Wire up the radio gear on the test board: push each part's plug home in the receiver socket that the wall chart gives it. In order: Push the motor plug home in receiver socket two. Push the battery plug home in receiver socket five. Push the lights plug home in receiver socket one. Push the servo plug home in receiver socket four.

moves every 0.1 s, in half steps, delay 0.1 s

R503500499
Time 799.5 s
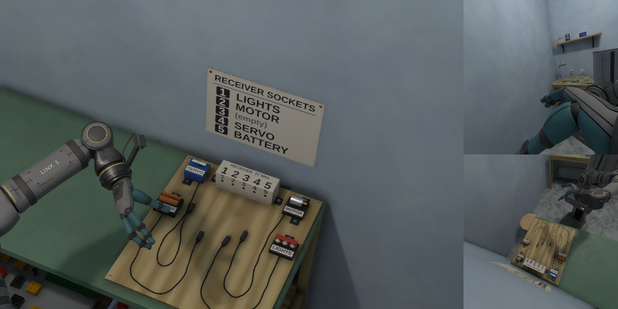C546 R477801488580552472475487404081t513490603i518589604m503590605e392800471

Rm500499500
Ri498500500m500484499
Ri496500500m500463488
Ri496500500m501452468
Ri497500500m502463463
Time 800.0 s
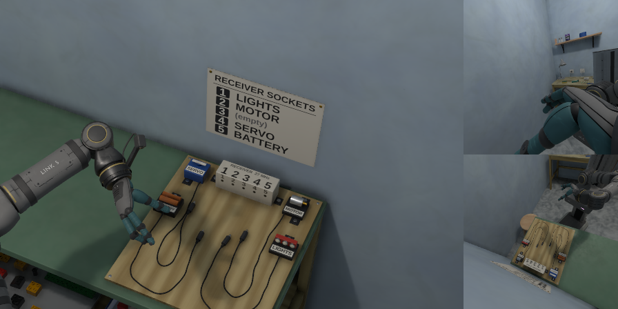C546 R477801488580552472475486404074t513490603i515589604m503564600e392800471

Rm502482472
Rm501495487
Rm500498494
Rm500500495
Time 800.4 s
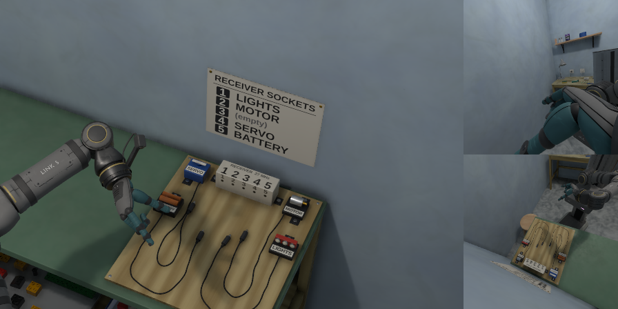C546 R477801488580552472475486404060t513490603i513589604m505536566e392800471

R505504503t500506501i499495501
R510512507t500511501i499489501
R512516508t500512501i500488501
R511510505t500513500i500487500
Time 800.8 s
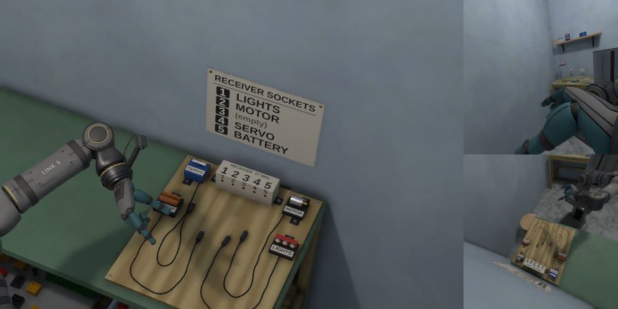C546 R478802489580552472475486404049t513497604i512581605m505537562e393801472

Rt500512500i500488500
Rt500512500i500488500
Rt500513500i500488500
Rt500511500i500489500
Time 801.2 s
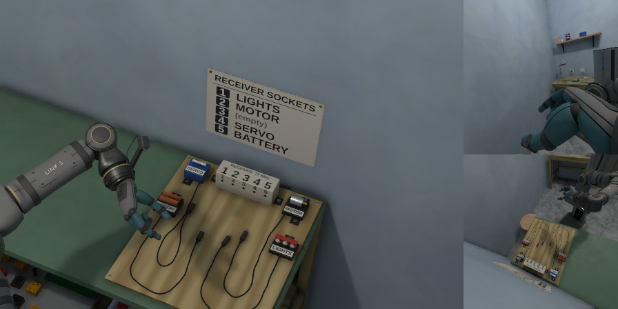C546 R479803490580552472475486404028t513511605i513566605m505537562e394801473

Rt500509500i500495500
Rt500502500i500496500
Rt500503500
R504498497t500507498i501490498m500500499
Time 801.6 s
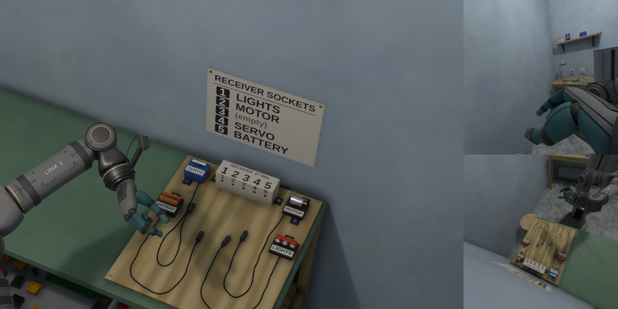C546 R479803490580552472475486404015t513520605i513559605m505537562e394801473

Rt500502500i500499500m500500501
Rt500508498i501492498m500500499
Rt500498501i500504501m500500501
hold
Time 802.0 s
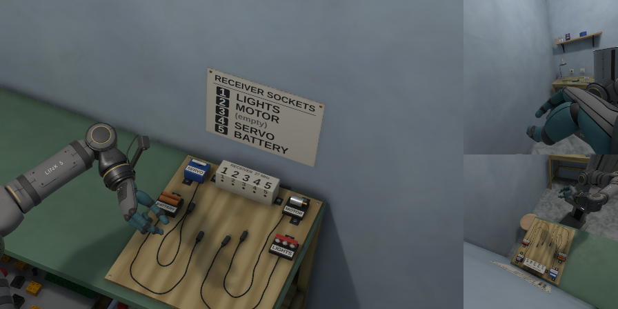C546 R479803489580552472475486404007t513525604i513553604m505536562e394801473

Ri499505501 B501500501
B505498510
B512495526
R504500500 B520492543
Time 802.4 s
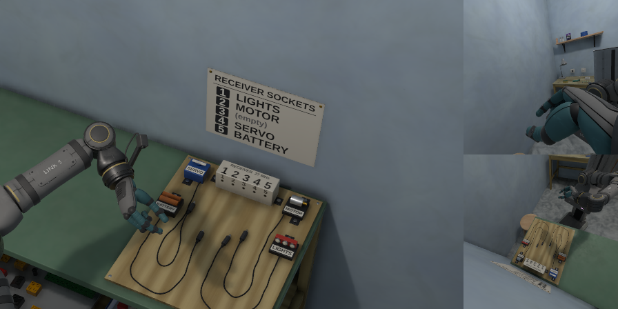C546 R478803491581552473477487404012t513522605i513557605m505537563e394801473

B527490556
B532489565
B533488569
B532489567
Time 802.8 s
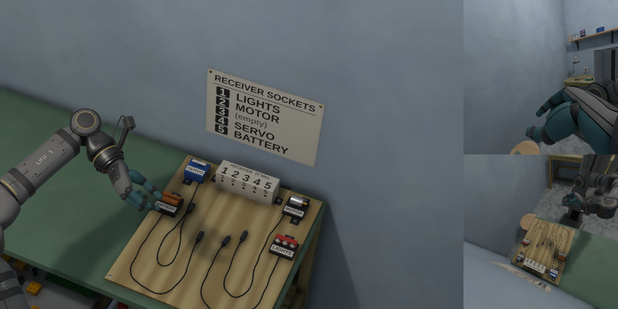C546 R475803508584552488494487401012t513522605i513557605m505537563e394801475

B529490560
B523492548
B515494533
B507497516
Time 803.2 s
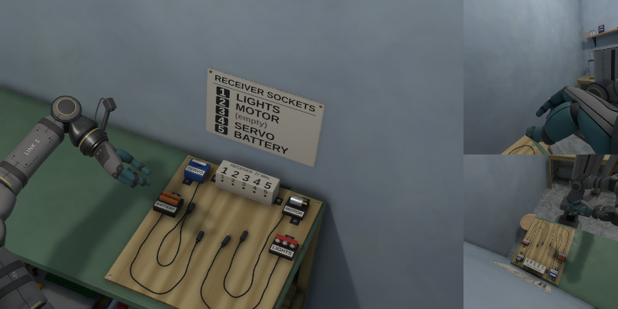C546 R468803523585553501510486401012t513522605i513557605m505537563e394801477

hold
hold
hold
hold
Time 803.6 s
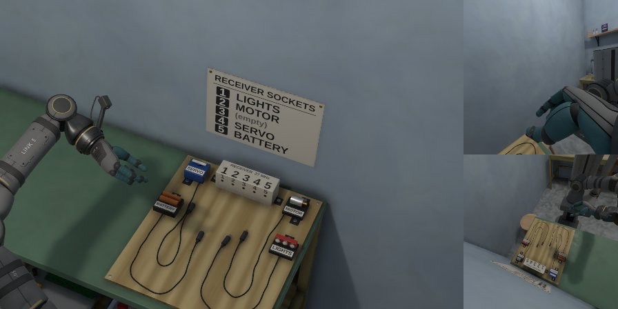C546 R467803524585552503511486402012t513522605i513557605m505537563e394801478

hold
R504498502501498503500
R504494506503488508500
R506488514506476519500e496476480
R507480523510460529500e496462467
R508472535515444538500e498450454
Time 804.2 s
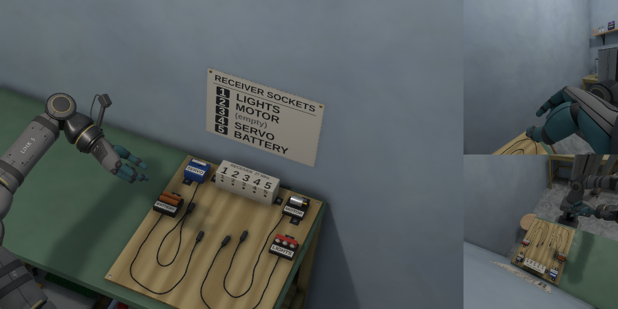C546 R467802525582556509518489402012t513522605i513557605m505537563e393799476

R504460546519426543500e503436439
R501448558526412544500e510426425
R497434565532400540500e521418415
R500420569542392534500e538414407
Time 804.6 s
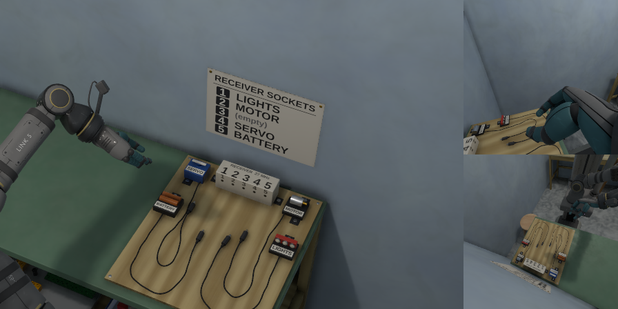C546 R467797534555571544556508418012t513522605i513557605m505537563e394789467

R508406566553392524500e555414405
R527398560564400515500e577418406
R554404549571416505500e597424416
R591424537574438498500e615436429
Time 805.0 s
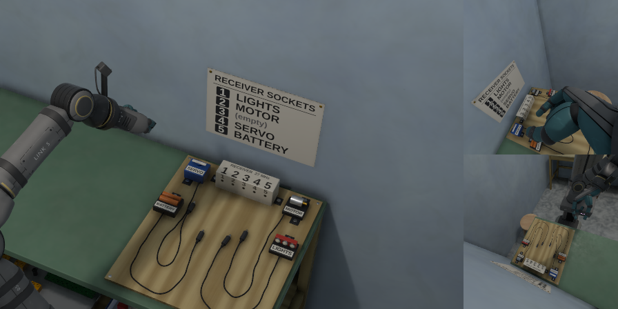C546 R465781548500557582590536474012t513522605i513557605m505537563e403774451

R626464528570464494500
R659520521557492492500
R675588514537516493500
R675656507512534493500
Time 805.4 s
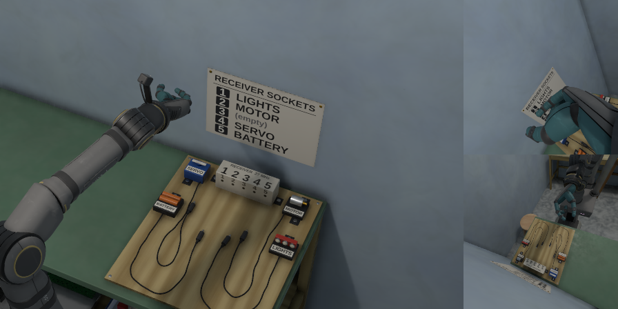C546 R484771554476519595592535516012t513522605i513557605m505537563e425764441

R656716494486544493500
R625756476460546492500
R589778454440544491500
R553772437425538490500
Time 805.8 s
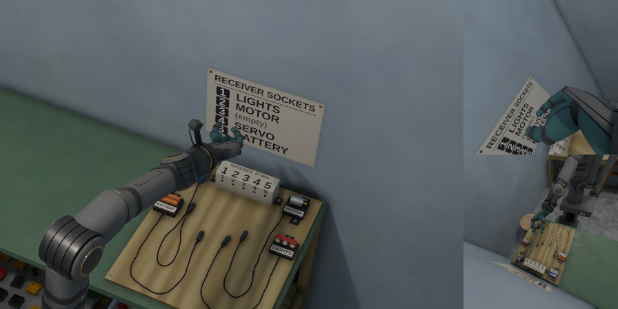C546 R513803554498522598595531495012t513522605i513557605m505537563e448765445

R523740429422528487500
R504694433426516487500
R493650441435510488500
R489608450446506492500
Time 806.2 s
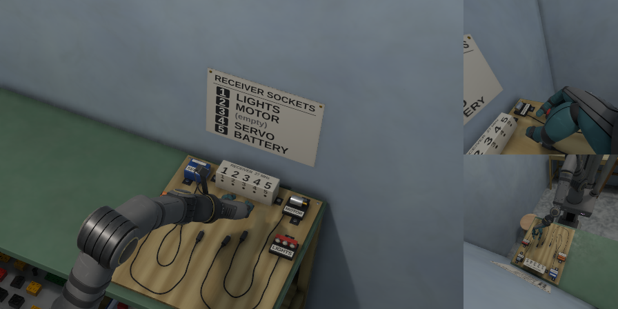C546 R521849542518561577593514467012t513522605i513557605m505537563e460771456

R492572463461504494500
R495538478478500496500
R498516490
hold
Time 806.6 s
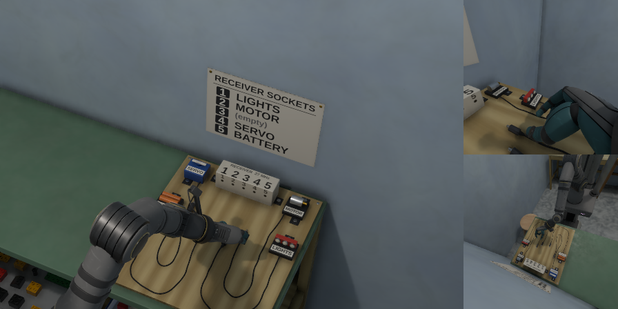C546 R519865534523578558593501462012t513522605i513557605m505537563e464775462

hold
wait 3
R499500502
hold
hold
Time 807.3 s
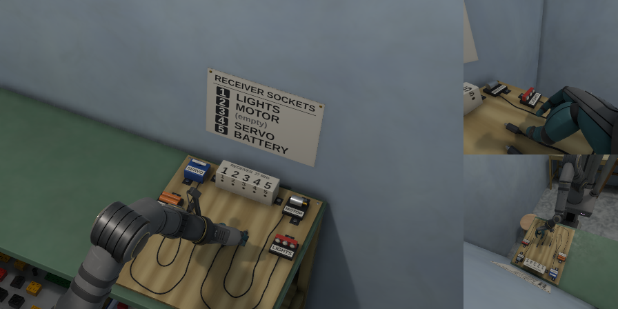C546 R519865533523579557593500463012t513522605i513557605m505537563e464775462

hold
R508516515508502497500
R516534532518504495500
R525552545526506493500
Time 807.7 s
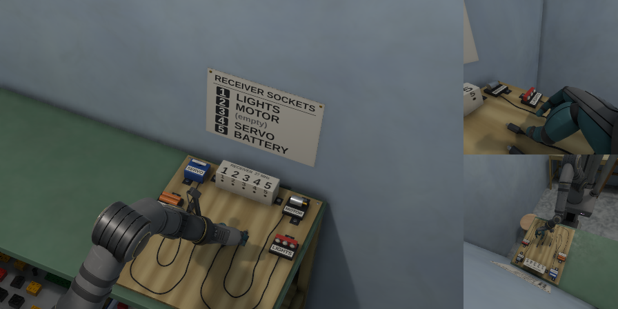C546 R519867535524577559593500462012t513522605i513557605m505537563e464776463

R526556548529506492500
R521552539524504492500
R512542526516502494500
R506524512
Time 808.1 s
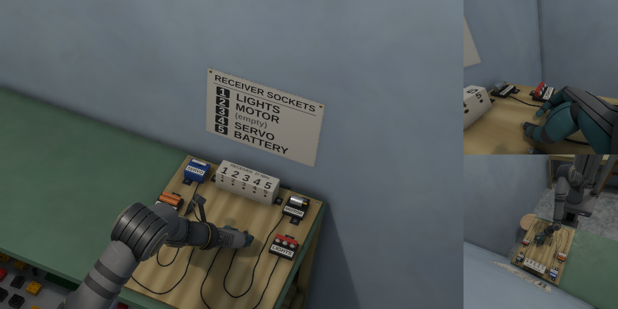C546 R524876543530566569591502459012t513522605i513557605m505537563e471785471

R503510504
hold
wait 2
R500502500
hold
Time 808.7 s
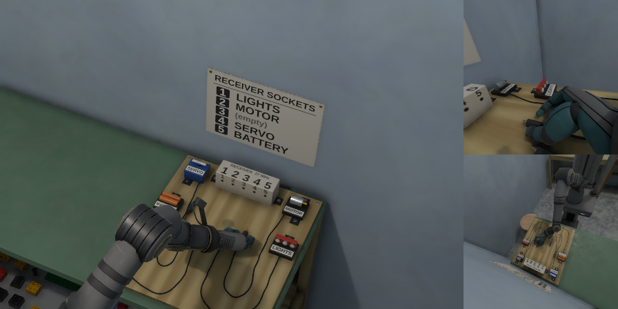C546 R524878544530564570591502459012t513522605i513557605m505537563e473789473

R500504500
hold
R500504500
hold
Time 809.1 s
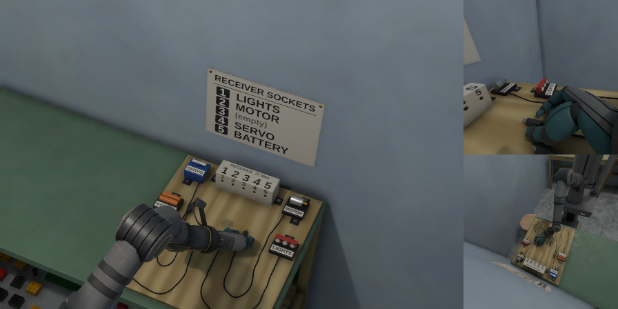C546 R524878544530564570591502459012t513522605i513557605m505537563e473789473

R500502500
R500502500
R500504500
hold
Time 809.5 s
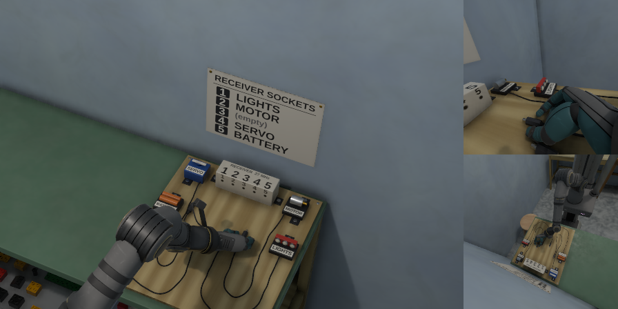C546 R524879544530564570591502459012t513522605i513557605m505537563e473789473

R503502499
R503502499
R500504500
R500504500
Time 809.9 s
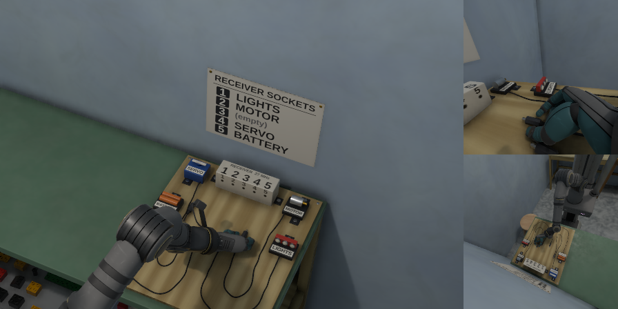C546 R524879544530564570591502459012t513522605i513557605m505537563e473790473

R500500500
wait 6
R499504502
R499510502500498500500t500504500i500498501
Rt500506500i500496500
Ri500495500
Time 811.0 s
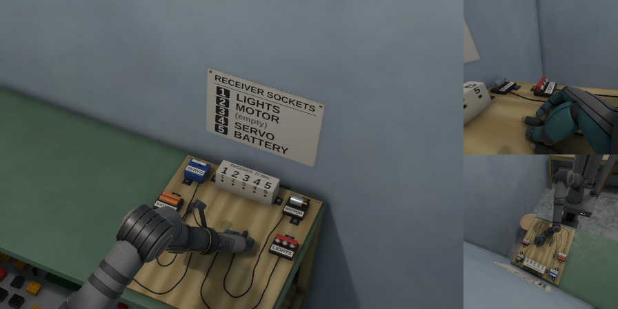C546 R524880544530564570591502459012t513522605i513557605m505537563e473790473

Rt499506500i500493500
Rt499506500
Ri500493499
R498510504t499506499i500491499
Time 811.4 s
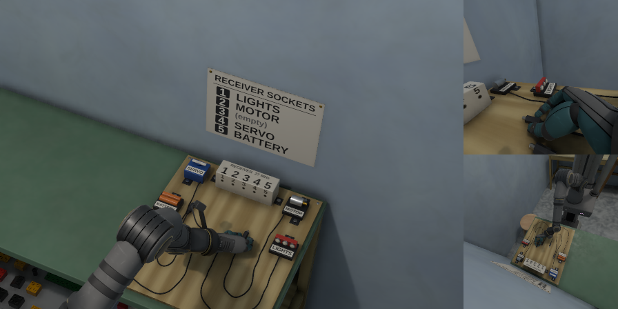C546 R524880544530564571591501460004t514529605i514553607m505537563e473790473

Rt499503499i500493498
Rt500507498i501489497m500500499
Rt500511496i501486495m500500497
Rt500513495i501485495
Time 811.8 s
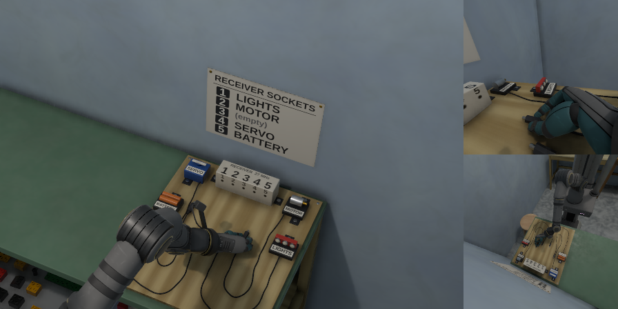C546 R524880544530564571592501460001t514530605i514552607m505537563e473790473

Ri502485495m500500497
Rm500500497
Rt501512496
hold
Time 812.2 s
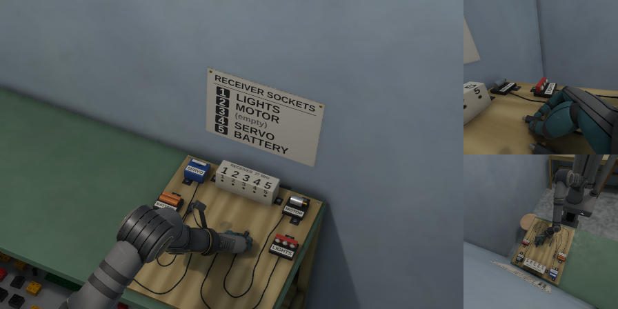C546 R524880544530564571592501460000t513531604i514551606m505537559e473790473

Rm500500497
R498506504
R499492506
R500472509m500500498
R505442513
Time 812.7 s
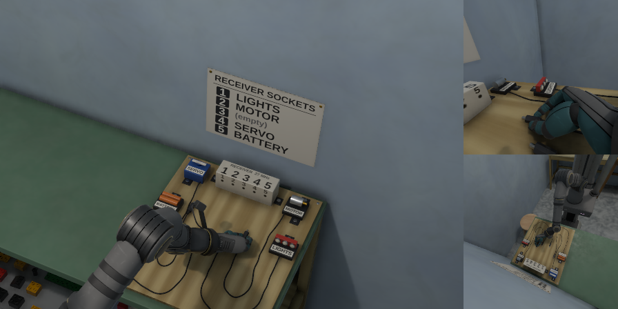C546 R524880544530564571592501460000t514531605i514551606m505537555e473790473

R504422520t501509497i501489496m500501498
R491428538t501506498i500492497m500501499
R475446557501500498500m500500501
R459470571499500497500t502508498
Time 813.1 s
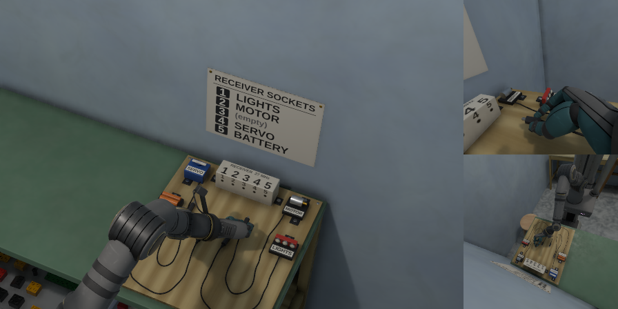C546 R524868548530564571592502460001t513530605i514550606m505538553e469784471

R453484577i501493498m500499502
R452496581
R456504581
R473524569
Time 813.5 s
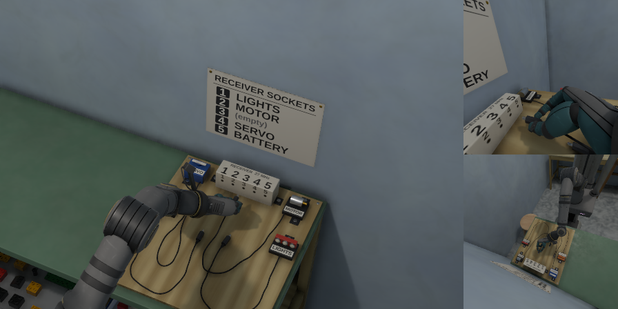C546 R516864561530564570592501460001t513530605i513551606m505537555e466787477

R492540554i501491498
R505544536501498498500t501510497i501490497m500501500
R507536521t501511497i502488497m500501499
R506520512t501510497i502490497
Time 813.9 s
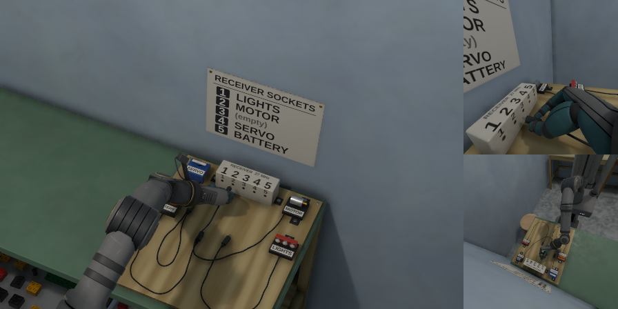C546 R513870572530565570592500460001t513530605i513551606m506537555e466797484

R502508505500500500500t501508498i501492498
Rm500500501
hold
R501500498
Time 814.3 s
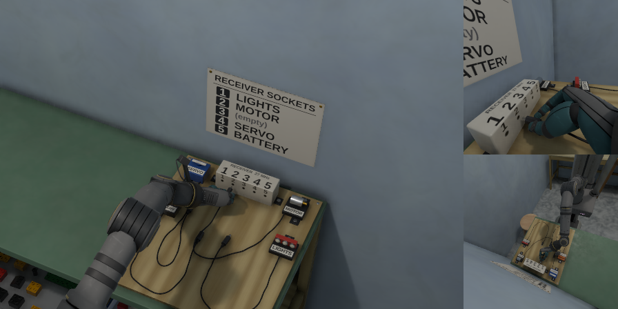C546 R514873573530564570592500460002t513530605i513551606m506538555e466799486

hold
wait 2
R502498496
hold
hold
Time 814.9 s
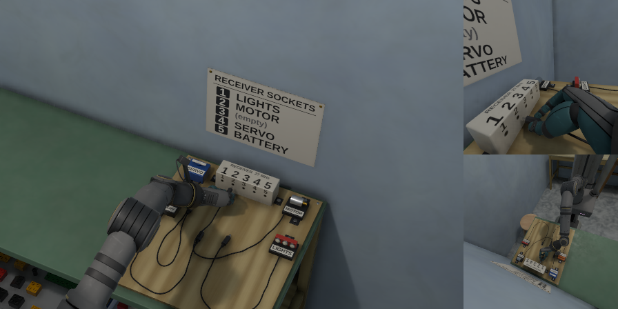C546 R514873573530564570592500460001t513530605i513551606m506537555e466799486

R502500501
hold
hold
R500500504t501509497
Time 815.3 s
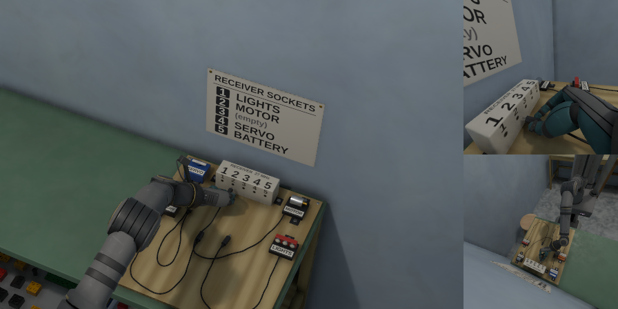C546 R514873573530564570592500460001t513530605i513551606m506537555e466799486

R502498510i502491497
R502498514499500502500
R505498513
R504500511m500500499
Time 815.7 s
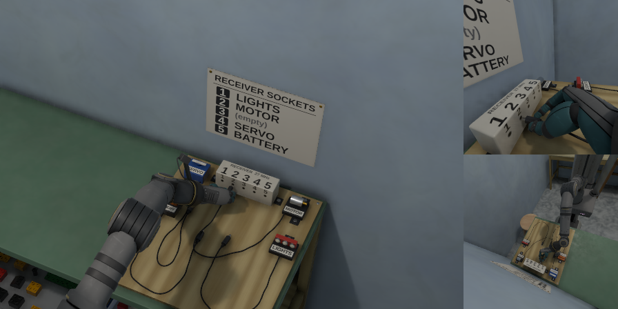C546 R514873575530565570592500460001t513530605i514550606m506538556e466800486

R503500508
R503500508
Rt502510497i501489497
Rt502512496i501488496m500500499
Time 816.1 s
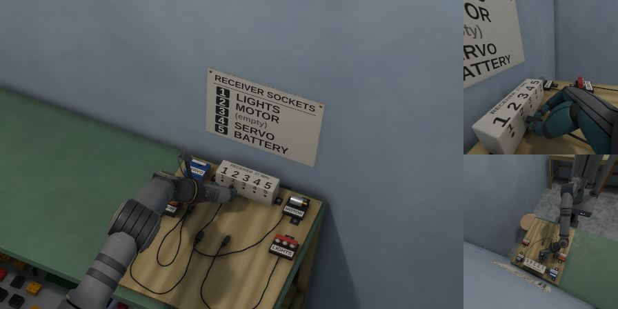C546 R515873576530565570592500460001t512530605i514551606m506538555e466802487

Rt503513496i502486496
Rt503514495i503485495m500500498
Rt503515494i503484494
Rt503516494i502483494
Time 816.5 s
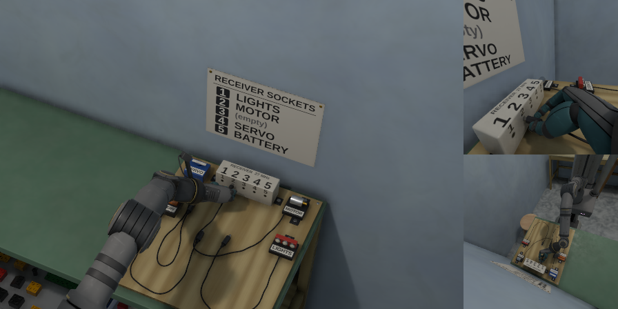C546 R515873576530565570592500460001t513531605i514551606m506538553e466802487

hold
hold
R502498505t503517494i503482493
R501498507
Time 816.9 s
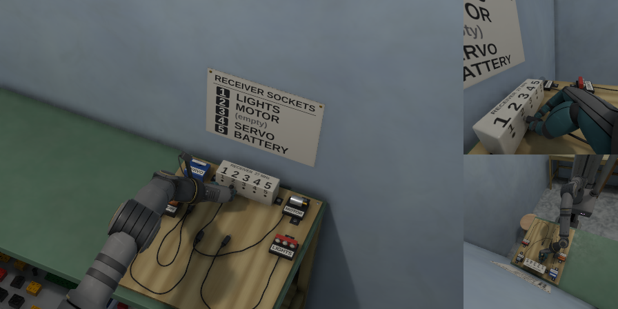C546 R515873576530565570592500460000t513531605i513551606m506537553e466802487

R500500509
R501500512
hold
R501500512
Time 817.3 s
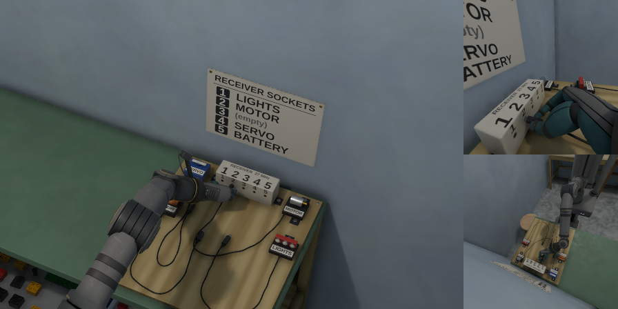C546 R515872577530565570592500460000t512531605i513551606m506537553e466803488

hold
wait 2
R502502505t502508497i501490497
R501500503t500499500i500499500
R502500501i500501500
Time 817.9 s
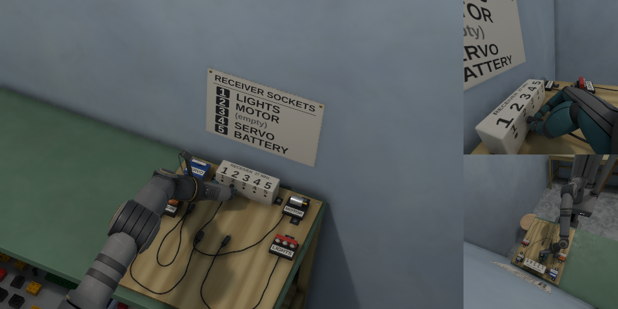C546 R515872577530565570592500460000t512531605i513551606m506537553e466803488

Rt500499500i500501500
Rt501498500i500502500
R501500498t501497500i500502500
R500502496t501493500i500505499m500499504
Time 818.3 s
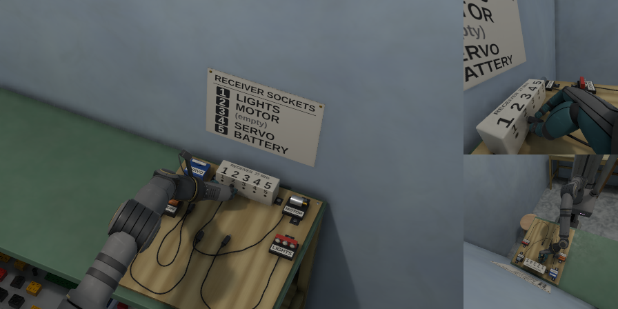C546 R515872577530565570592500460004t511529605i513553607m506537553e466803488

R498502490t501498500i500499499
R498504486t501498500i500499499m500499507
R496504480501500498500
R496504480
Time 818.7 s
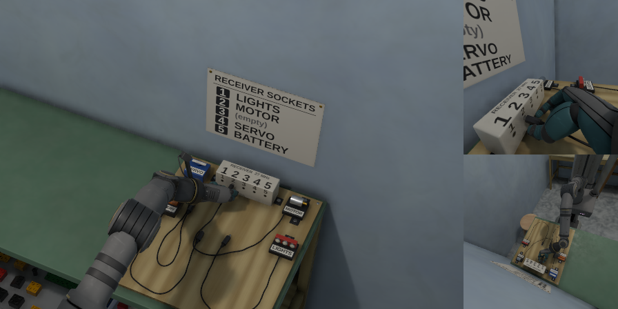C546 R514873576530565570592501460008t512525605i513555606m506536557e466802487

R498504481m500501503
Rm500500502
hold
R501500498m499500501
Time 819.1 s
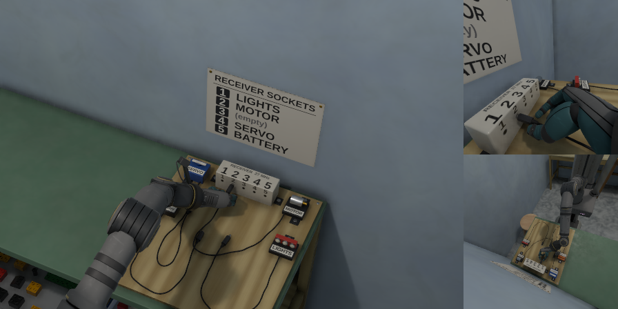C546 R514874573531564570592500460007t513525605i513554605m506536561e466800486

Rt500503500i500497500
Rt500506500i501494500
hold
Rt500505500i501494500
Rt500505500i501494500
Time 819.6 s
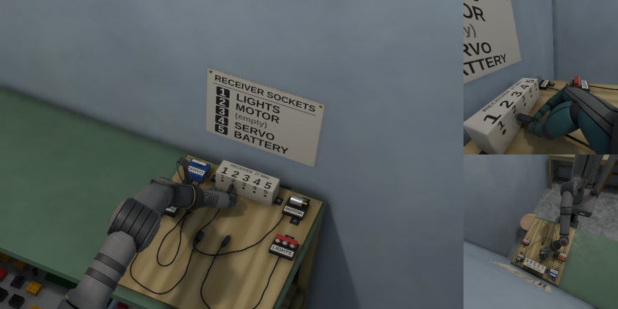C546 R514874573530564570592500460000t513530605i514549606m505536562e466800486

Rt500501500i500495500
Rt500505498i500495498
Rt501507497i501494497m501500497
hold
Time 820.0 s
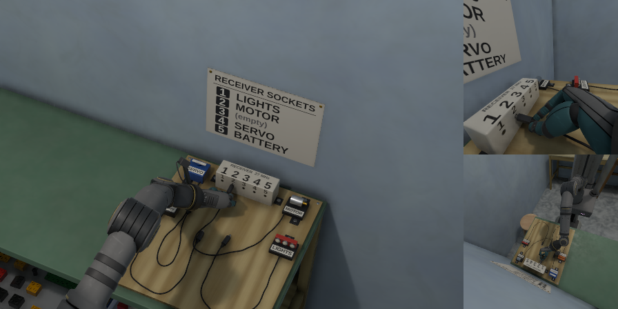C546 R514874573531564570592500460000t512530605i513546606m505536562e466800486

R501498503t501510498i501492498
R501496503i501491498m500500497
R502496505
R503496508i502490496m500500497
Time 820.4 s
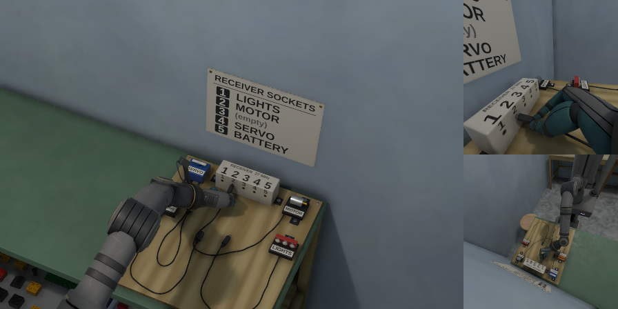C546 R514874573531564570592500460000t512532605i513547606m506537558e466800486

R504496511m500500497
R503496512
Ri502490497m500501498
hold
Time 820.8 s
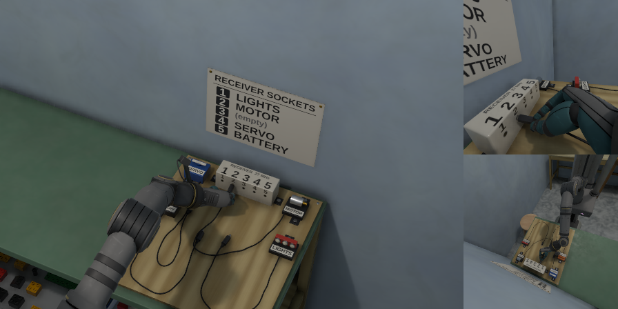C546 R514873573531565570592500460000t511532605i513547606m506537555e466800486

hold
hold
R499500511t504507498
R499500515
R500500518
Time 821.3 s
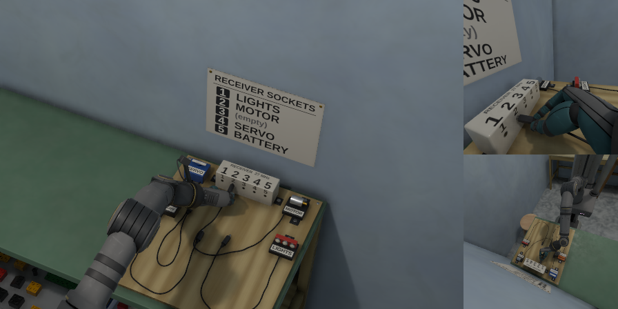C546 R514873573531565570592500460000t511533605i513548606m506538554e466800486

R502500519
R505502518
R504500515
R505500518
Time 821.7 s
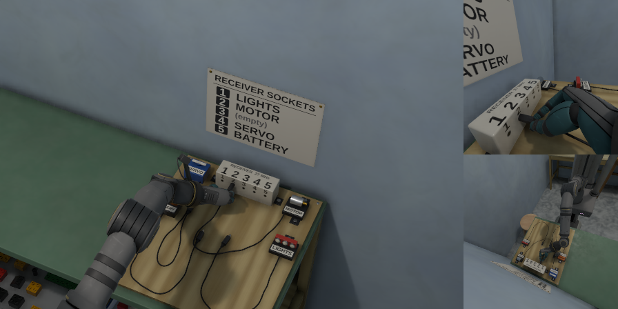C546 R514873575531565570591500460000t512532605i514547606m506538554e466801487

Rt502509497
R504500515
R503500508
R501500498
R500500496
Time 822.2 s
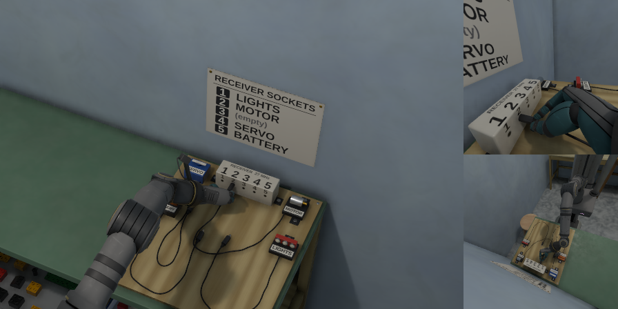C546 R514873575531565570591500460000t511532605i513547606m506538554e466801487

R501500494
hold
hold
hold
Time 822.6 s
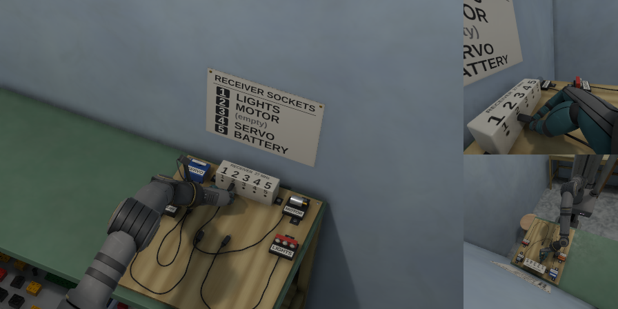C546 R514873574530564570592500460000t513532605i514547606m506538554e466800486

Rt501508497i501492497
Rt501502498i500498498m500499503
Rt500496499i499505499m500499506
Rt500494500i499507500m500499507
Rt500494500i499507500m500498504
Rt500496500m500500502
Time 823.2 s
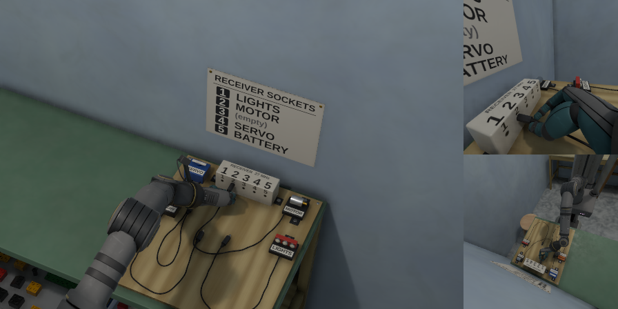C546 R514873574531564570592500460002t513529604i514550605m506536559e466800486

Ri499501500m500501502
Rm500501501
R497490496
R496470489
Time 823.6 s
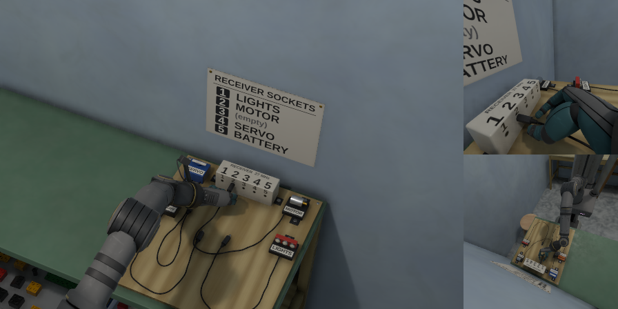C546 R514873574531564570592500460008t513525604i513554606m506537562e466800486

R486458469497500501500t500499500i500502500
R472458442491500505500
R460470418486500506500e492428447
R451484403483500507500
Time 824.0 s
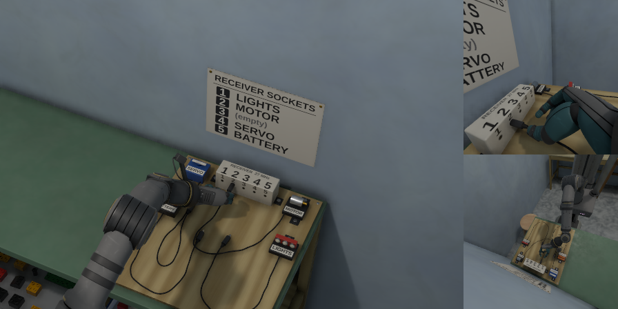C546 R511867567529567569592500461009t513524604i513555606m506537562e465793482

R448498397483500507500
R446504396483500507500
R449510400483502507500
R452514406485502508500
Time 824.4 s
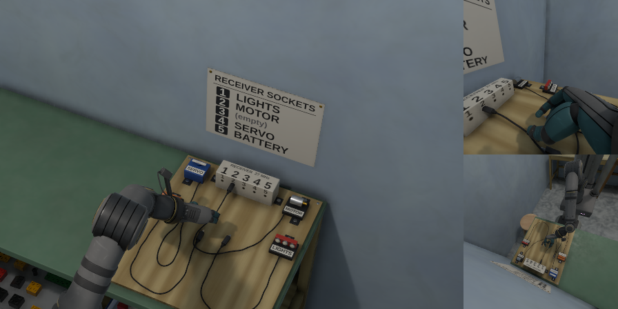C546 R501866549527574562592500461009t513524604i513555606m506537562e462781473

R461520421488500506500
R470526439492500503500
R480524459
hold
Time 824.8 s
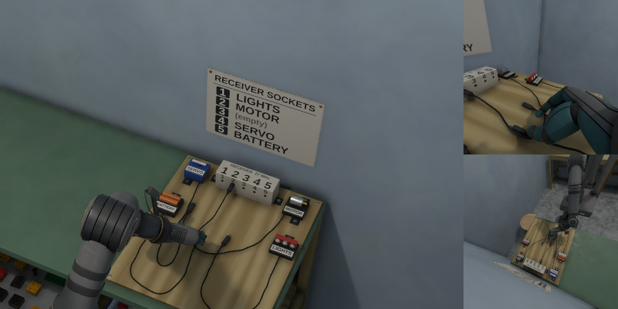C546 R494870535525578557592500460009t513524604i513555606m506537562e458775467

R497506492
hold
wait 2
R512502517504500500500t500504500i500494500
R525504532510498498500
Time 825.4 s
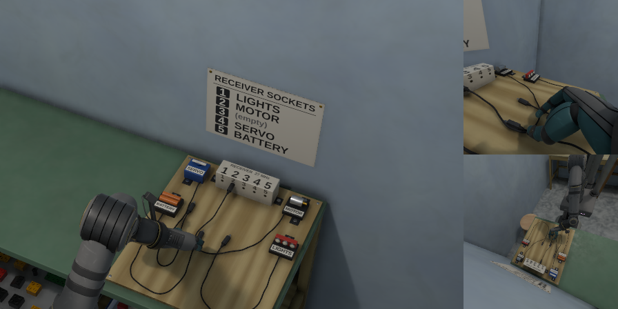C546 R494871533525579557592500460009t513524604i513555606m506537562e458775467

R535506548516498494500t500504500i501494500
R539506552519496494500t500501500
R542508556521496494500t500504499i501494498m500500499
R541512553521496494500t500501500i500499500m499500500
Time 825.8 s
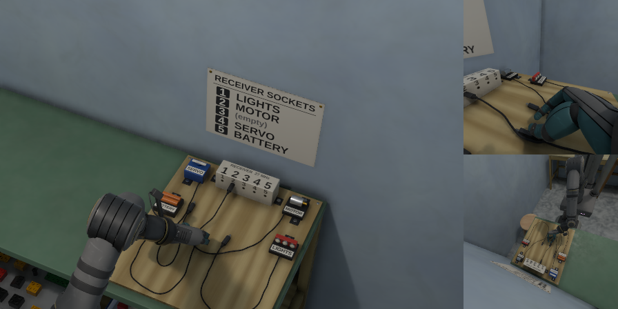C546 R499872541526573563592501461003t513528604i513549606m506537562e461779470

R532524540516498494500i500498500
R518536527513498495500t500504499i500496499m500500499
R509536513t500501500i500501500m500500501
R503530504t500498500i499506500
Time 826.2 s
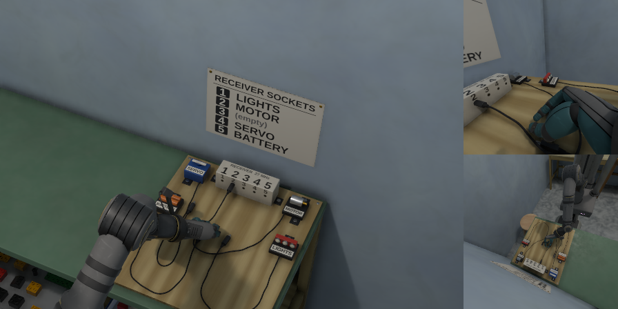C546 R504876549527566570593502463000t513529604i514546605m505537562e465785476

R493516501t500492501i499512501m500500501e508514506
R482508500t500492501
R476502504
R474500503
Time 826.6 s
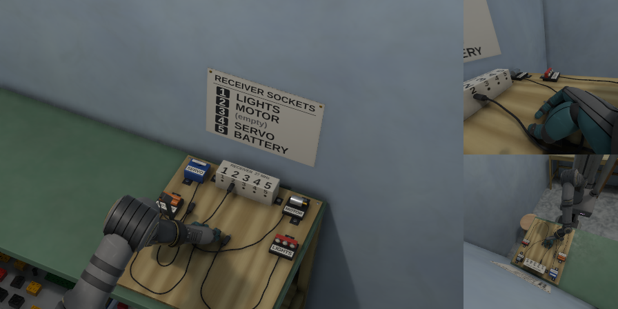C546 R504879550527564572593502463008t513525604i513554605m505537563e466788478

R481500498t500499500
R488500492
R493500483
R491500478
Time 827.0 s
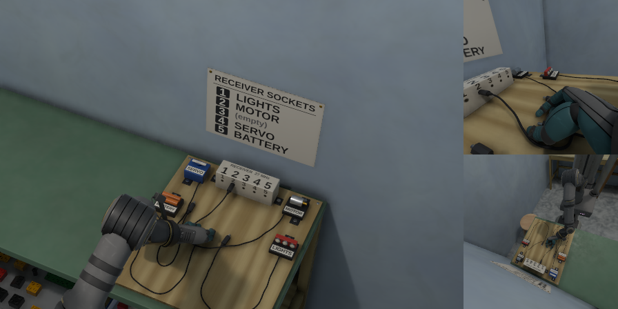C546 R500879549527564572593502463011t513523605i513556606m505537563e465788478

R491500473
R490500475
R492506476
R492510480
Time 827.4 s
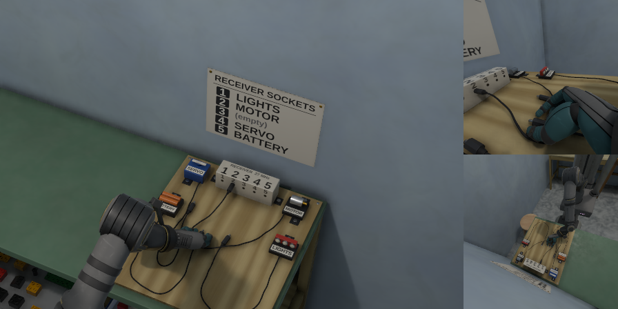C546 R498880545527564572593502463011t513523605i513556606m505537563e465786477

R495510487i499500499
hold
Rt499505500i499496500
R499508497i499498501
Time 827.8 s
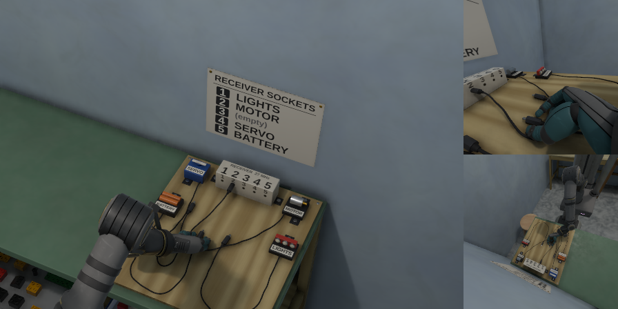C546 R497880543527564572593501463011t514523605i514555605m505537563e464785476

Rt498505500i499497501
Rt498505500i499495500
Rt499505500i500494500
Rt499506499i500493499
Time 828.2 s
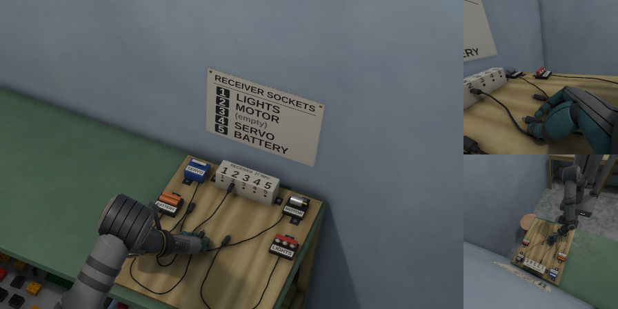C546 R497880543528564572593501463005t514527605i514554606m505537563e464785476

Ri500491499
Ri500493498
Rt499509497i500489496m500500498
Rt500513495i501484494m500500497
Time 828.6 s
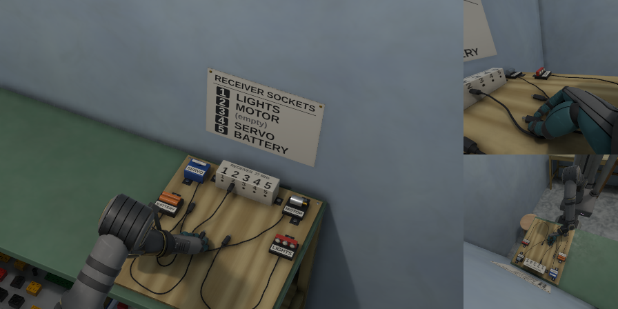C546 R497880542528564572593501463002t514530605i514552607m505537563e464785476

Rt500514496
Rm500500497
Rm500500497
hold
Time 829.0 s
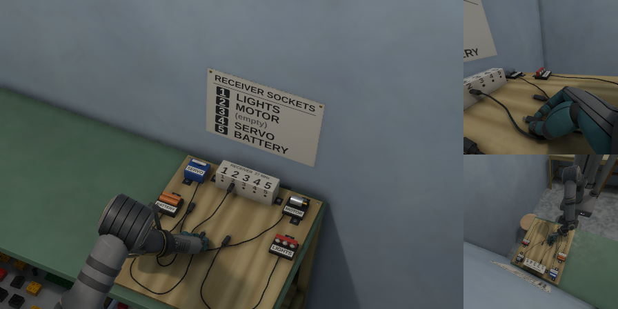C546 R498880542528564572593501463000t513531605i513551606m505537560e464785476

hold
R498494504m500500497
R501474507
R505442513
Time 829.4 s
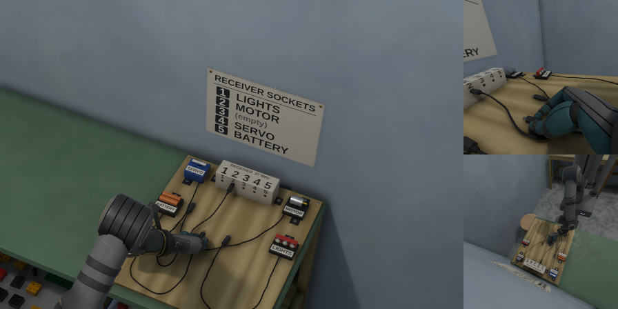C546 R497879543527564572593501463000t513531605i513551606m505537556e464785476

R514420518500502500500t501510497i502489497m500500498
R537426525t500507498i501492498
R562448532m500501500
R585472537501502498500m500500501
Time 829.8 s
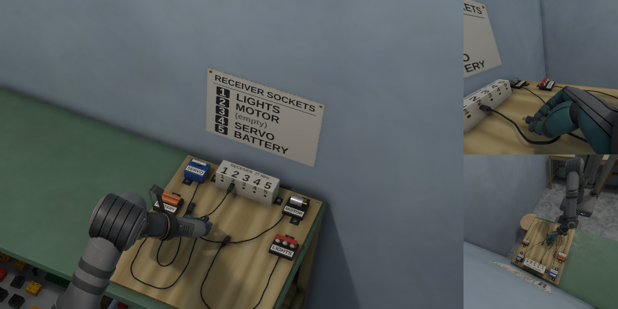C546 R501867546528564571593501463001t513530605i513551606m505537554e461779471

R593486536
R595494537501502498500t501509497i502490497
R595496537t501510497i502489497
R594498539500502500500t501511496i502488496m500500499
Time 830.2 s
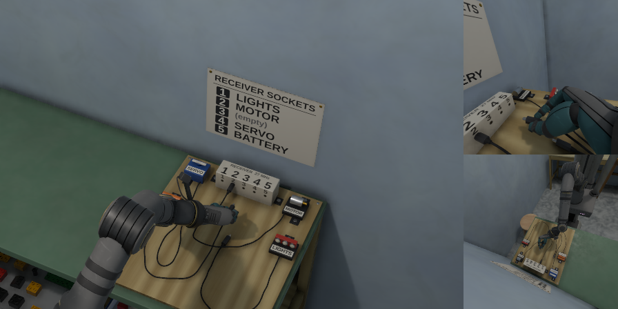C546 R517864553529564571592501462001t513530605i513551606m505537555e465782472

R590504539t502512496i502487496
R572522539501502498500t502513495i502486495m500501498
R549540537t502514495i502486495
R527546531
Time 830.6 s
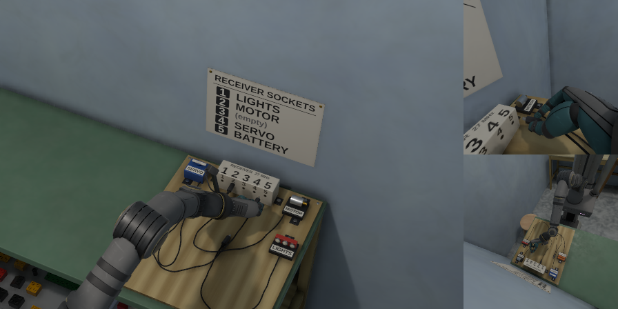C546 R532866560530564571592501460001t513530605i513550606m505538554e471790476

R513540524
hold
R502510505t501510497i502489497
Rt501507498i501492498m500500501
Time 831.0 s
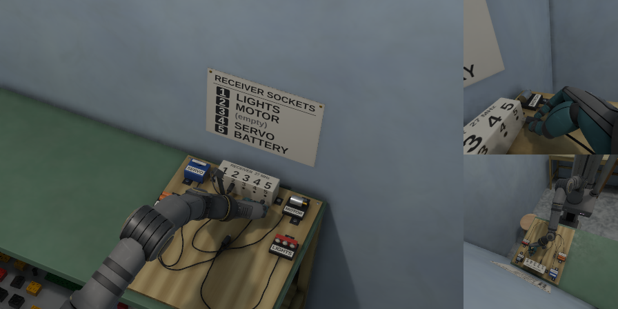C546 R535872564530564571592500460001t513530605i513550606m505538553e473798480

Rm500499502
hold
Rm500499502
hold
R501500503t501509497i502491497
R500498509498502499500i502490497
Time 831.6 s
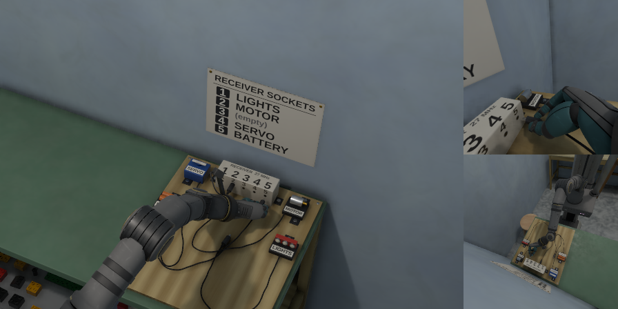C546 R535873564530564571592500460001t513530605i513551607m505537555e473799480

R501498512498504499500
R502498514m500500499
R504500511i501491497
R505500509
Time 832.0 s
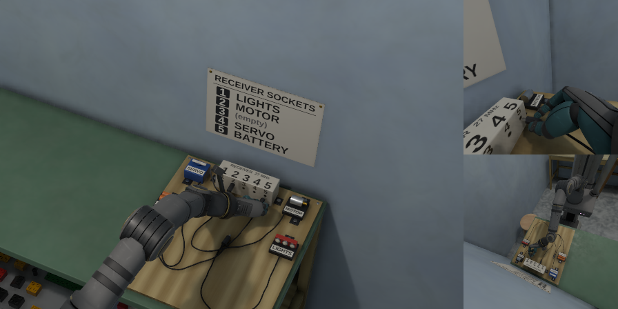C546 R535873566532564570591500459001t513530605i514550606m505537556e473800482

R504500506
R503500508
Rt501510497i501490497
Rt502511497i502489497m500501499
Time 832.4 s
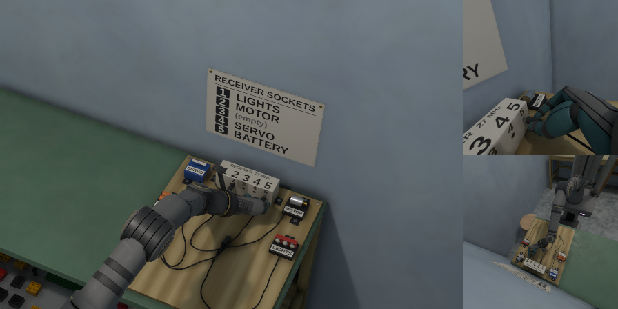C546 R535873567532564570591500459001t513530605i513550606m505537555e473802482

Rt503512496i502487496
Rt503514496i503485495m500501498
Rt503515495i503484494
Rt503516494i503483493
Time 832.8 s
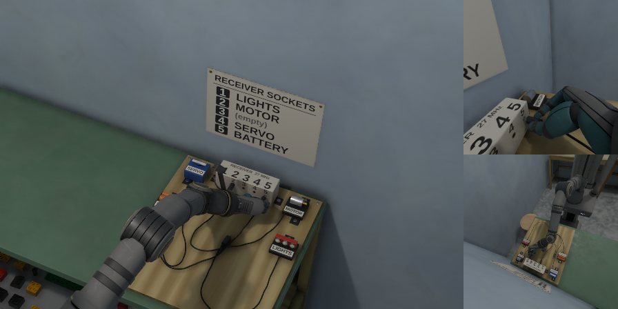C546 R535873567532564570591500459001t513530605i513550606m505538554e473802483

Rt503517494i502482493
R501498507
R500498509i502482493
R502498510
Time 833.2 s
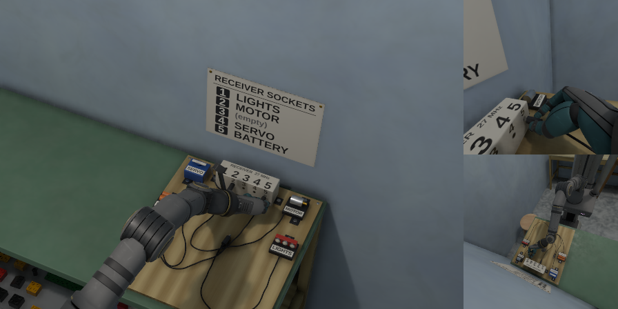C546 R535873568532564570591500459001t513531605i513550606m505538553e473802483

R502500510
R501500512
hold
hold
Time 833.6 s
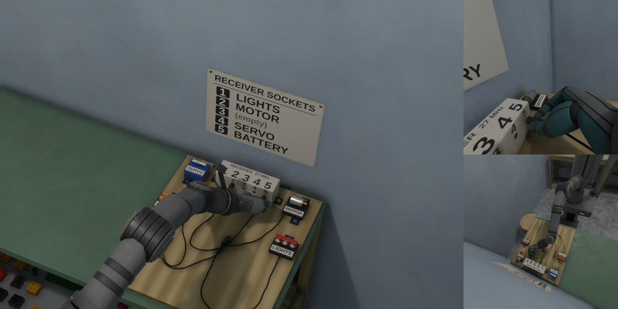C546 R535872568532564569591500458001t512531605i513550606m505538553e473803483

hold
R502502505t503513496i502486496
R501502503t501504499i501495499
Rt500499500i500501500
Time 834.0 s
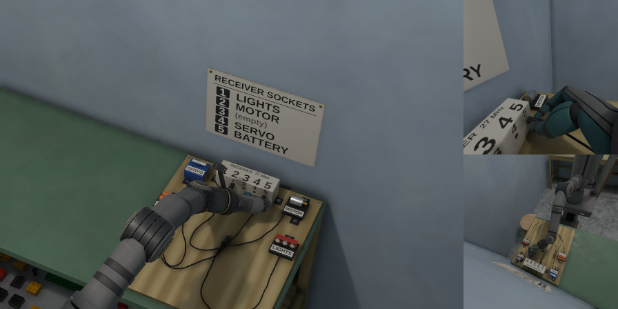C546 R535872568532564569591500458001t512531605i513551606m505538553e473803483

R501500503t500498500
Rt500498500i500501500
R501500498t501498500i500502500
R500500496t500495500i499505499m500500501
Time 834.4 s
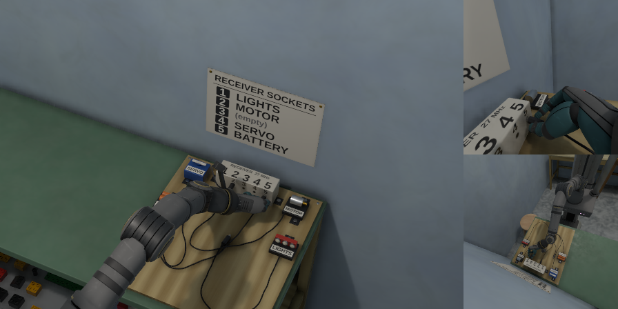C546 R535872569532564570591500459004t512529605i513553607m505538553e473803483

R498502490t501499500i500501499m500500502
R497504483500498500500t500497499i500501499m500501503
R497506479i500499500m500500504e509488486
R497506479499498502500t500499500i500499500m500497505
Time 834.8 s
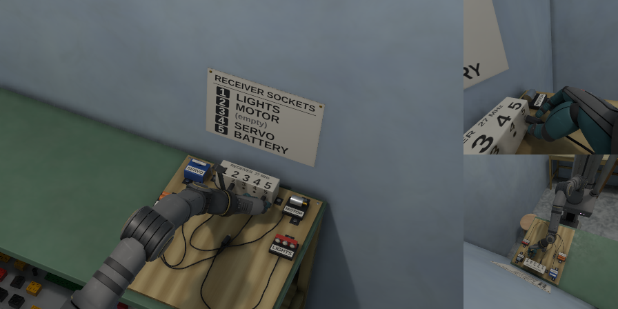C546 R535873567532564570591500459008t512526605i513555606m506538554e473802482

R497506483501498503500m500498506
R498502490
hold
R501500498
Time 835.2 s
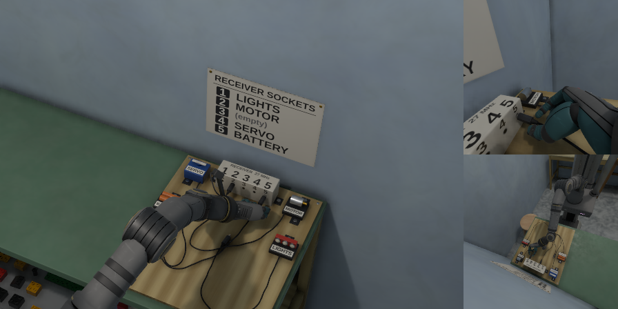C546 R534874564530564570592501460008t512525605i513554606m506536561e474800480

Rm500500501
Rt501506500i501494500
hold
Rt500506500i500493500
Rt500506500i501493500
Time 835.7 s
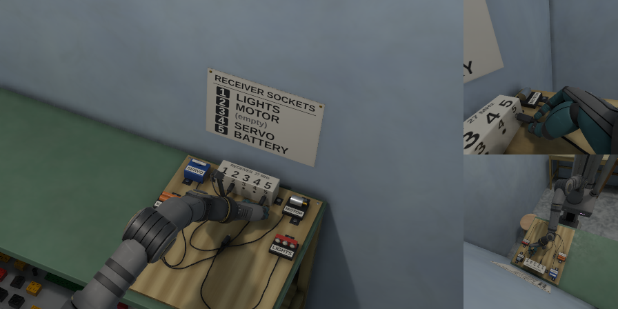C546 R534874564530564570592501460001t513529605i513550606m506536562e474800480

Rt500506499i501493499
Rt501504498i501495498
Rt501507497i501493497m500500498
Rm500500497
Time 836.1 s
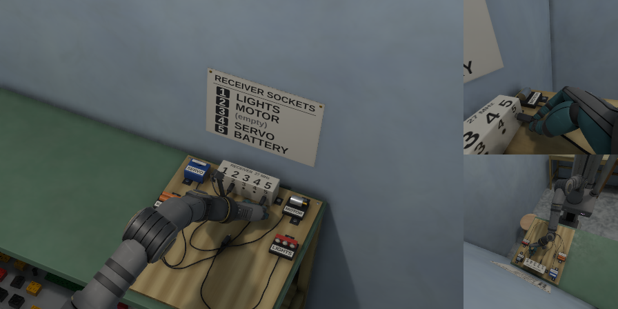C546 R534874564530564570592501460000t513531605i514547606m506536562e474800480

Rt501509498i501493498
R501496503t500507498i501494498m500500497
R502496505t500505499i501495499
R501494507i501494498
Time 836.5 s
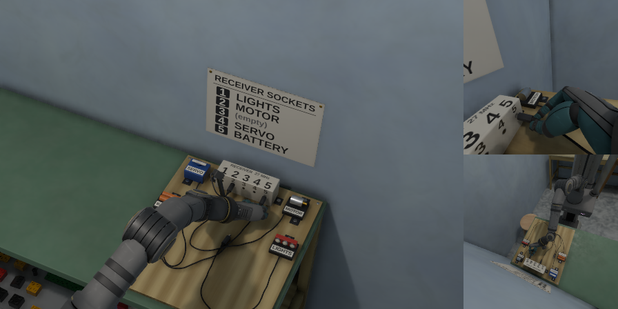C546 R535874564530564570592501460000t512532605i513547606m506536558e474800480

R502496510m500501499
R501496512t502505499
Rt502506498i501493498
R502498510t503507498m500500499
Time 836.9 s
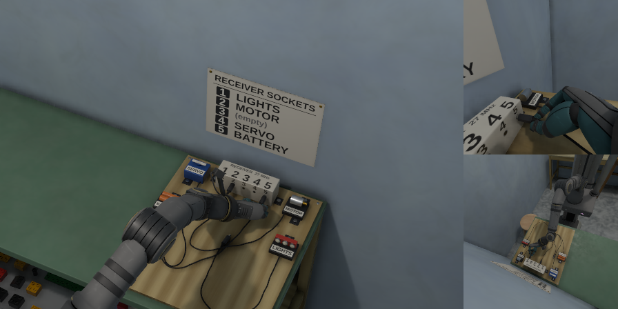C546 R535873564530564570592501460000t511532605i513546606m506537557e474800480

Rt503508498i501492498
Rm500500498
Rt503507498i502491497
Rm500500498
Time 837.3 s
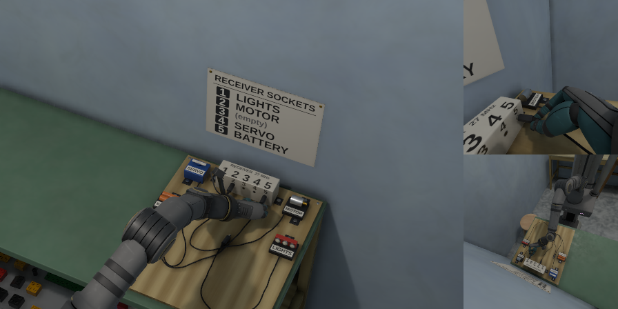C546 R535873564530565570592501460000t512533605i513547606m506537556e474800480

hold
R499500511
R500500513
R501500516
R502500519
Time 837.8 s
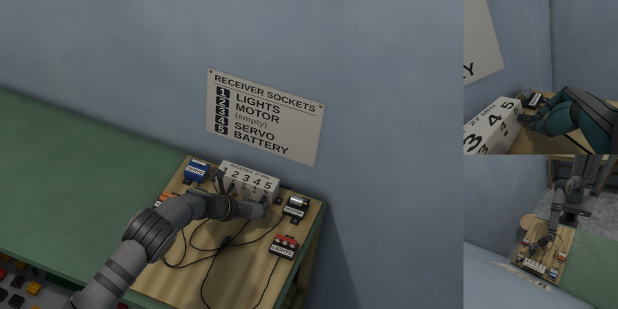C546 R535873564530565570592501460000t512533605i514546606m506537554e474800481

R501500521501498498500
R503500521t501507498i501491497
R502500519
R503498517
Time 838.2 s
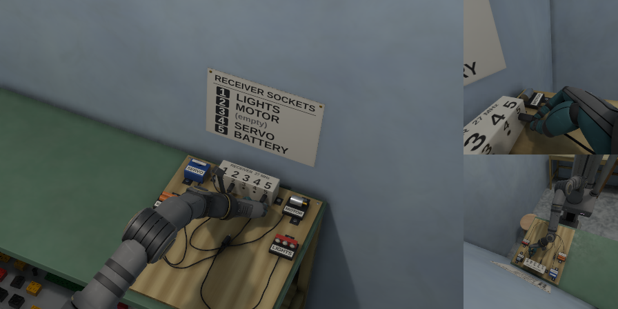C546 R535873566531565570592500460000t512533605i513547606m506537554e474801481

hold
R501498512
R501498503
R500498496
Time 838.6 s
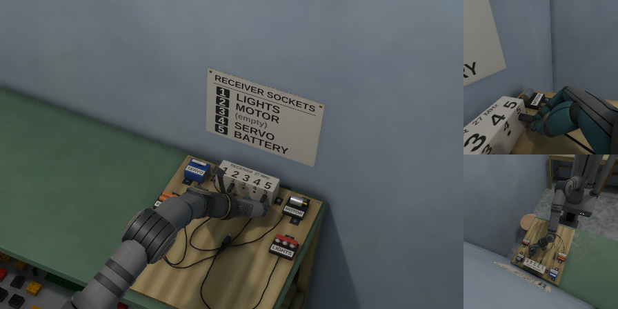C546 R535873566531564570592500460000t511533605i513547606m506537554e474801481

R501498494
R500498496
hold
Rt501506498i501493498
Rt501507498m500500501
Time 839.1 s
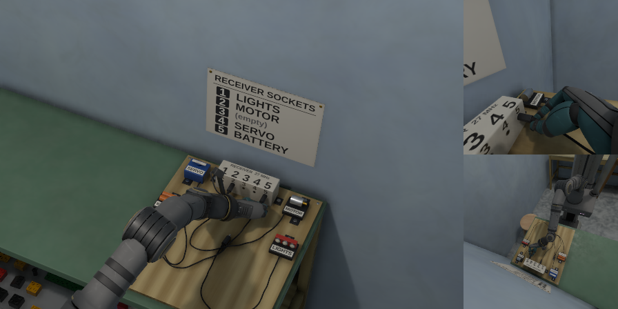C546 R535873565530564570592500461000t512532605i513546606m506537554e474800481

Ri501492497
Rt501506498i501494498
Rt501504498i501495498m500500501
Rt501500499i500500499m500500504
Rt501495500i500505500m500499504
Rt500493500i499507500m500498504
Rt500493500i499508500m500499503
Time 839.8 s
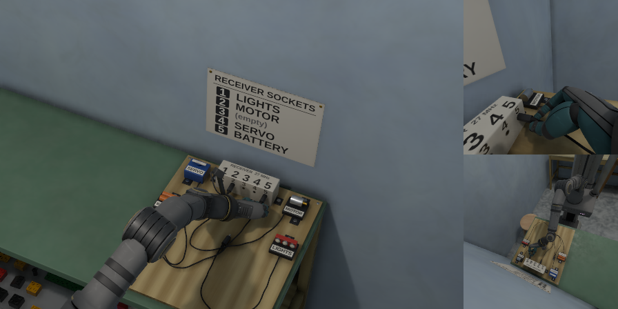C546 R535873565530564571592500461000t513530605i513548605m506536559e474800481

Rt500496500i499504500
hold
Rm500501501
R498490495
R496472489m499501501
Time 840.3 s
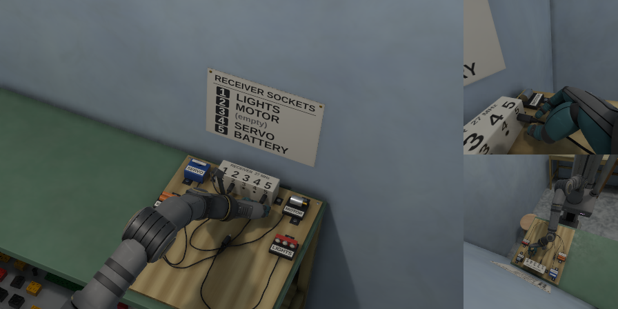C546 R535873565530564571592500461007t512525605i513554606m506536561e474800481

R486460473496500503500t500499500i500501500
R469456454491500505500
R454468435486500506500
R444484424483500507500i500501500
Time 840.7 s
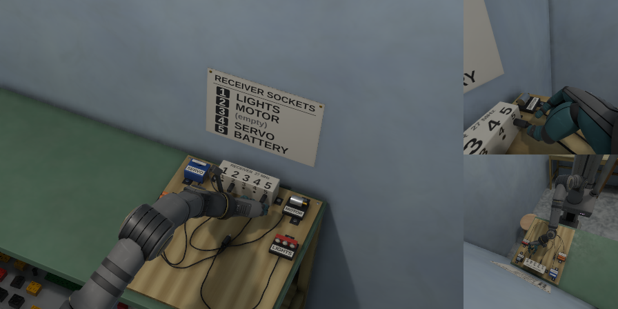C546 R532868561530566569592500461009t512524605i513554606m505537562e473793477

R438498417483500507500
R436504416483502507500
R437508418483502507500
R443516426483500507500
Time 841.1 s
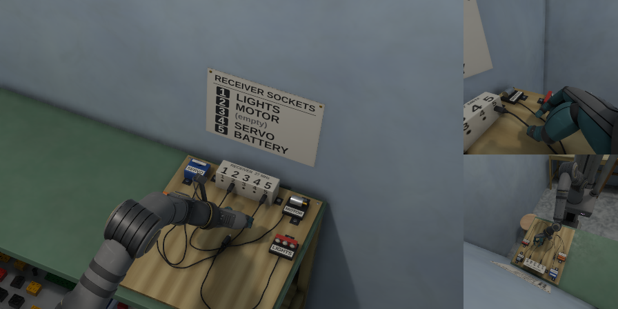C546 R522866547527573563592500461010t512524605i513555606m505537562e467782469

R451522436487500505500
R462526450
R475522468
R488512483499500502500
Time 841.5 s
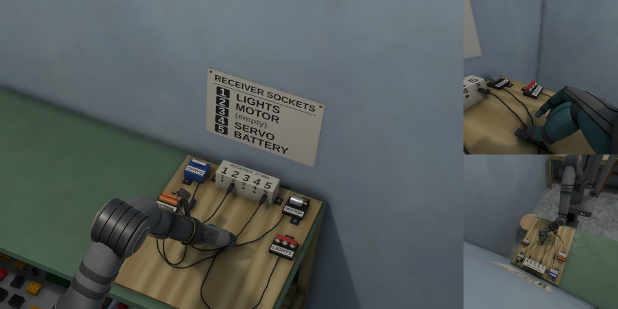C546 R512869534525578557592500460010t512524605i513555606m505537562e463776465

hold
hold
hold
R510502516505504498500t500503500i500496500
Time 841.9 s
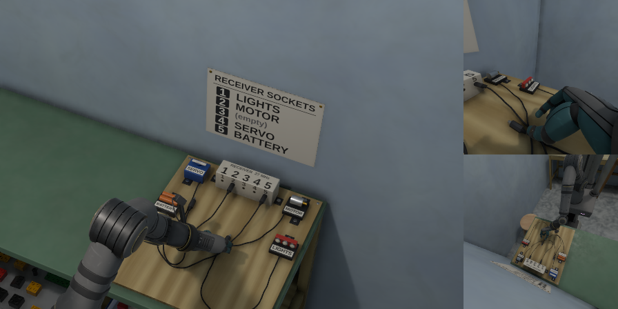C546 R511871532524579557592500461010t512524605i513555606m505537562e463776465

R516504532511506496500t500505500i500494500
R521508548514508494500t500505500
R522508555517510493500t500502499i500497499
R523510558520510492500t501506498i501493498m500500499
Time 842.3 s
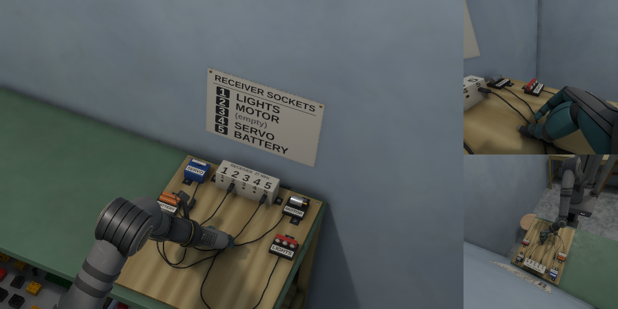C546 R513872538528574560590500457003t513528605i513550606m505537562e464779468

R523514553520510492500t500501500i500498500m501500500
R517526539516508494500t501504499i501495499m500500499
R511536523512506494500t500506499i501494498m500500497e520542527
R504536511508504497500t500500501i500503501m500500501
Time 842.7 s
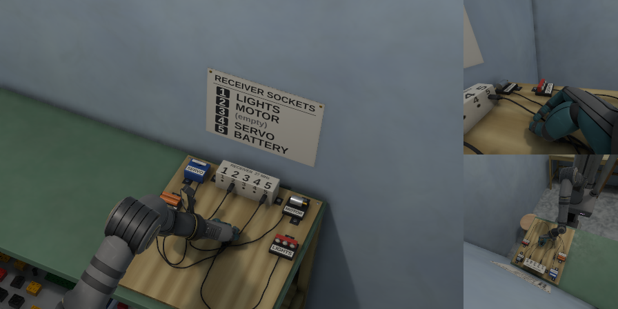C546 R517875547535566566588502452000t513531604i514545605m505537561e467786475

R503528504t500494501i499508501
R501514498t500490501i499512501m500500502
R498506495i499509500
R496500494
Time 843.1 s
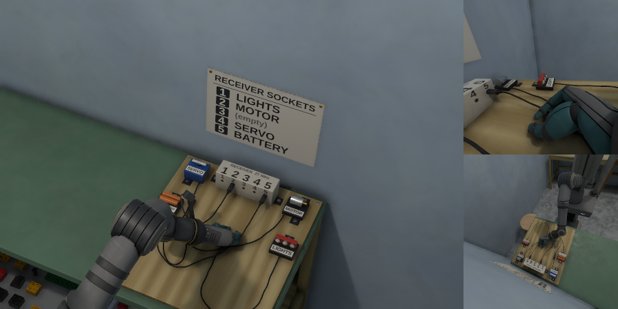C546 R517880548537564567587502451005t513526604i513552605m505537562e470791478

R497500492
R495500491
R494500488
R492500485i499501500
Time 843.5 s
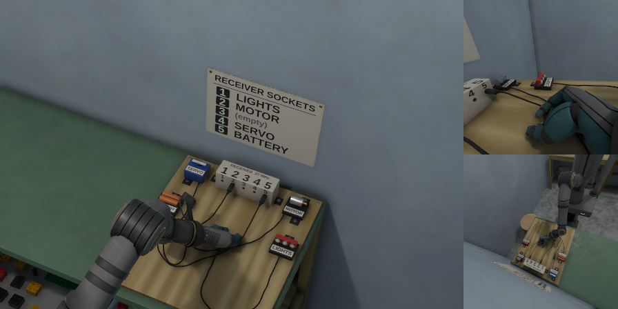C546 R517880547537564567587502451010t513523604i513555605m505537562e470791478

R490500480
R487500476i499501500
R488500474
R489506477i500502501
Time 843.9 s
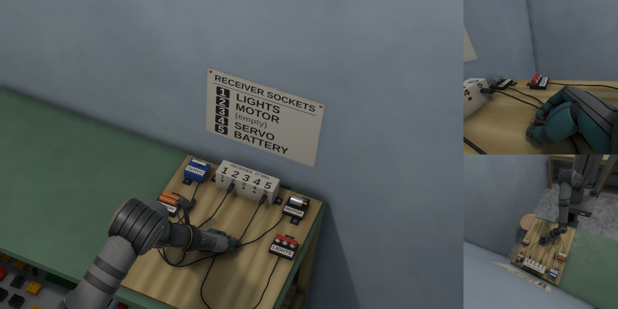C546 R515879543537564567587502451011t513523604i513556605m505537562e469789476

R490510480
R493510488
R496510494t499503500i499498500
Rt499505500i499495500
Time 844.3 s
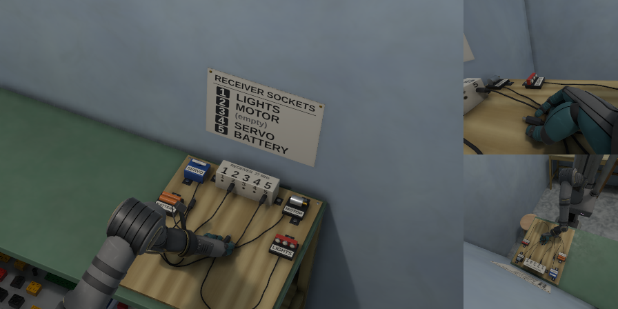C546 R513880540537564568587501451010t514523604i514555606m505537562e468788476

hold
Rt499505500i499494500
Rt499505500i500492499
Rt499505500i500492499
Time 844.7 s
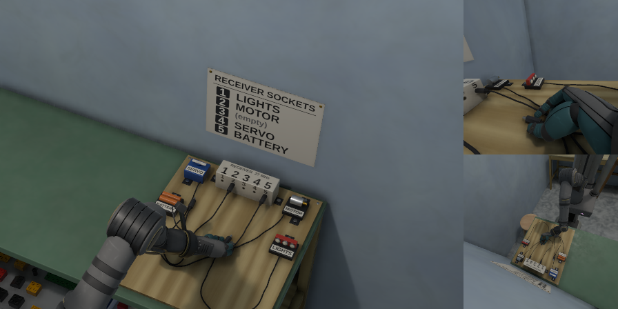C546 R513880540537563568587501451005t514527605i514553607m505537562e468788476

Ri500491499
Rt499505499i500492498
Rt499510497i500486496m500500498
Rt500515495i502482494m500500497
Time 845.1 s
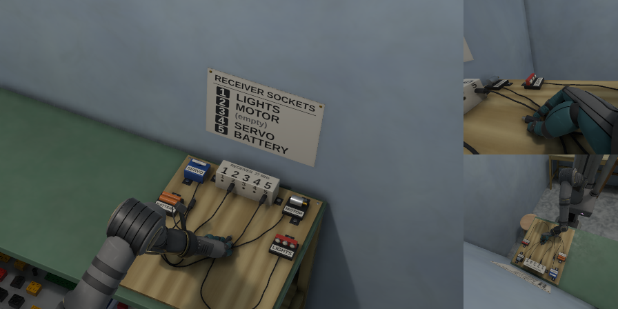C546 R513880540538563568587501451002t514529605i514551607m505537562e468788476

hold
Rm500500497
hold
hold
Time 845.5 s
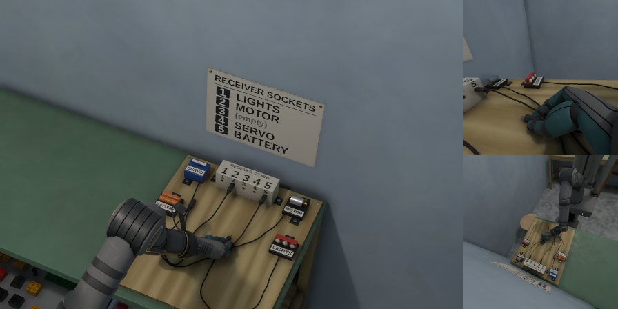C546 R513880539537564567587502451000t516530605i517550607m505537559e468788476

R501490507m500500497
R503472512
R505448522500496500500
R502434532498494499500t500510497i498486495m500500498
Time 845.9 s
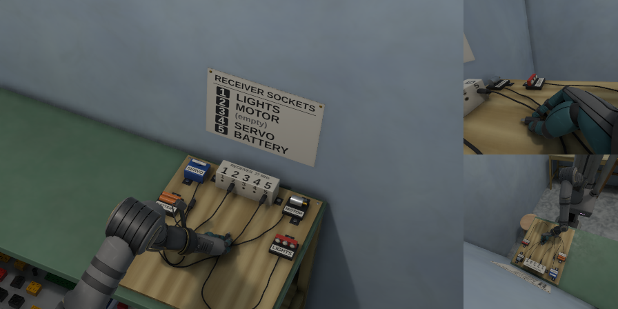C546 R513878541537564567587502451000t512530605i517549607m505537556e468787475

R493446552498492499500t501507498i497490496m500501498
R482466574498492499500m500500499
R476486586500492500500i501490497m500500501
R472494589501494498500
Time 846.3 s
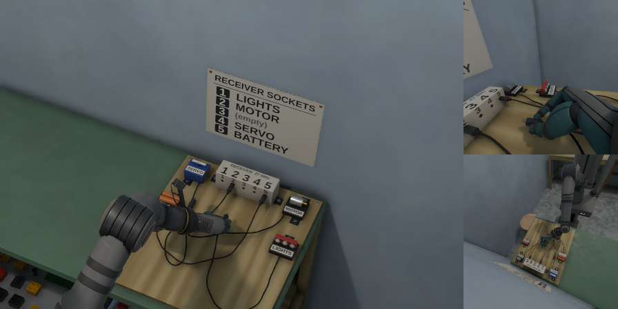C546 R511869551534565568589501455002t510528605i513549606m505537554e465784474

R472496589501492498500
R473498587501492498500t502511497i501489497
R484506579i501488496
R495518566500494500500t502513496i502487495m500500499
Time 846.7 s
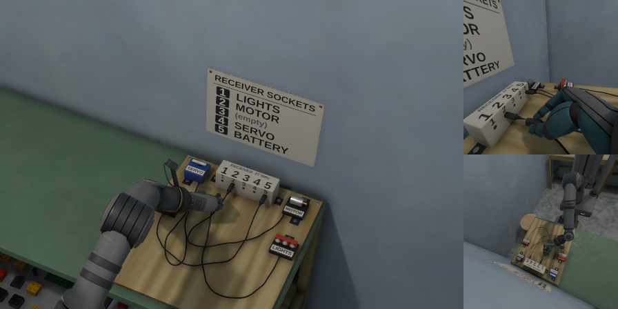C546 R506869567531565570591500459002t510529605i513549607m505537555e464791481

R505524549t502514496i502486495m500500498
R508522533i502485495
R507512517t503515495i503485495
Rt502512496i502488496m500501499
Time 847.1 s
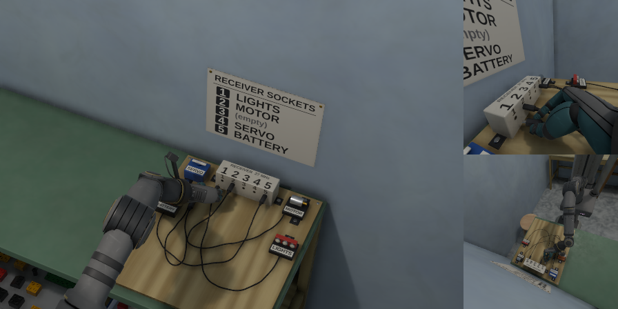C546 R507872575530565570592500460001t510529605i513548607m505537554e464799487

Rt502509497i501491497
Rm500500501
Rm500499502
R500500500501502498500t503510498m500499503
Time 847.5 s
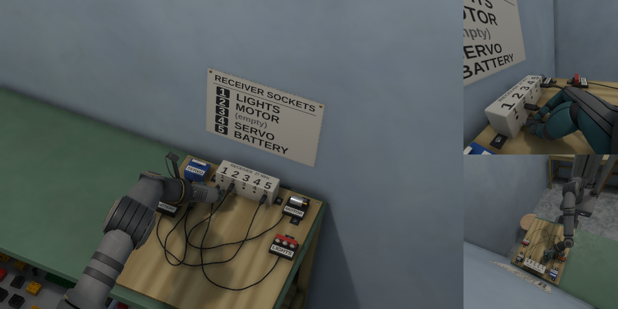C546 R507873576530565570592500461002t509528605i513548606m505538554e464800487

R499500502504512497500
R498498504506522496500
R500498504508526497500
R500498504508524497500
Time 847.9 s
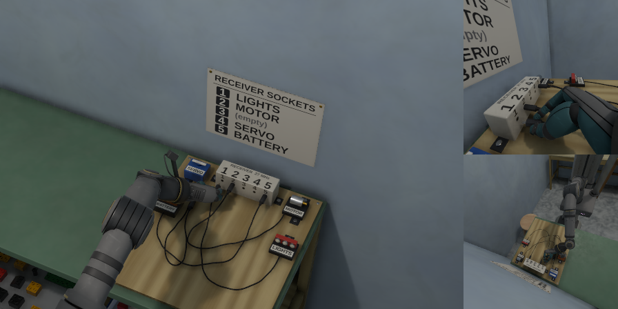C546 R507872576537562569588500453002t509528605i513548606m505537556e463802489

R499500502
hold
R501500498500502500500
hold
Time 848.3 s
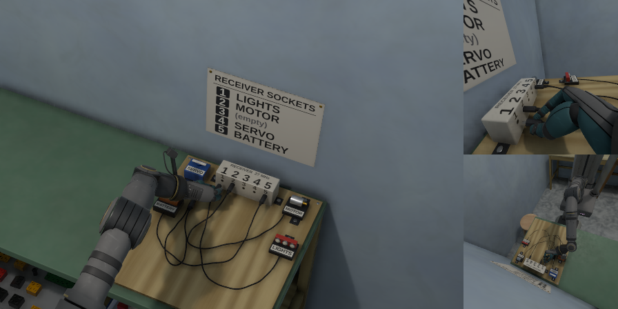C546 R507872577543560567584501446002t509528605i513548606m505537556e461805491

hold
hold
R503498504500498500500i502490497
R505496509497496501500t502511497
R506496512m500500499
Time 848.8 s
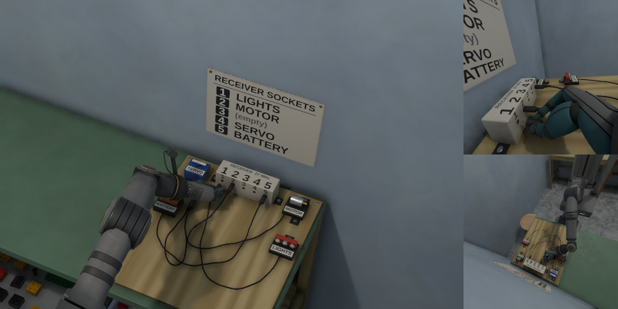C546 R507872577543560567584501446002t509528605i513548607m505537556e461805491

R506498512
R505500509
R504500506t503511497
R502500505
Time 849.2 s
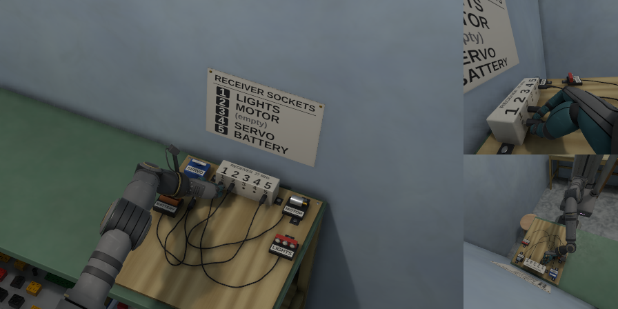C546 R508872579542561567585500447001t508529605i514548607m505537555e461807492

R501500507i501489497
Rt503512496i501487496m500500499
Rt504513496i502485495m500501498
Rt504514496i503483494
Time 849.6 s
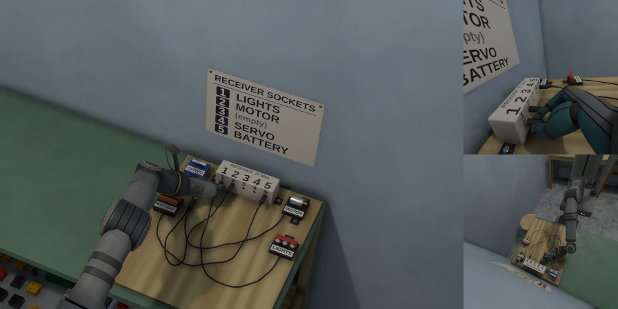C546 R508872580542561567585500447001t508530605i513549607m505537555e461808492

Rt504515495i503482493
Rt504517494i503481492
hold
R502500505t505518493i504480492
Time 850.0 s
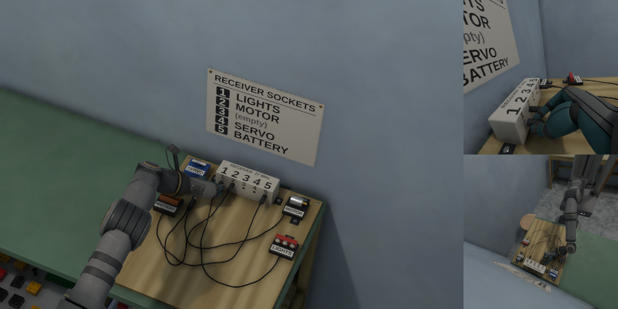C546 R508872580542561567585500447001t508530605i513548607m505538553e461808492

Rt505518494m500500499
R501500507
R502500510
R502500510
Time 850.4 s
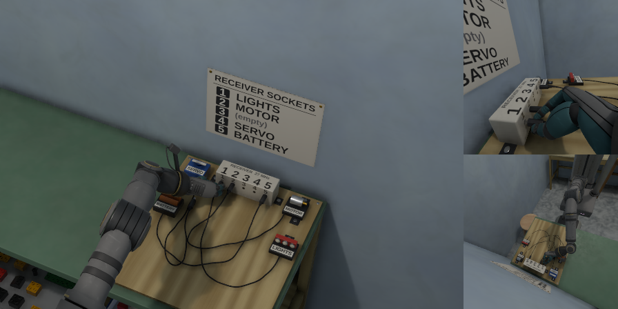C546 R508872580542561567585500447000t507531604i513549607m505538553e461808493

R502500510
hold
hold
R500502504t505513496i503484495
R502502501t502504499i501495499
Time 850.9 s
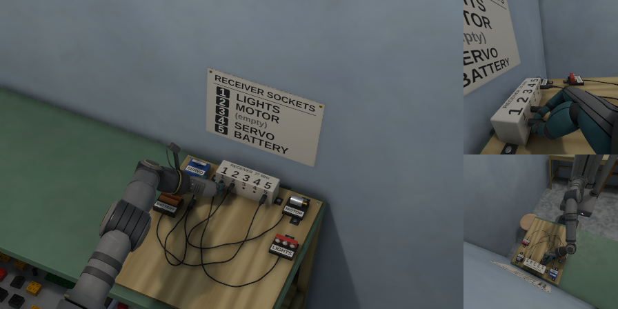C546 R508872580542561567585500447000t507531604i513549607m505538553e461809493

Rt500499500i500500499
R502500501t500498500i500501500
Rt500498500i499501500
R501500498t500498500i499502500
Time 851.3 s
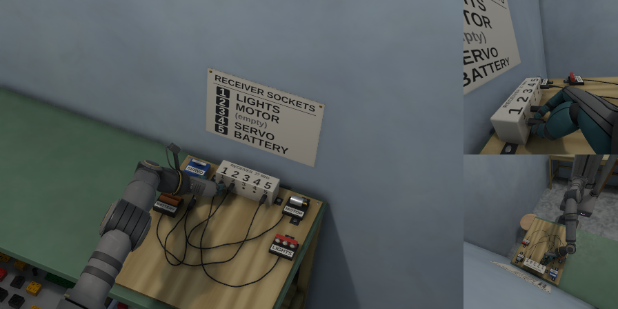C546 R508872580542561567585500447003t507529604i513551607m505538552e461808493

R500502496500498500500t501495500i499505499m500500501
R498504490499494502500t503499500i500501498m500500502
R499504484497488501500t504497500i500503499m500497504
R497504479495482502500t504499500i500500499m500499504
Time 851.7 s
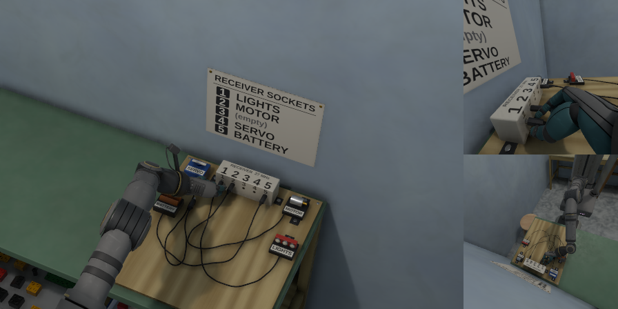C546 R508873580541561568586500448007t508526604i512554606m505538553e461807492

R497506479495480502500t503499500m500498504
R496506480496482503500m500500505
R497504488496488503500
Rt501500500i500499500m500501503
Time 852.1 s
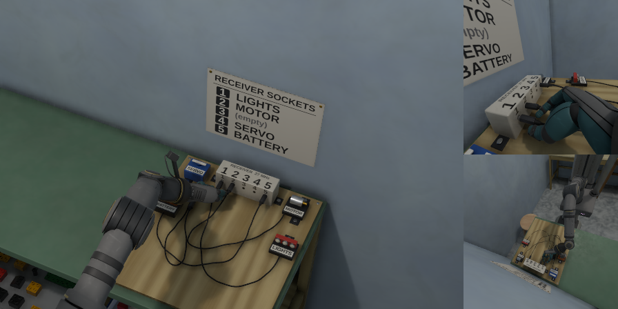C546 R507874577532564570591500458007t512525604i513554605m505536558e463802489

Rm500500502
Rm500500502
Rm500500501
Rt500505500i500495500m500501501
hold
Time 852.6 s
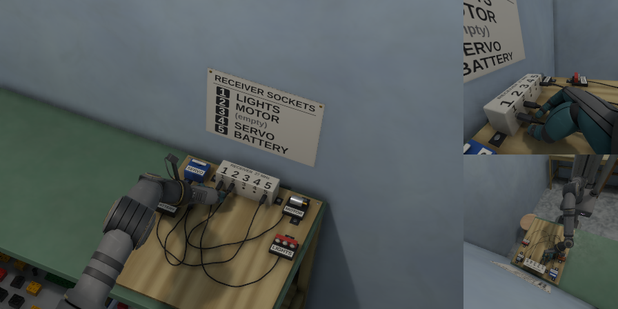C546 R507874576530565570592500460007t512525604i513554605m505536562e464801488

Rt500505500
Rt500505500i500495500
Rt500504500i500495500
Rt500505500i500495500
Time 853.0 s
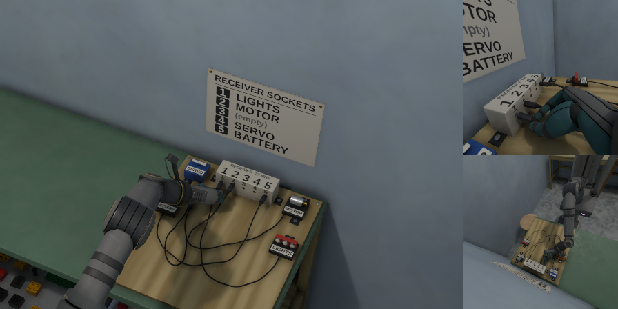C546 R507874576530565570592500460000t512531605i513548606m505537563e464801488

Rt501503499i501496499
Rt501507497i501493497m500500497
hold
R503498504t501510497i502491497
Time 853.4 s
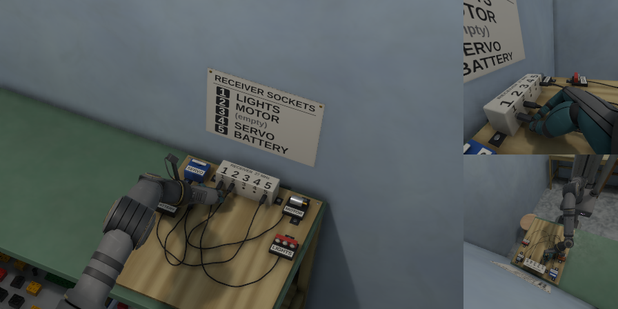C546 R507874576530565570592500460000t513532605i513547606m505537561e464800488

R502496505t501509498m500500497
R503496508
R503496508
R504496511i501490497m500500497
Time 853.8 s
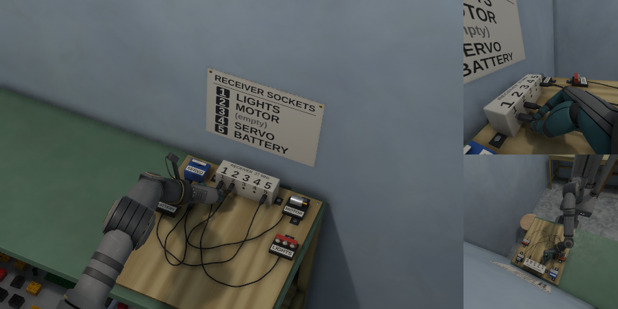C546 R507874576530565570592500460000t512533605i514548606m505537558e464801488

hold
hold
R502500510
hold
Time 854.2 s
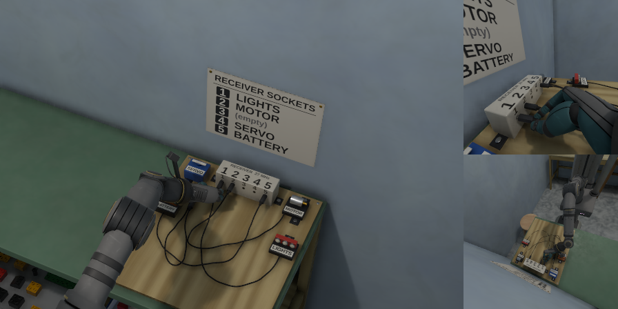C546 R507873576531565570592500460000t511533604i513548606m505537555e464801488

hold
R499500511
hold
R500500513
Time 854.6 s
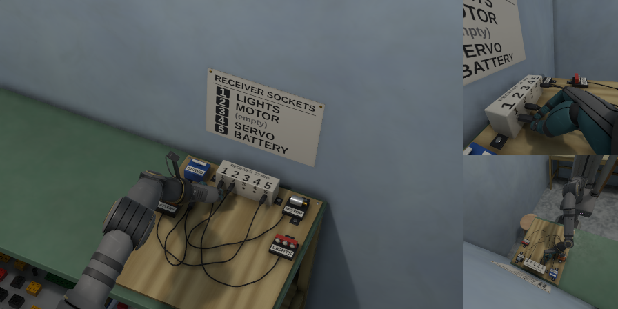C546 R507873576531565570592500460000t511533604i513548606m505537555e464801488

R504500515
R505500518
R504500520
R503502517
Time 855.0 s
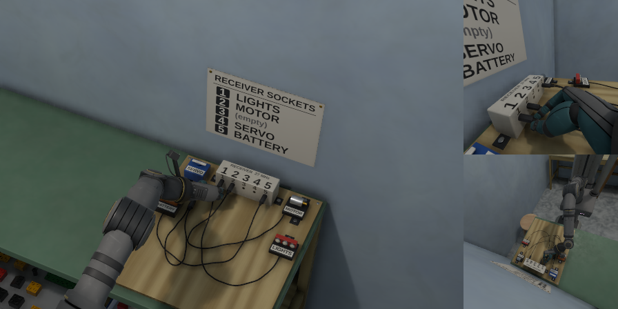C546 R507873578531565570592500460000t511533605i513548606m505537555e464802489

hold
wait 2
R504500506
R502500496
R501500494
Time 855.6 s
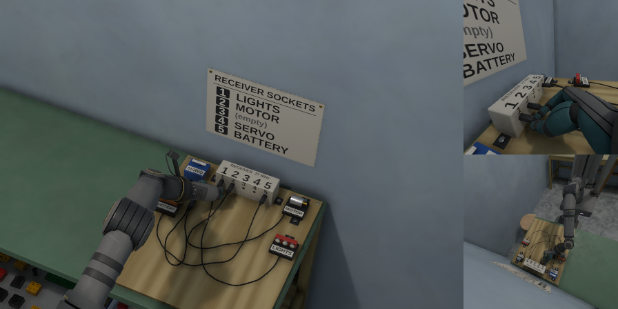C546 R507873578531565570592500460000t511533605i513548606m506537555e463802489

R501500494
hold
Rt501506498i501492498
Ri501493498
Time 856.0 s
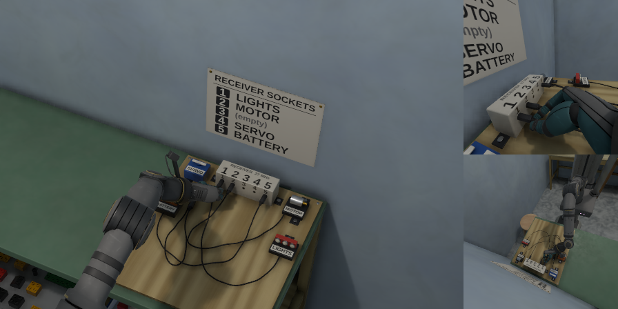C546 R507873577530565570592500460000t512532605i513547606m505537555e464801488

Rm500500501
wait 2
Rt501504499i501496499m500500502
Rt500498499i500502499m500500504
Rt500494499i499506499m500500505
Rt500494500i499507499m500500505
Rt500494500m500500502
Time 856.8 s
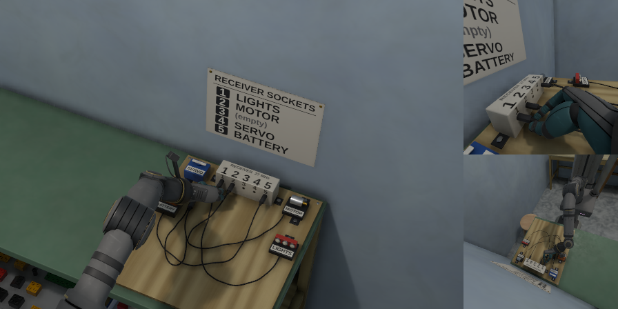C546 R507873577530565570592500460000t513530604i513548606m505537559e464801488

Rt500497500m500500501
Rt500499500i500501500
R499496497
R498484495
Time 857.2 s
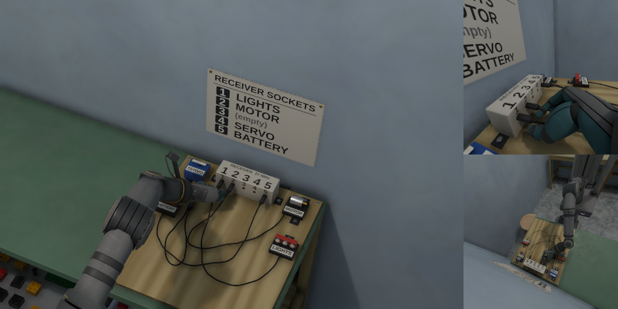C546 R507873577530565570592500460008t513525604i513554605m506537562e464801488

R494468486497498501500t500499500i500501500
R478458472492498503500
R461460457486496506500e498444463
R445474444480496508500i500501500
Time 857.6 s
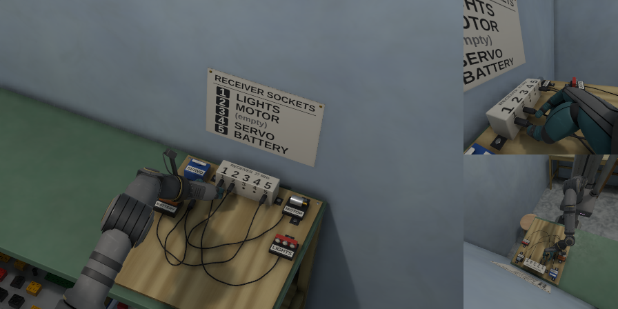C546 R504868573529567569592500461009t513524605i513554605m506537562e463796486

R438492439479494507500
R437510443480496508500
R441520447483496507500
R454524458486498506500
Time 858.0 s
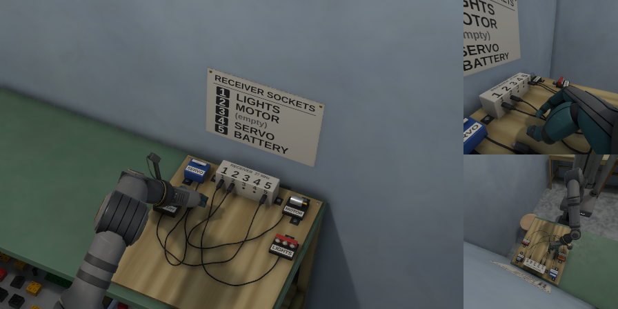C546 R494867563524575561593500464009t513524604i513555605m506537562e462787480

R467524468
R482516482
R491508491
hold
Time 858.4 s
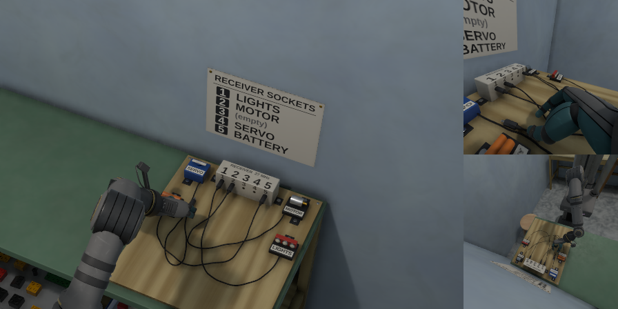C546 R488871558522579558594500465009t513524604i513555605m506537562e460785479

hold
hold
R511502519505492498500t500503500i500498500
R521504539512484499500t500505500i500496500
R530506557517478497500t500505500i500496500
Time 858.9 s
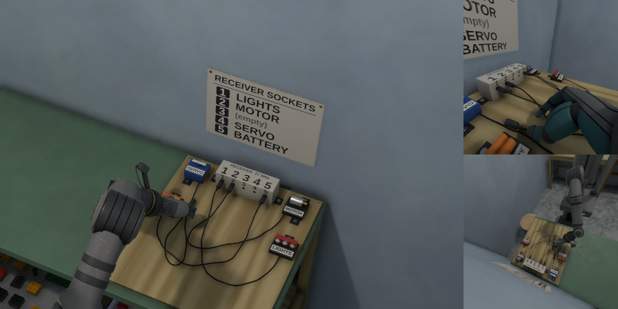C546 R488871559521578559594500467008t513525605i513554605m506537562e460785479

R531506564519476498500t500504500i500495500
R532508567521474497500t500503499i500497499
R533510565521474497500t501507498i501493498m500500498
R527522551519476498500t500501500i500499500m500500501
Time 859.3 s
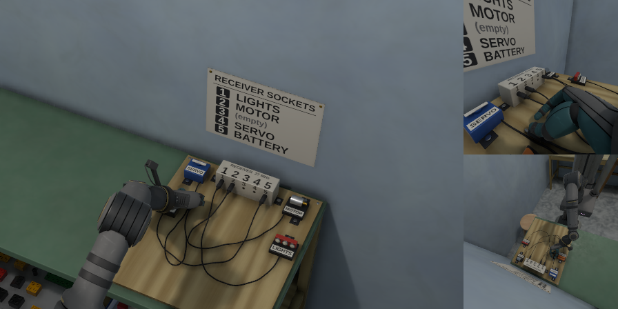C546 R493872571512570570598502481000t513530604i513549605m506537562e463790481

R519534534513482500500t500503499i500497499m500500499
R509538518509488500500t500506498i501494498m500500498
R504532506t500498501i500502501m500500501
R497518501t499495502i499505502
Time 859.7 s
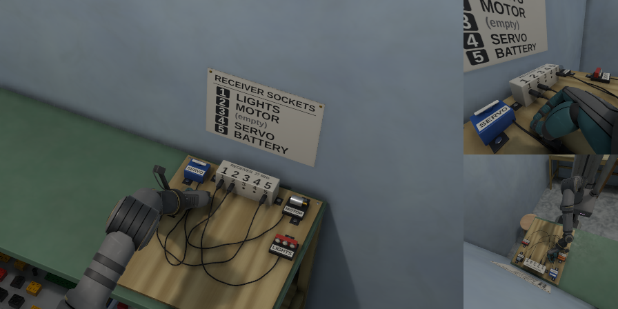C546 R496878577505565576600502492000t513534603i514544604m506537560e466796484

R493506497t500491502i499509502m500500502
R489502495t500491500i499508500
R487500494t500492500
R490500493t499494500i499505500
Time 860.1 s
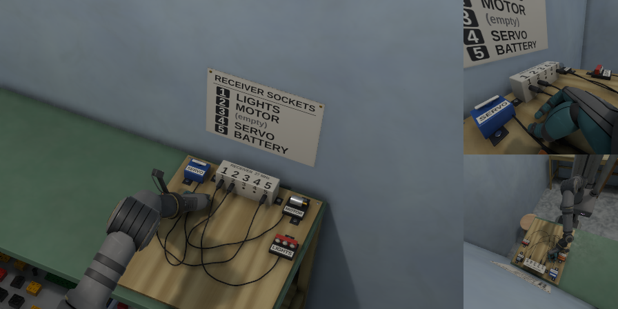C546 R495880577505564577600502492006t513526605i513553605m506537562e466797485

R493500488t500497500
R494500481500502500500i499503500
R492500476500506500500t499498500
R492502471500510500500t497498500i500501500
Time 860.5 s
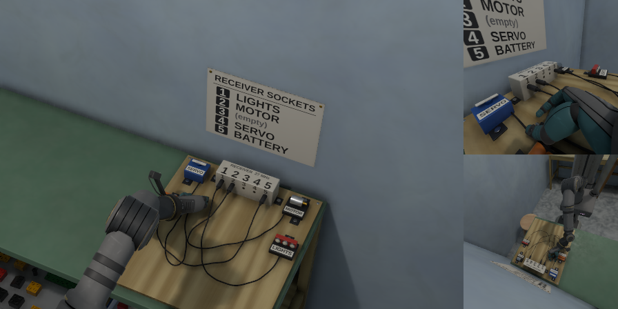C546 R494879575505564577600502491010t516524604i512557605m506537562e466796484

R491504469500516500500t494497500i500499500
R490510471500520500500t492496500
R489514477498522499500t492495500
R492512485i500499500
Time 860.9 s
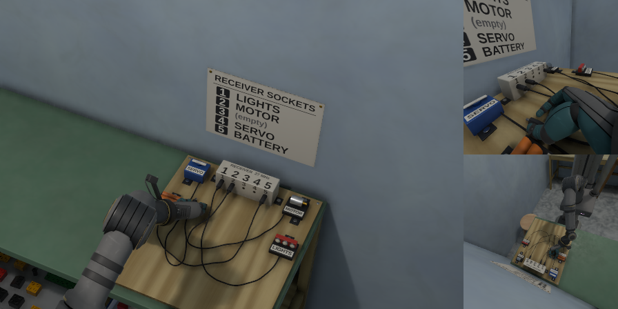C546 R493880569513564576598502481008t514526604i513556605m506537562e465794484

R493510492497508501500t498501501i500496500
Rt499502501
Ri499496500
R496510498t499503500i499495500
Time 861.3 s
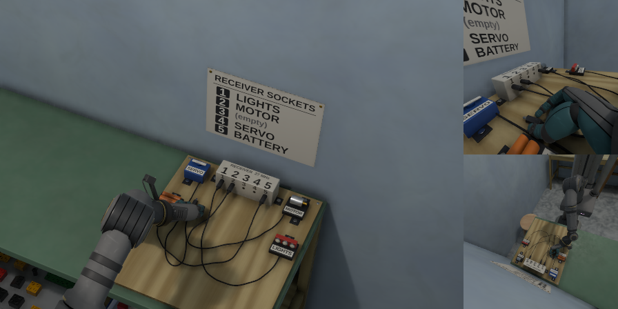C546 R492880568518564575597501476006t514527604i514555606m506537562e464795485

Rt499504500i500494500
Rt499505500i500493499
Ri500491499
Rt499500500
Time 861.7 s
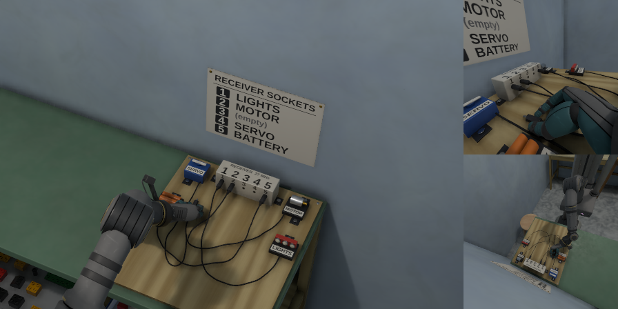C546 R492880568518564575597501476003t514530605i514554607m506537562e463795485

Rt499504498i500491497
Rt500509497i501488496m500500498
Rt500513495i501486494m500500497
Rt500512496i501487495
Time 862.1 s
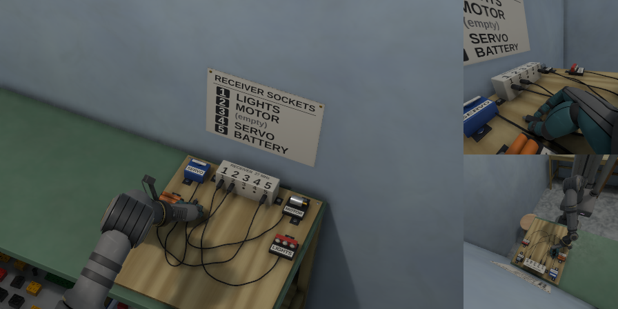C546 R492880568518564575597501476001t514530605i514551606m506537562e463795485

Rm500500497
Rm500500497
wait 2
R500492504m500500497e507498495
R505474509
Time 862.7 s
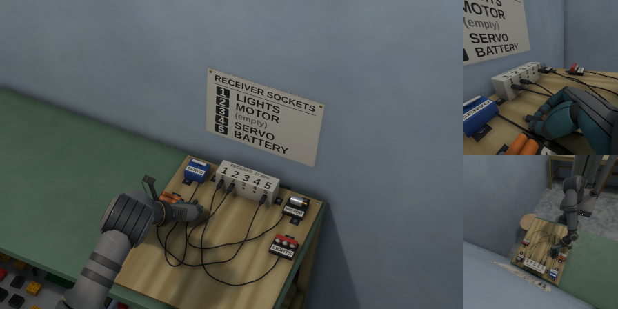C546 R492880568518564575597501476001t514531604i514551606m506537557e463795485

R516448512500502500500
R533432509500506500500t500508498i501490497m500500498
R555446498500508500500t500505498i500493498m500501499
R576470486500510500500
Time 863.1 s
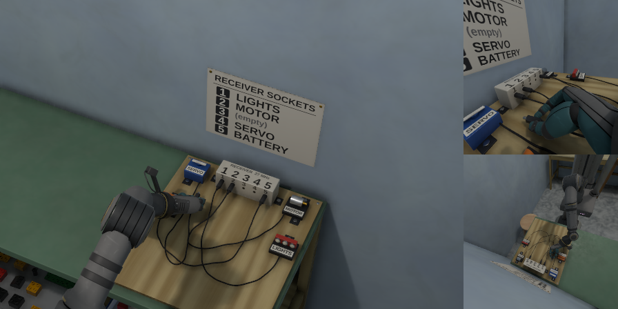C546 R495873570518564574597501475001t513531604i513551606m506537554e464791482

R592488476501510498500t501506498m500500501
R595494473501510498500m500500502
R595496473501510498500
R594498477500510500500
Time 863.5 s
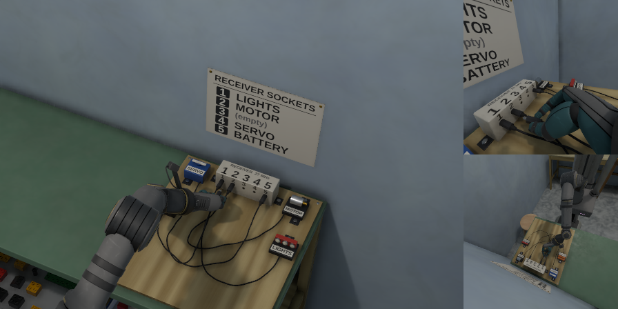C546 R509869566523564573595501469002t513530604i513551606m506537555e467790479

R583508489498508499500
R567516504
R544522515
R526522519501502498500
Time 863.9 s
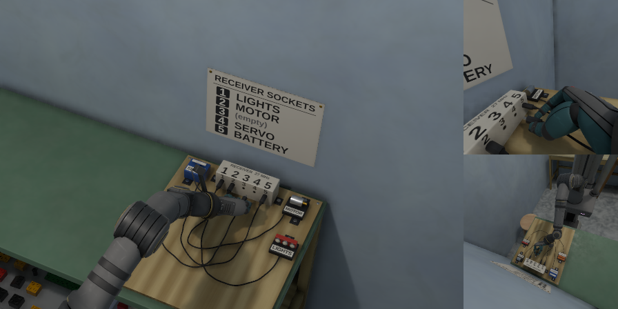C546 R524870564527565572594500465002t513530604i513551606m506538556e471794478

R510514516
hold
hold
hold
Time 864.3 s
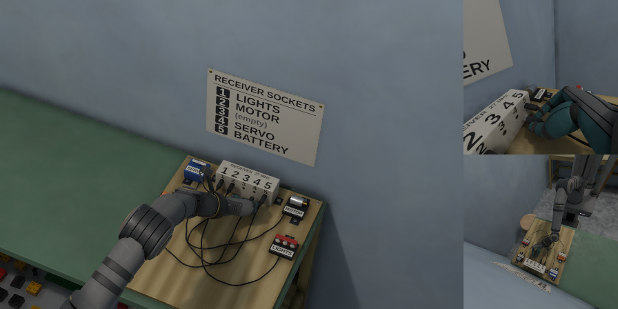C546 R528873567528564571593500464002t513530604i513551606m506538556e473798481

hold
hold
hold
R499498502
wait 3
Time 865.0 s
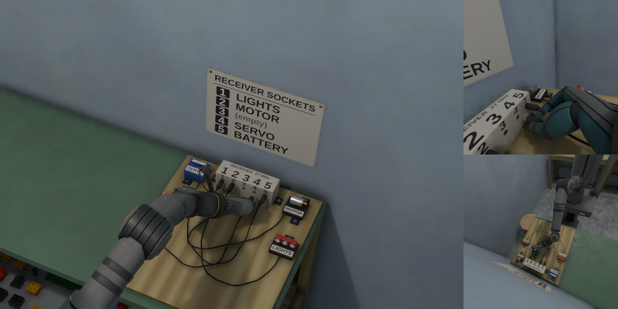C546 R528873567528564572593500464002t513530604i513551606m506538556e472798481

R502500505t501508498i501493498
R503500512
R504500515
R505500513502500501500i501492498
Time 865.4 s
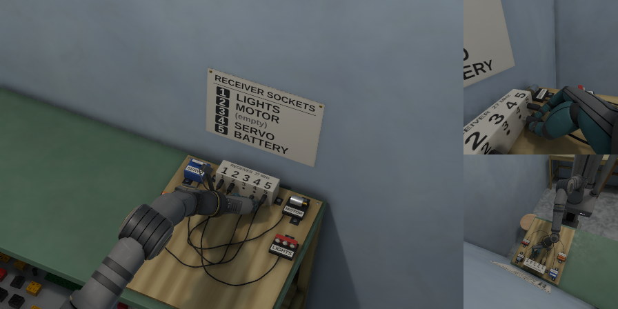C546 R528873569528564571593500464002t513530604i513551606m506538556e472799481

R505500509m500500499
R503498508
R501498507
R501500507
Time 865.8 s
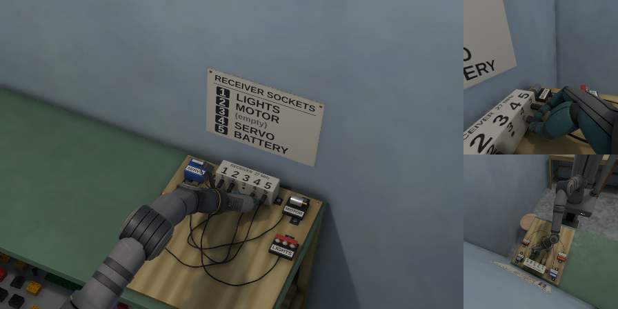C546 R528873570528564572593500464002t512530604i513551606m506538555e473800482

Rt502509497i502491497
Rt502510497i502489497m500500499
Rt502512496i502488496
Rt503513496i502487496m500500498
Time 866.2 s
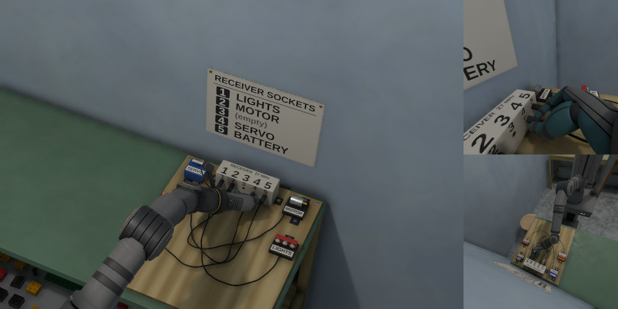C546 R528873570528564572593500464001t512530604i513551606m506538554e473801483

Rt503514495i502485495
Rt503515494i503484494
R502500505t503515494i503483494
R501500507
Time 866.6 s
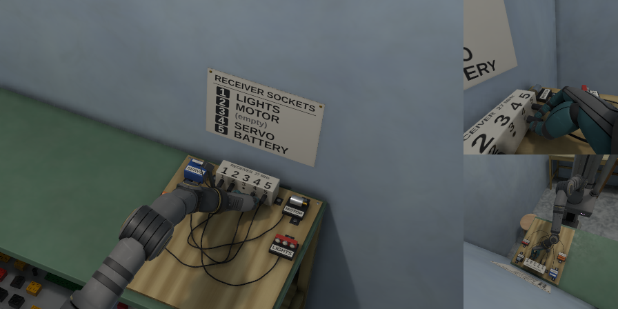C546 R528873571528564572593500464000t512531604i513551606m506538553e473801483

R500500509
R499500511
R501502512
R501502512
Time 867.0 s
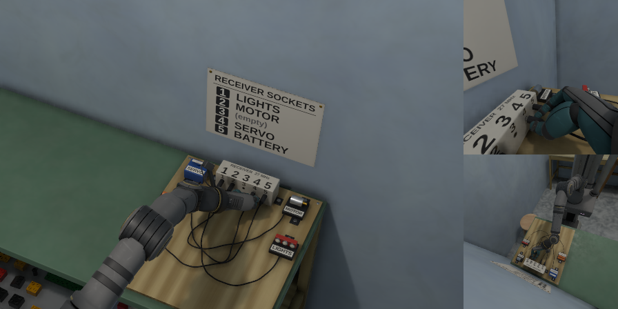C546 R529873571528564572593500463000t512531604i513551606m506538553e473801483

hold
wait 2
R499500506t502508498i501491498
R499500502t500499500i500499500
Ri500501500
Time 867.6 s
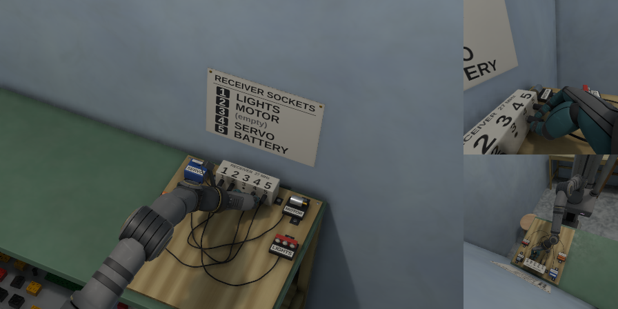C546 R529873571528564572593500463000t512531604i513551606m506538553e473802483

Rt500498500i500501500
Rt500498500i500502500
R500500500t500497500i500502500
R500502496t501495500i500504499m500499504
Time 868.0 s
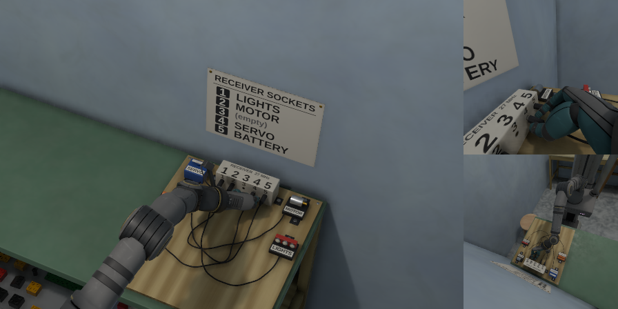C546 R528873572528564572593500464004t512529604i513554607m506538553e472802483

R498502490500502500500t501499500i500500499
R496502485t501499500
R496504480498504499500
R496504480497504501500t500499500i500499500m500500502
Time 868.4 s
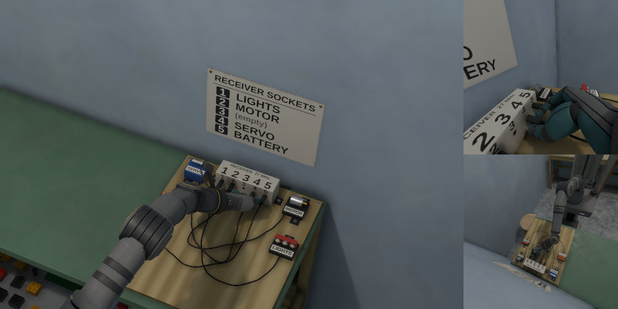C546 R528873570528564572593500463007t512526604i513555606m506536556e472801483

R495504482497506501500
R497502488t500499500
R499502493500502500500m499500502
R501500498
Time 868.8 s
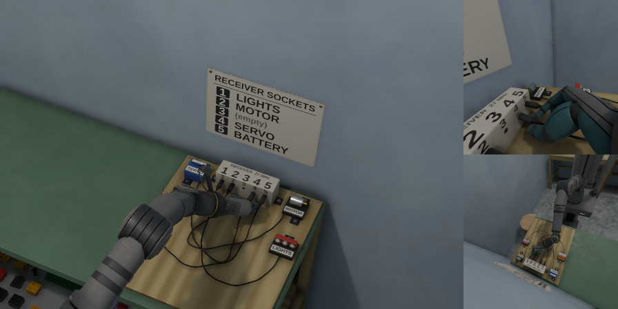C546 R527874567530564570592500460007t512526604i513555606m506536558e472799482

hold
Rm500500502
Rt501504500i501493499m500500503
hold
Rt500504500i500494500
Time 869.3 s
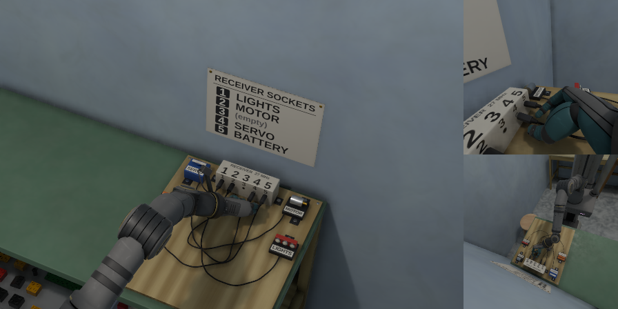C546 R527874567530564570592500460006t512526604i513553606m505536561e472799482

Rt500504500i500496500
Ri500496500
Rt500504500i501495500
Rt500502499i500497499
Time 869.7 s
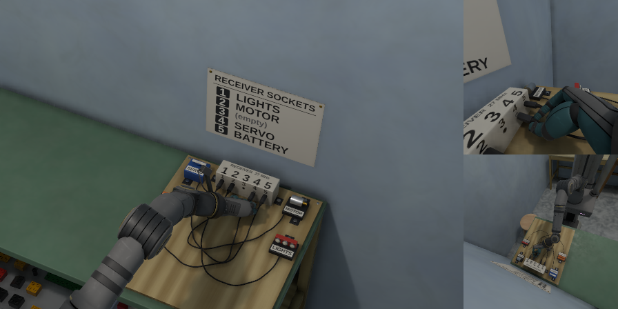C546 R527874567530564570592500460000t513530604i513547606m505536562e472799482

Rt501504499i501495498m500500498
Ri501495497m500500497
R501498503t500508498i501493497
R502496505t500509498m500500497
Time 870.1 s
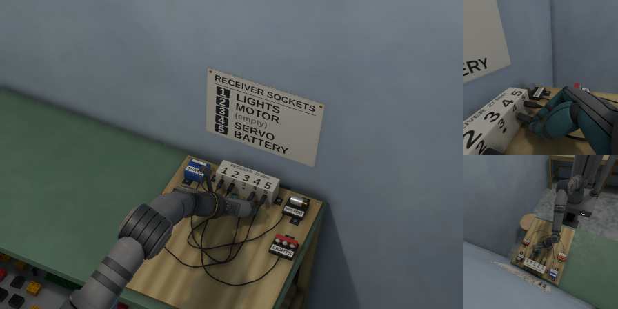C546 R527874567530564570592500460000t513529605i514545606m505536561e472799482

R503496508i501493498
R502496510t501508498i501492498m500500498
R502496510t502508498m500500498
R501498512t502508498i502490497m500500498
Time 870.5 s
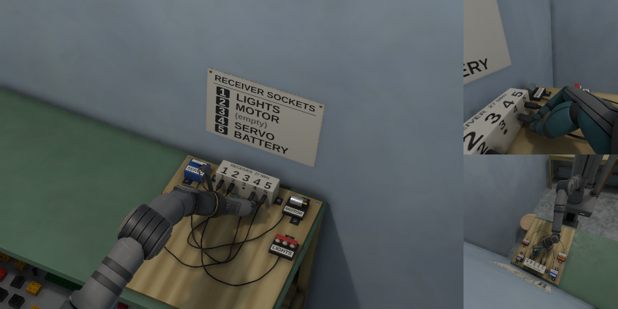C546 R528874567531565570592500460000t511531604i513546606m505536558e472800482

Rm500500498
Rm500501498
hold
hold
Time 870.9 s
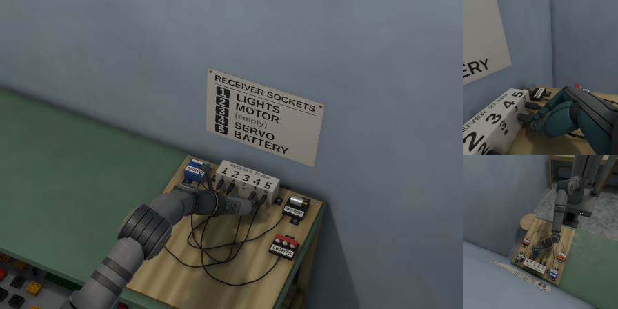C546 R528873567531565570592500460000t511532605i514546606m505537555e472800482

R502498510
hold
R502498514
R503498517
R502500519
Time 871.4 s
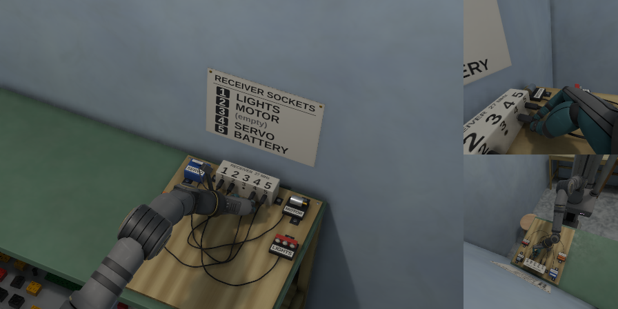C546 R528873567531565570592500460000t511532605i514547606m505537555e472800482

R502500519
R501500516
R502500519
hold
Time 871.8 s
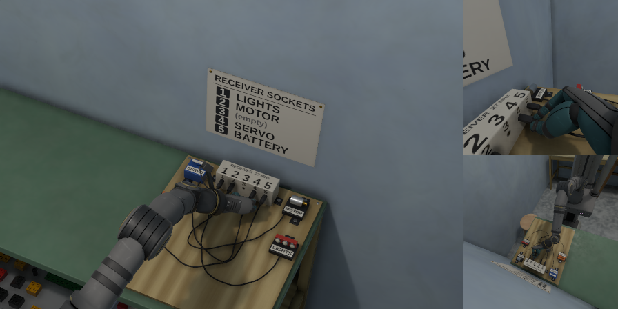C546 R528873569531565570591500460000t511532605i514547606m505537555e472801483

R501500516
R501500507
R498500499
R498500495
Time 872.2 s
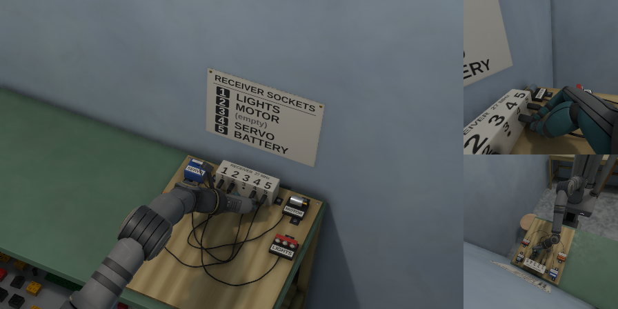C546 R528873569531565570591500460000t511532605i513547606m505537555e472801483

R498500495
hold
hold
hold
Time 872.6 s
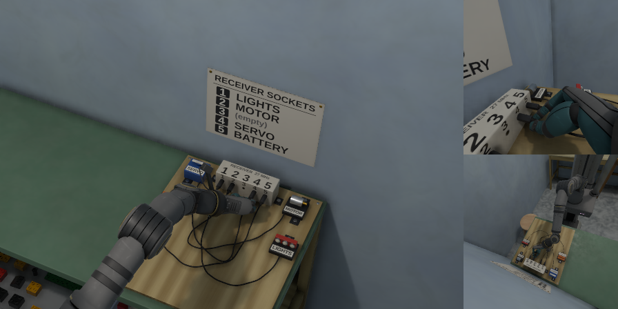C546 R528873568530564570592500460000t512532605i514546606m505537555e472800482

Rt501507498i501491497
Rt501502499i500497499m500499503
Rt500496499i499505499m500499506
Rt500494500i498508500m500499507
Rt500493500i499507499m500500505
Rt500496500m500500502
Rm500500501
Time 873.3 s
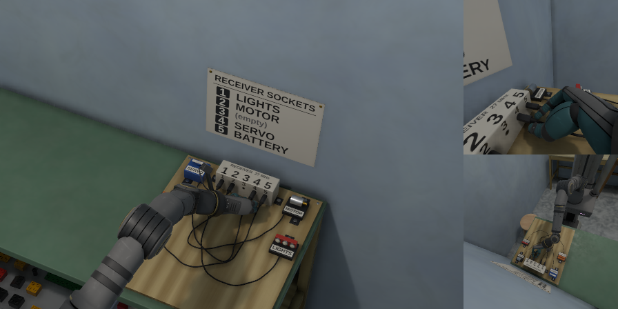C546 R528873568530564570592500460005t513527605i513552606m505536561e472800482

Ri500501500
R498488495499500502500
R494466488495500502500
R488444474491500505500t500494500i500505500
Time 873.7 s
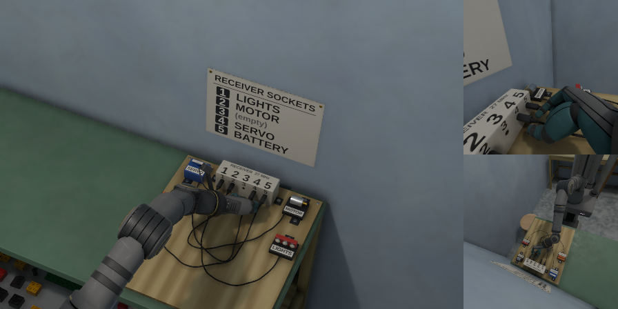C546 R528873568530565570592500460007t513525604i513554605m505536562e472799482

R483426456487500505500t500488500i500511500
R476422439486500506500i500511500e484422441
R471422431483500507500e479422434
R468426424482500509500
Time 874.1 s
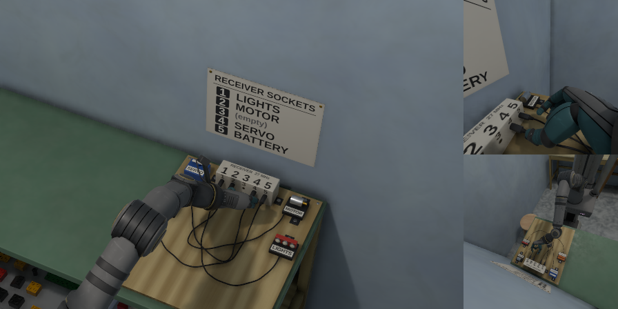C546 R525862561528570566592500460020t513516604i513563605m505536562e470788475

R466428423480500508500
R467432426483500507500
R471436432486500506500
R476448444488500506500
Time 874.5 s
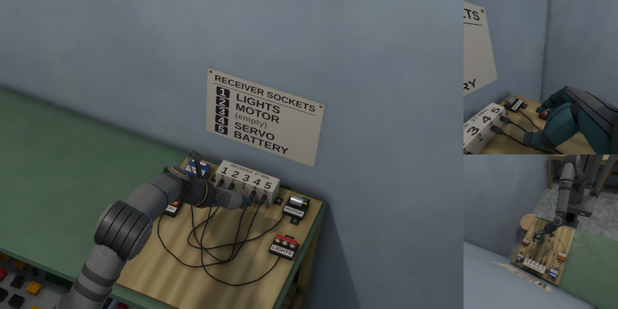C546 R519849547525577558592500460025t513513604i513566605m505536562e464775463

R483460458
R489474472
hold
hold
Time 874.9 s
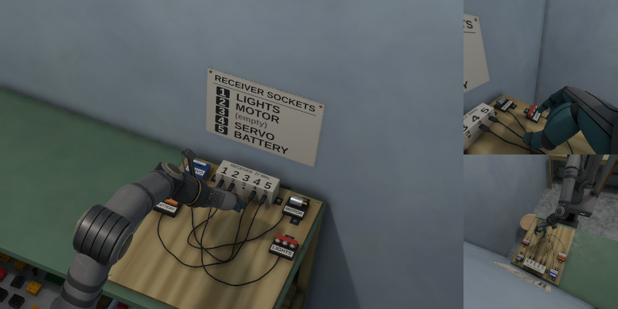C546 R515841539523581555592500461025t513513604i513566605m505536562e457769455

R501500498
hold
hold
hold
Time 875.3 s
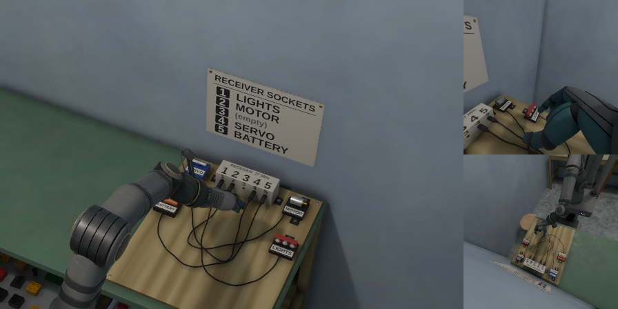C546 R515841538523581554592500460025t513513604i513566605m505536562e456769455

hold
hold
hold
hold
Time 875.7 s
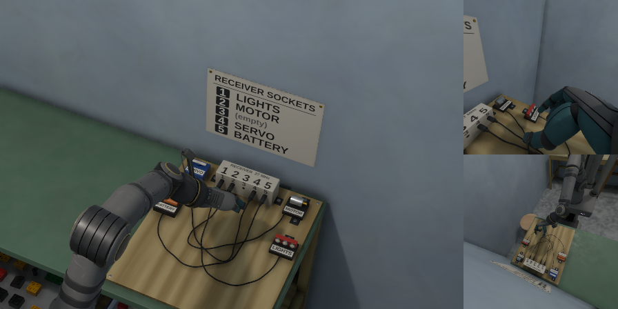C546 R515841538523581554592500460025t513513604i513566605m505536562e456769455

done
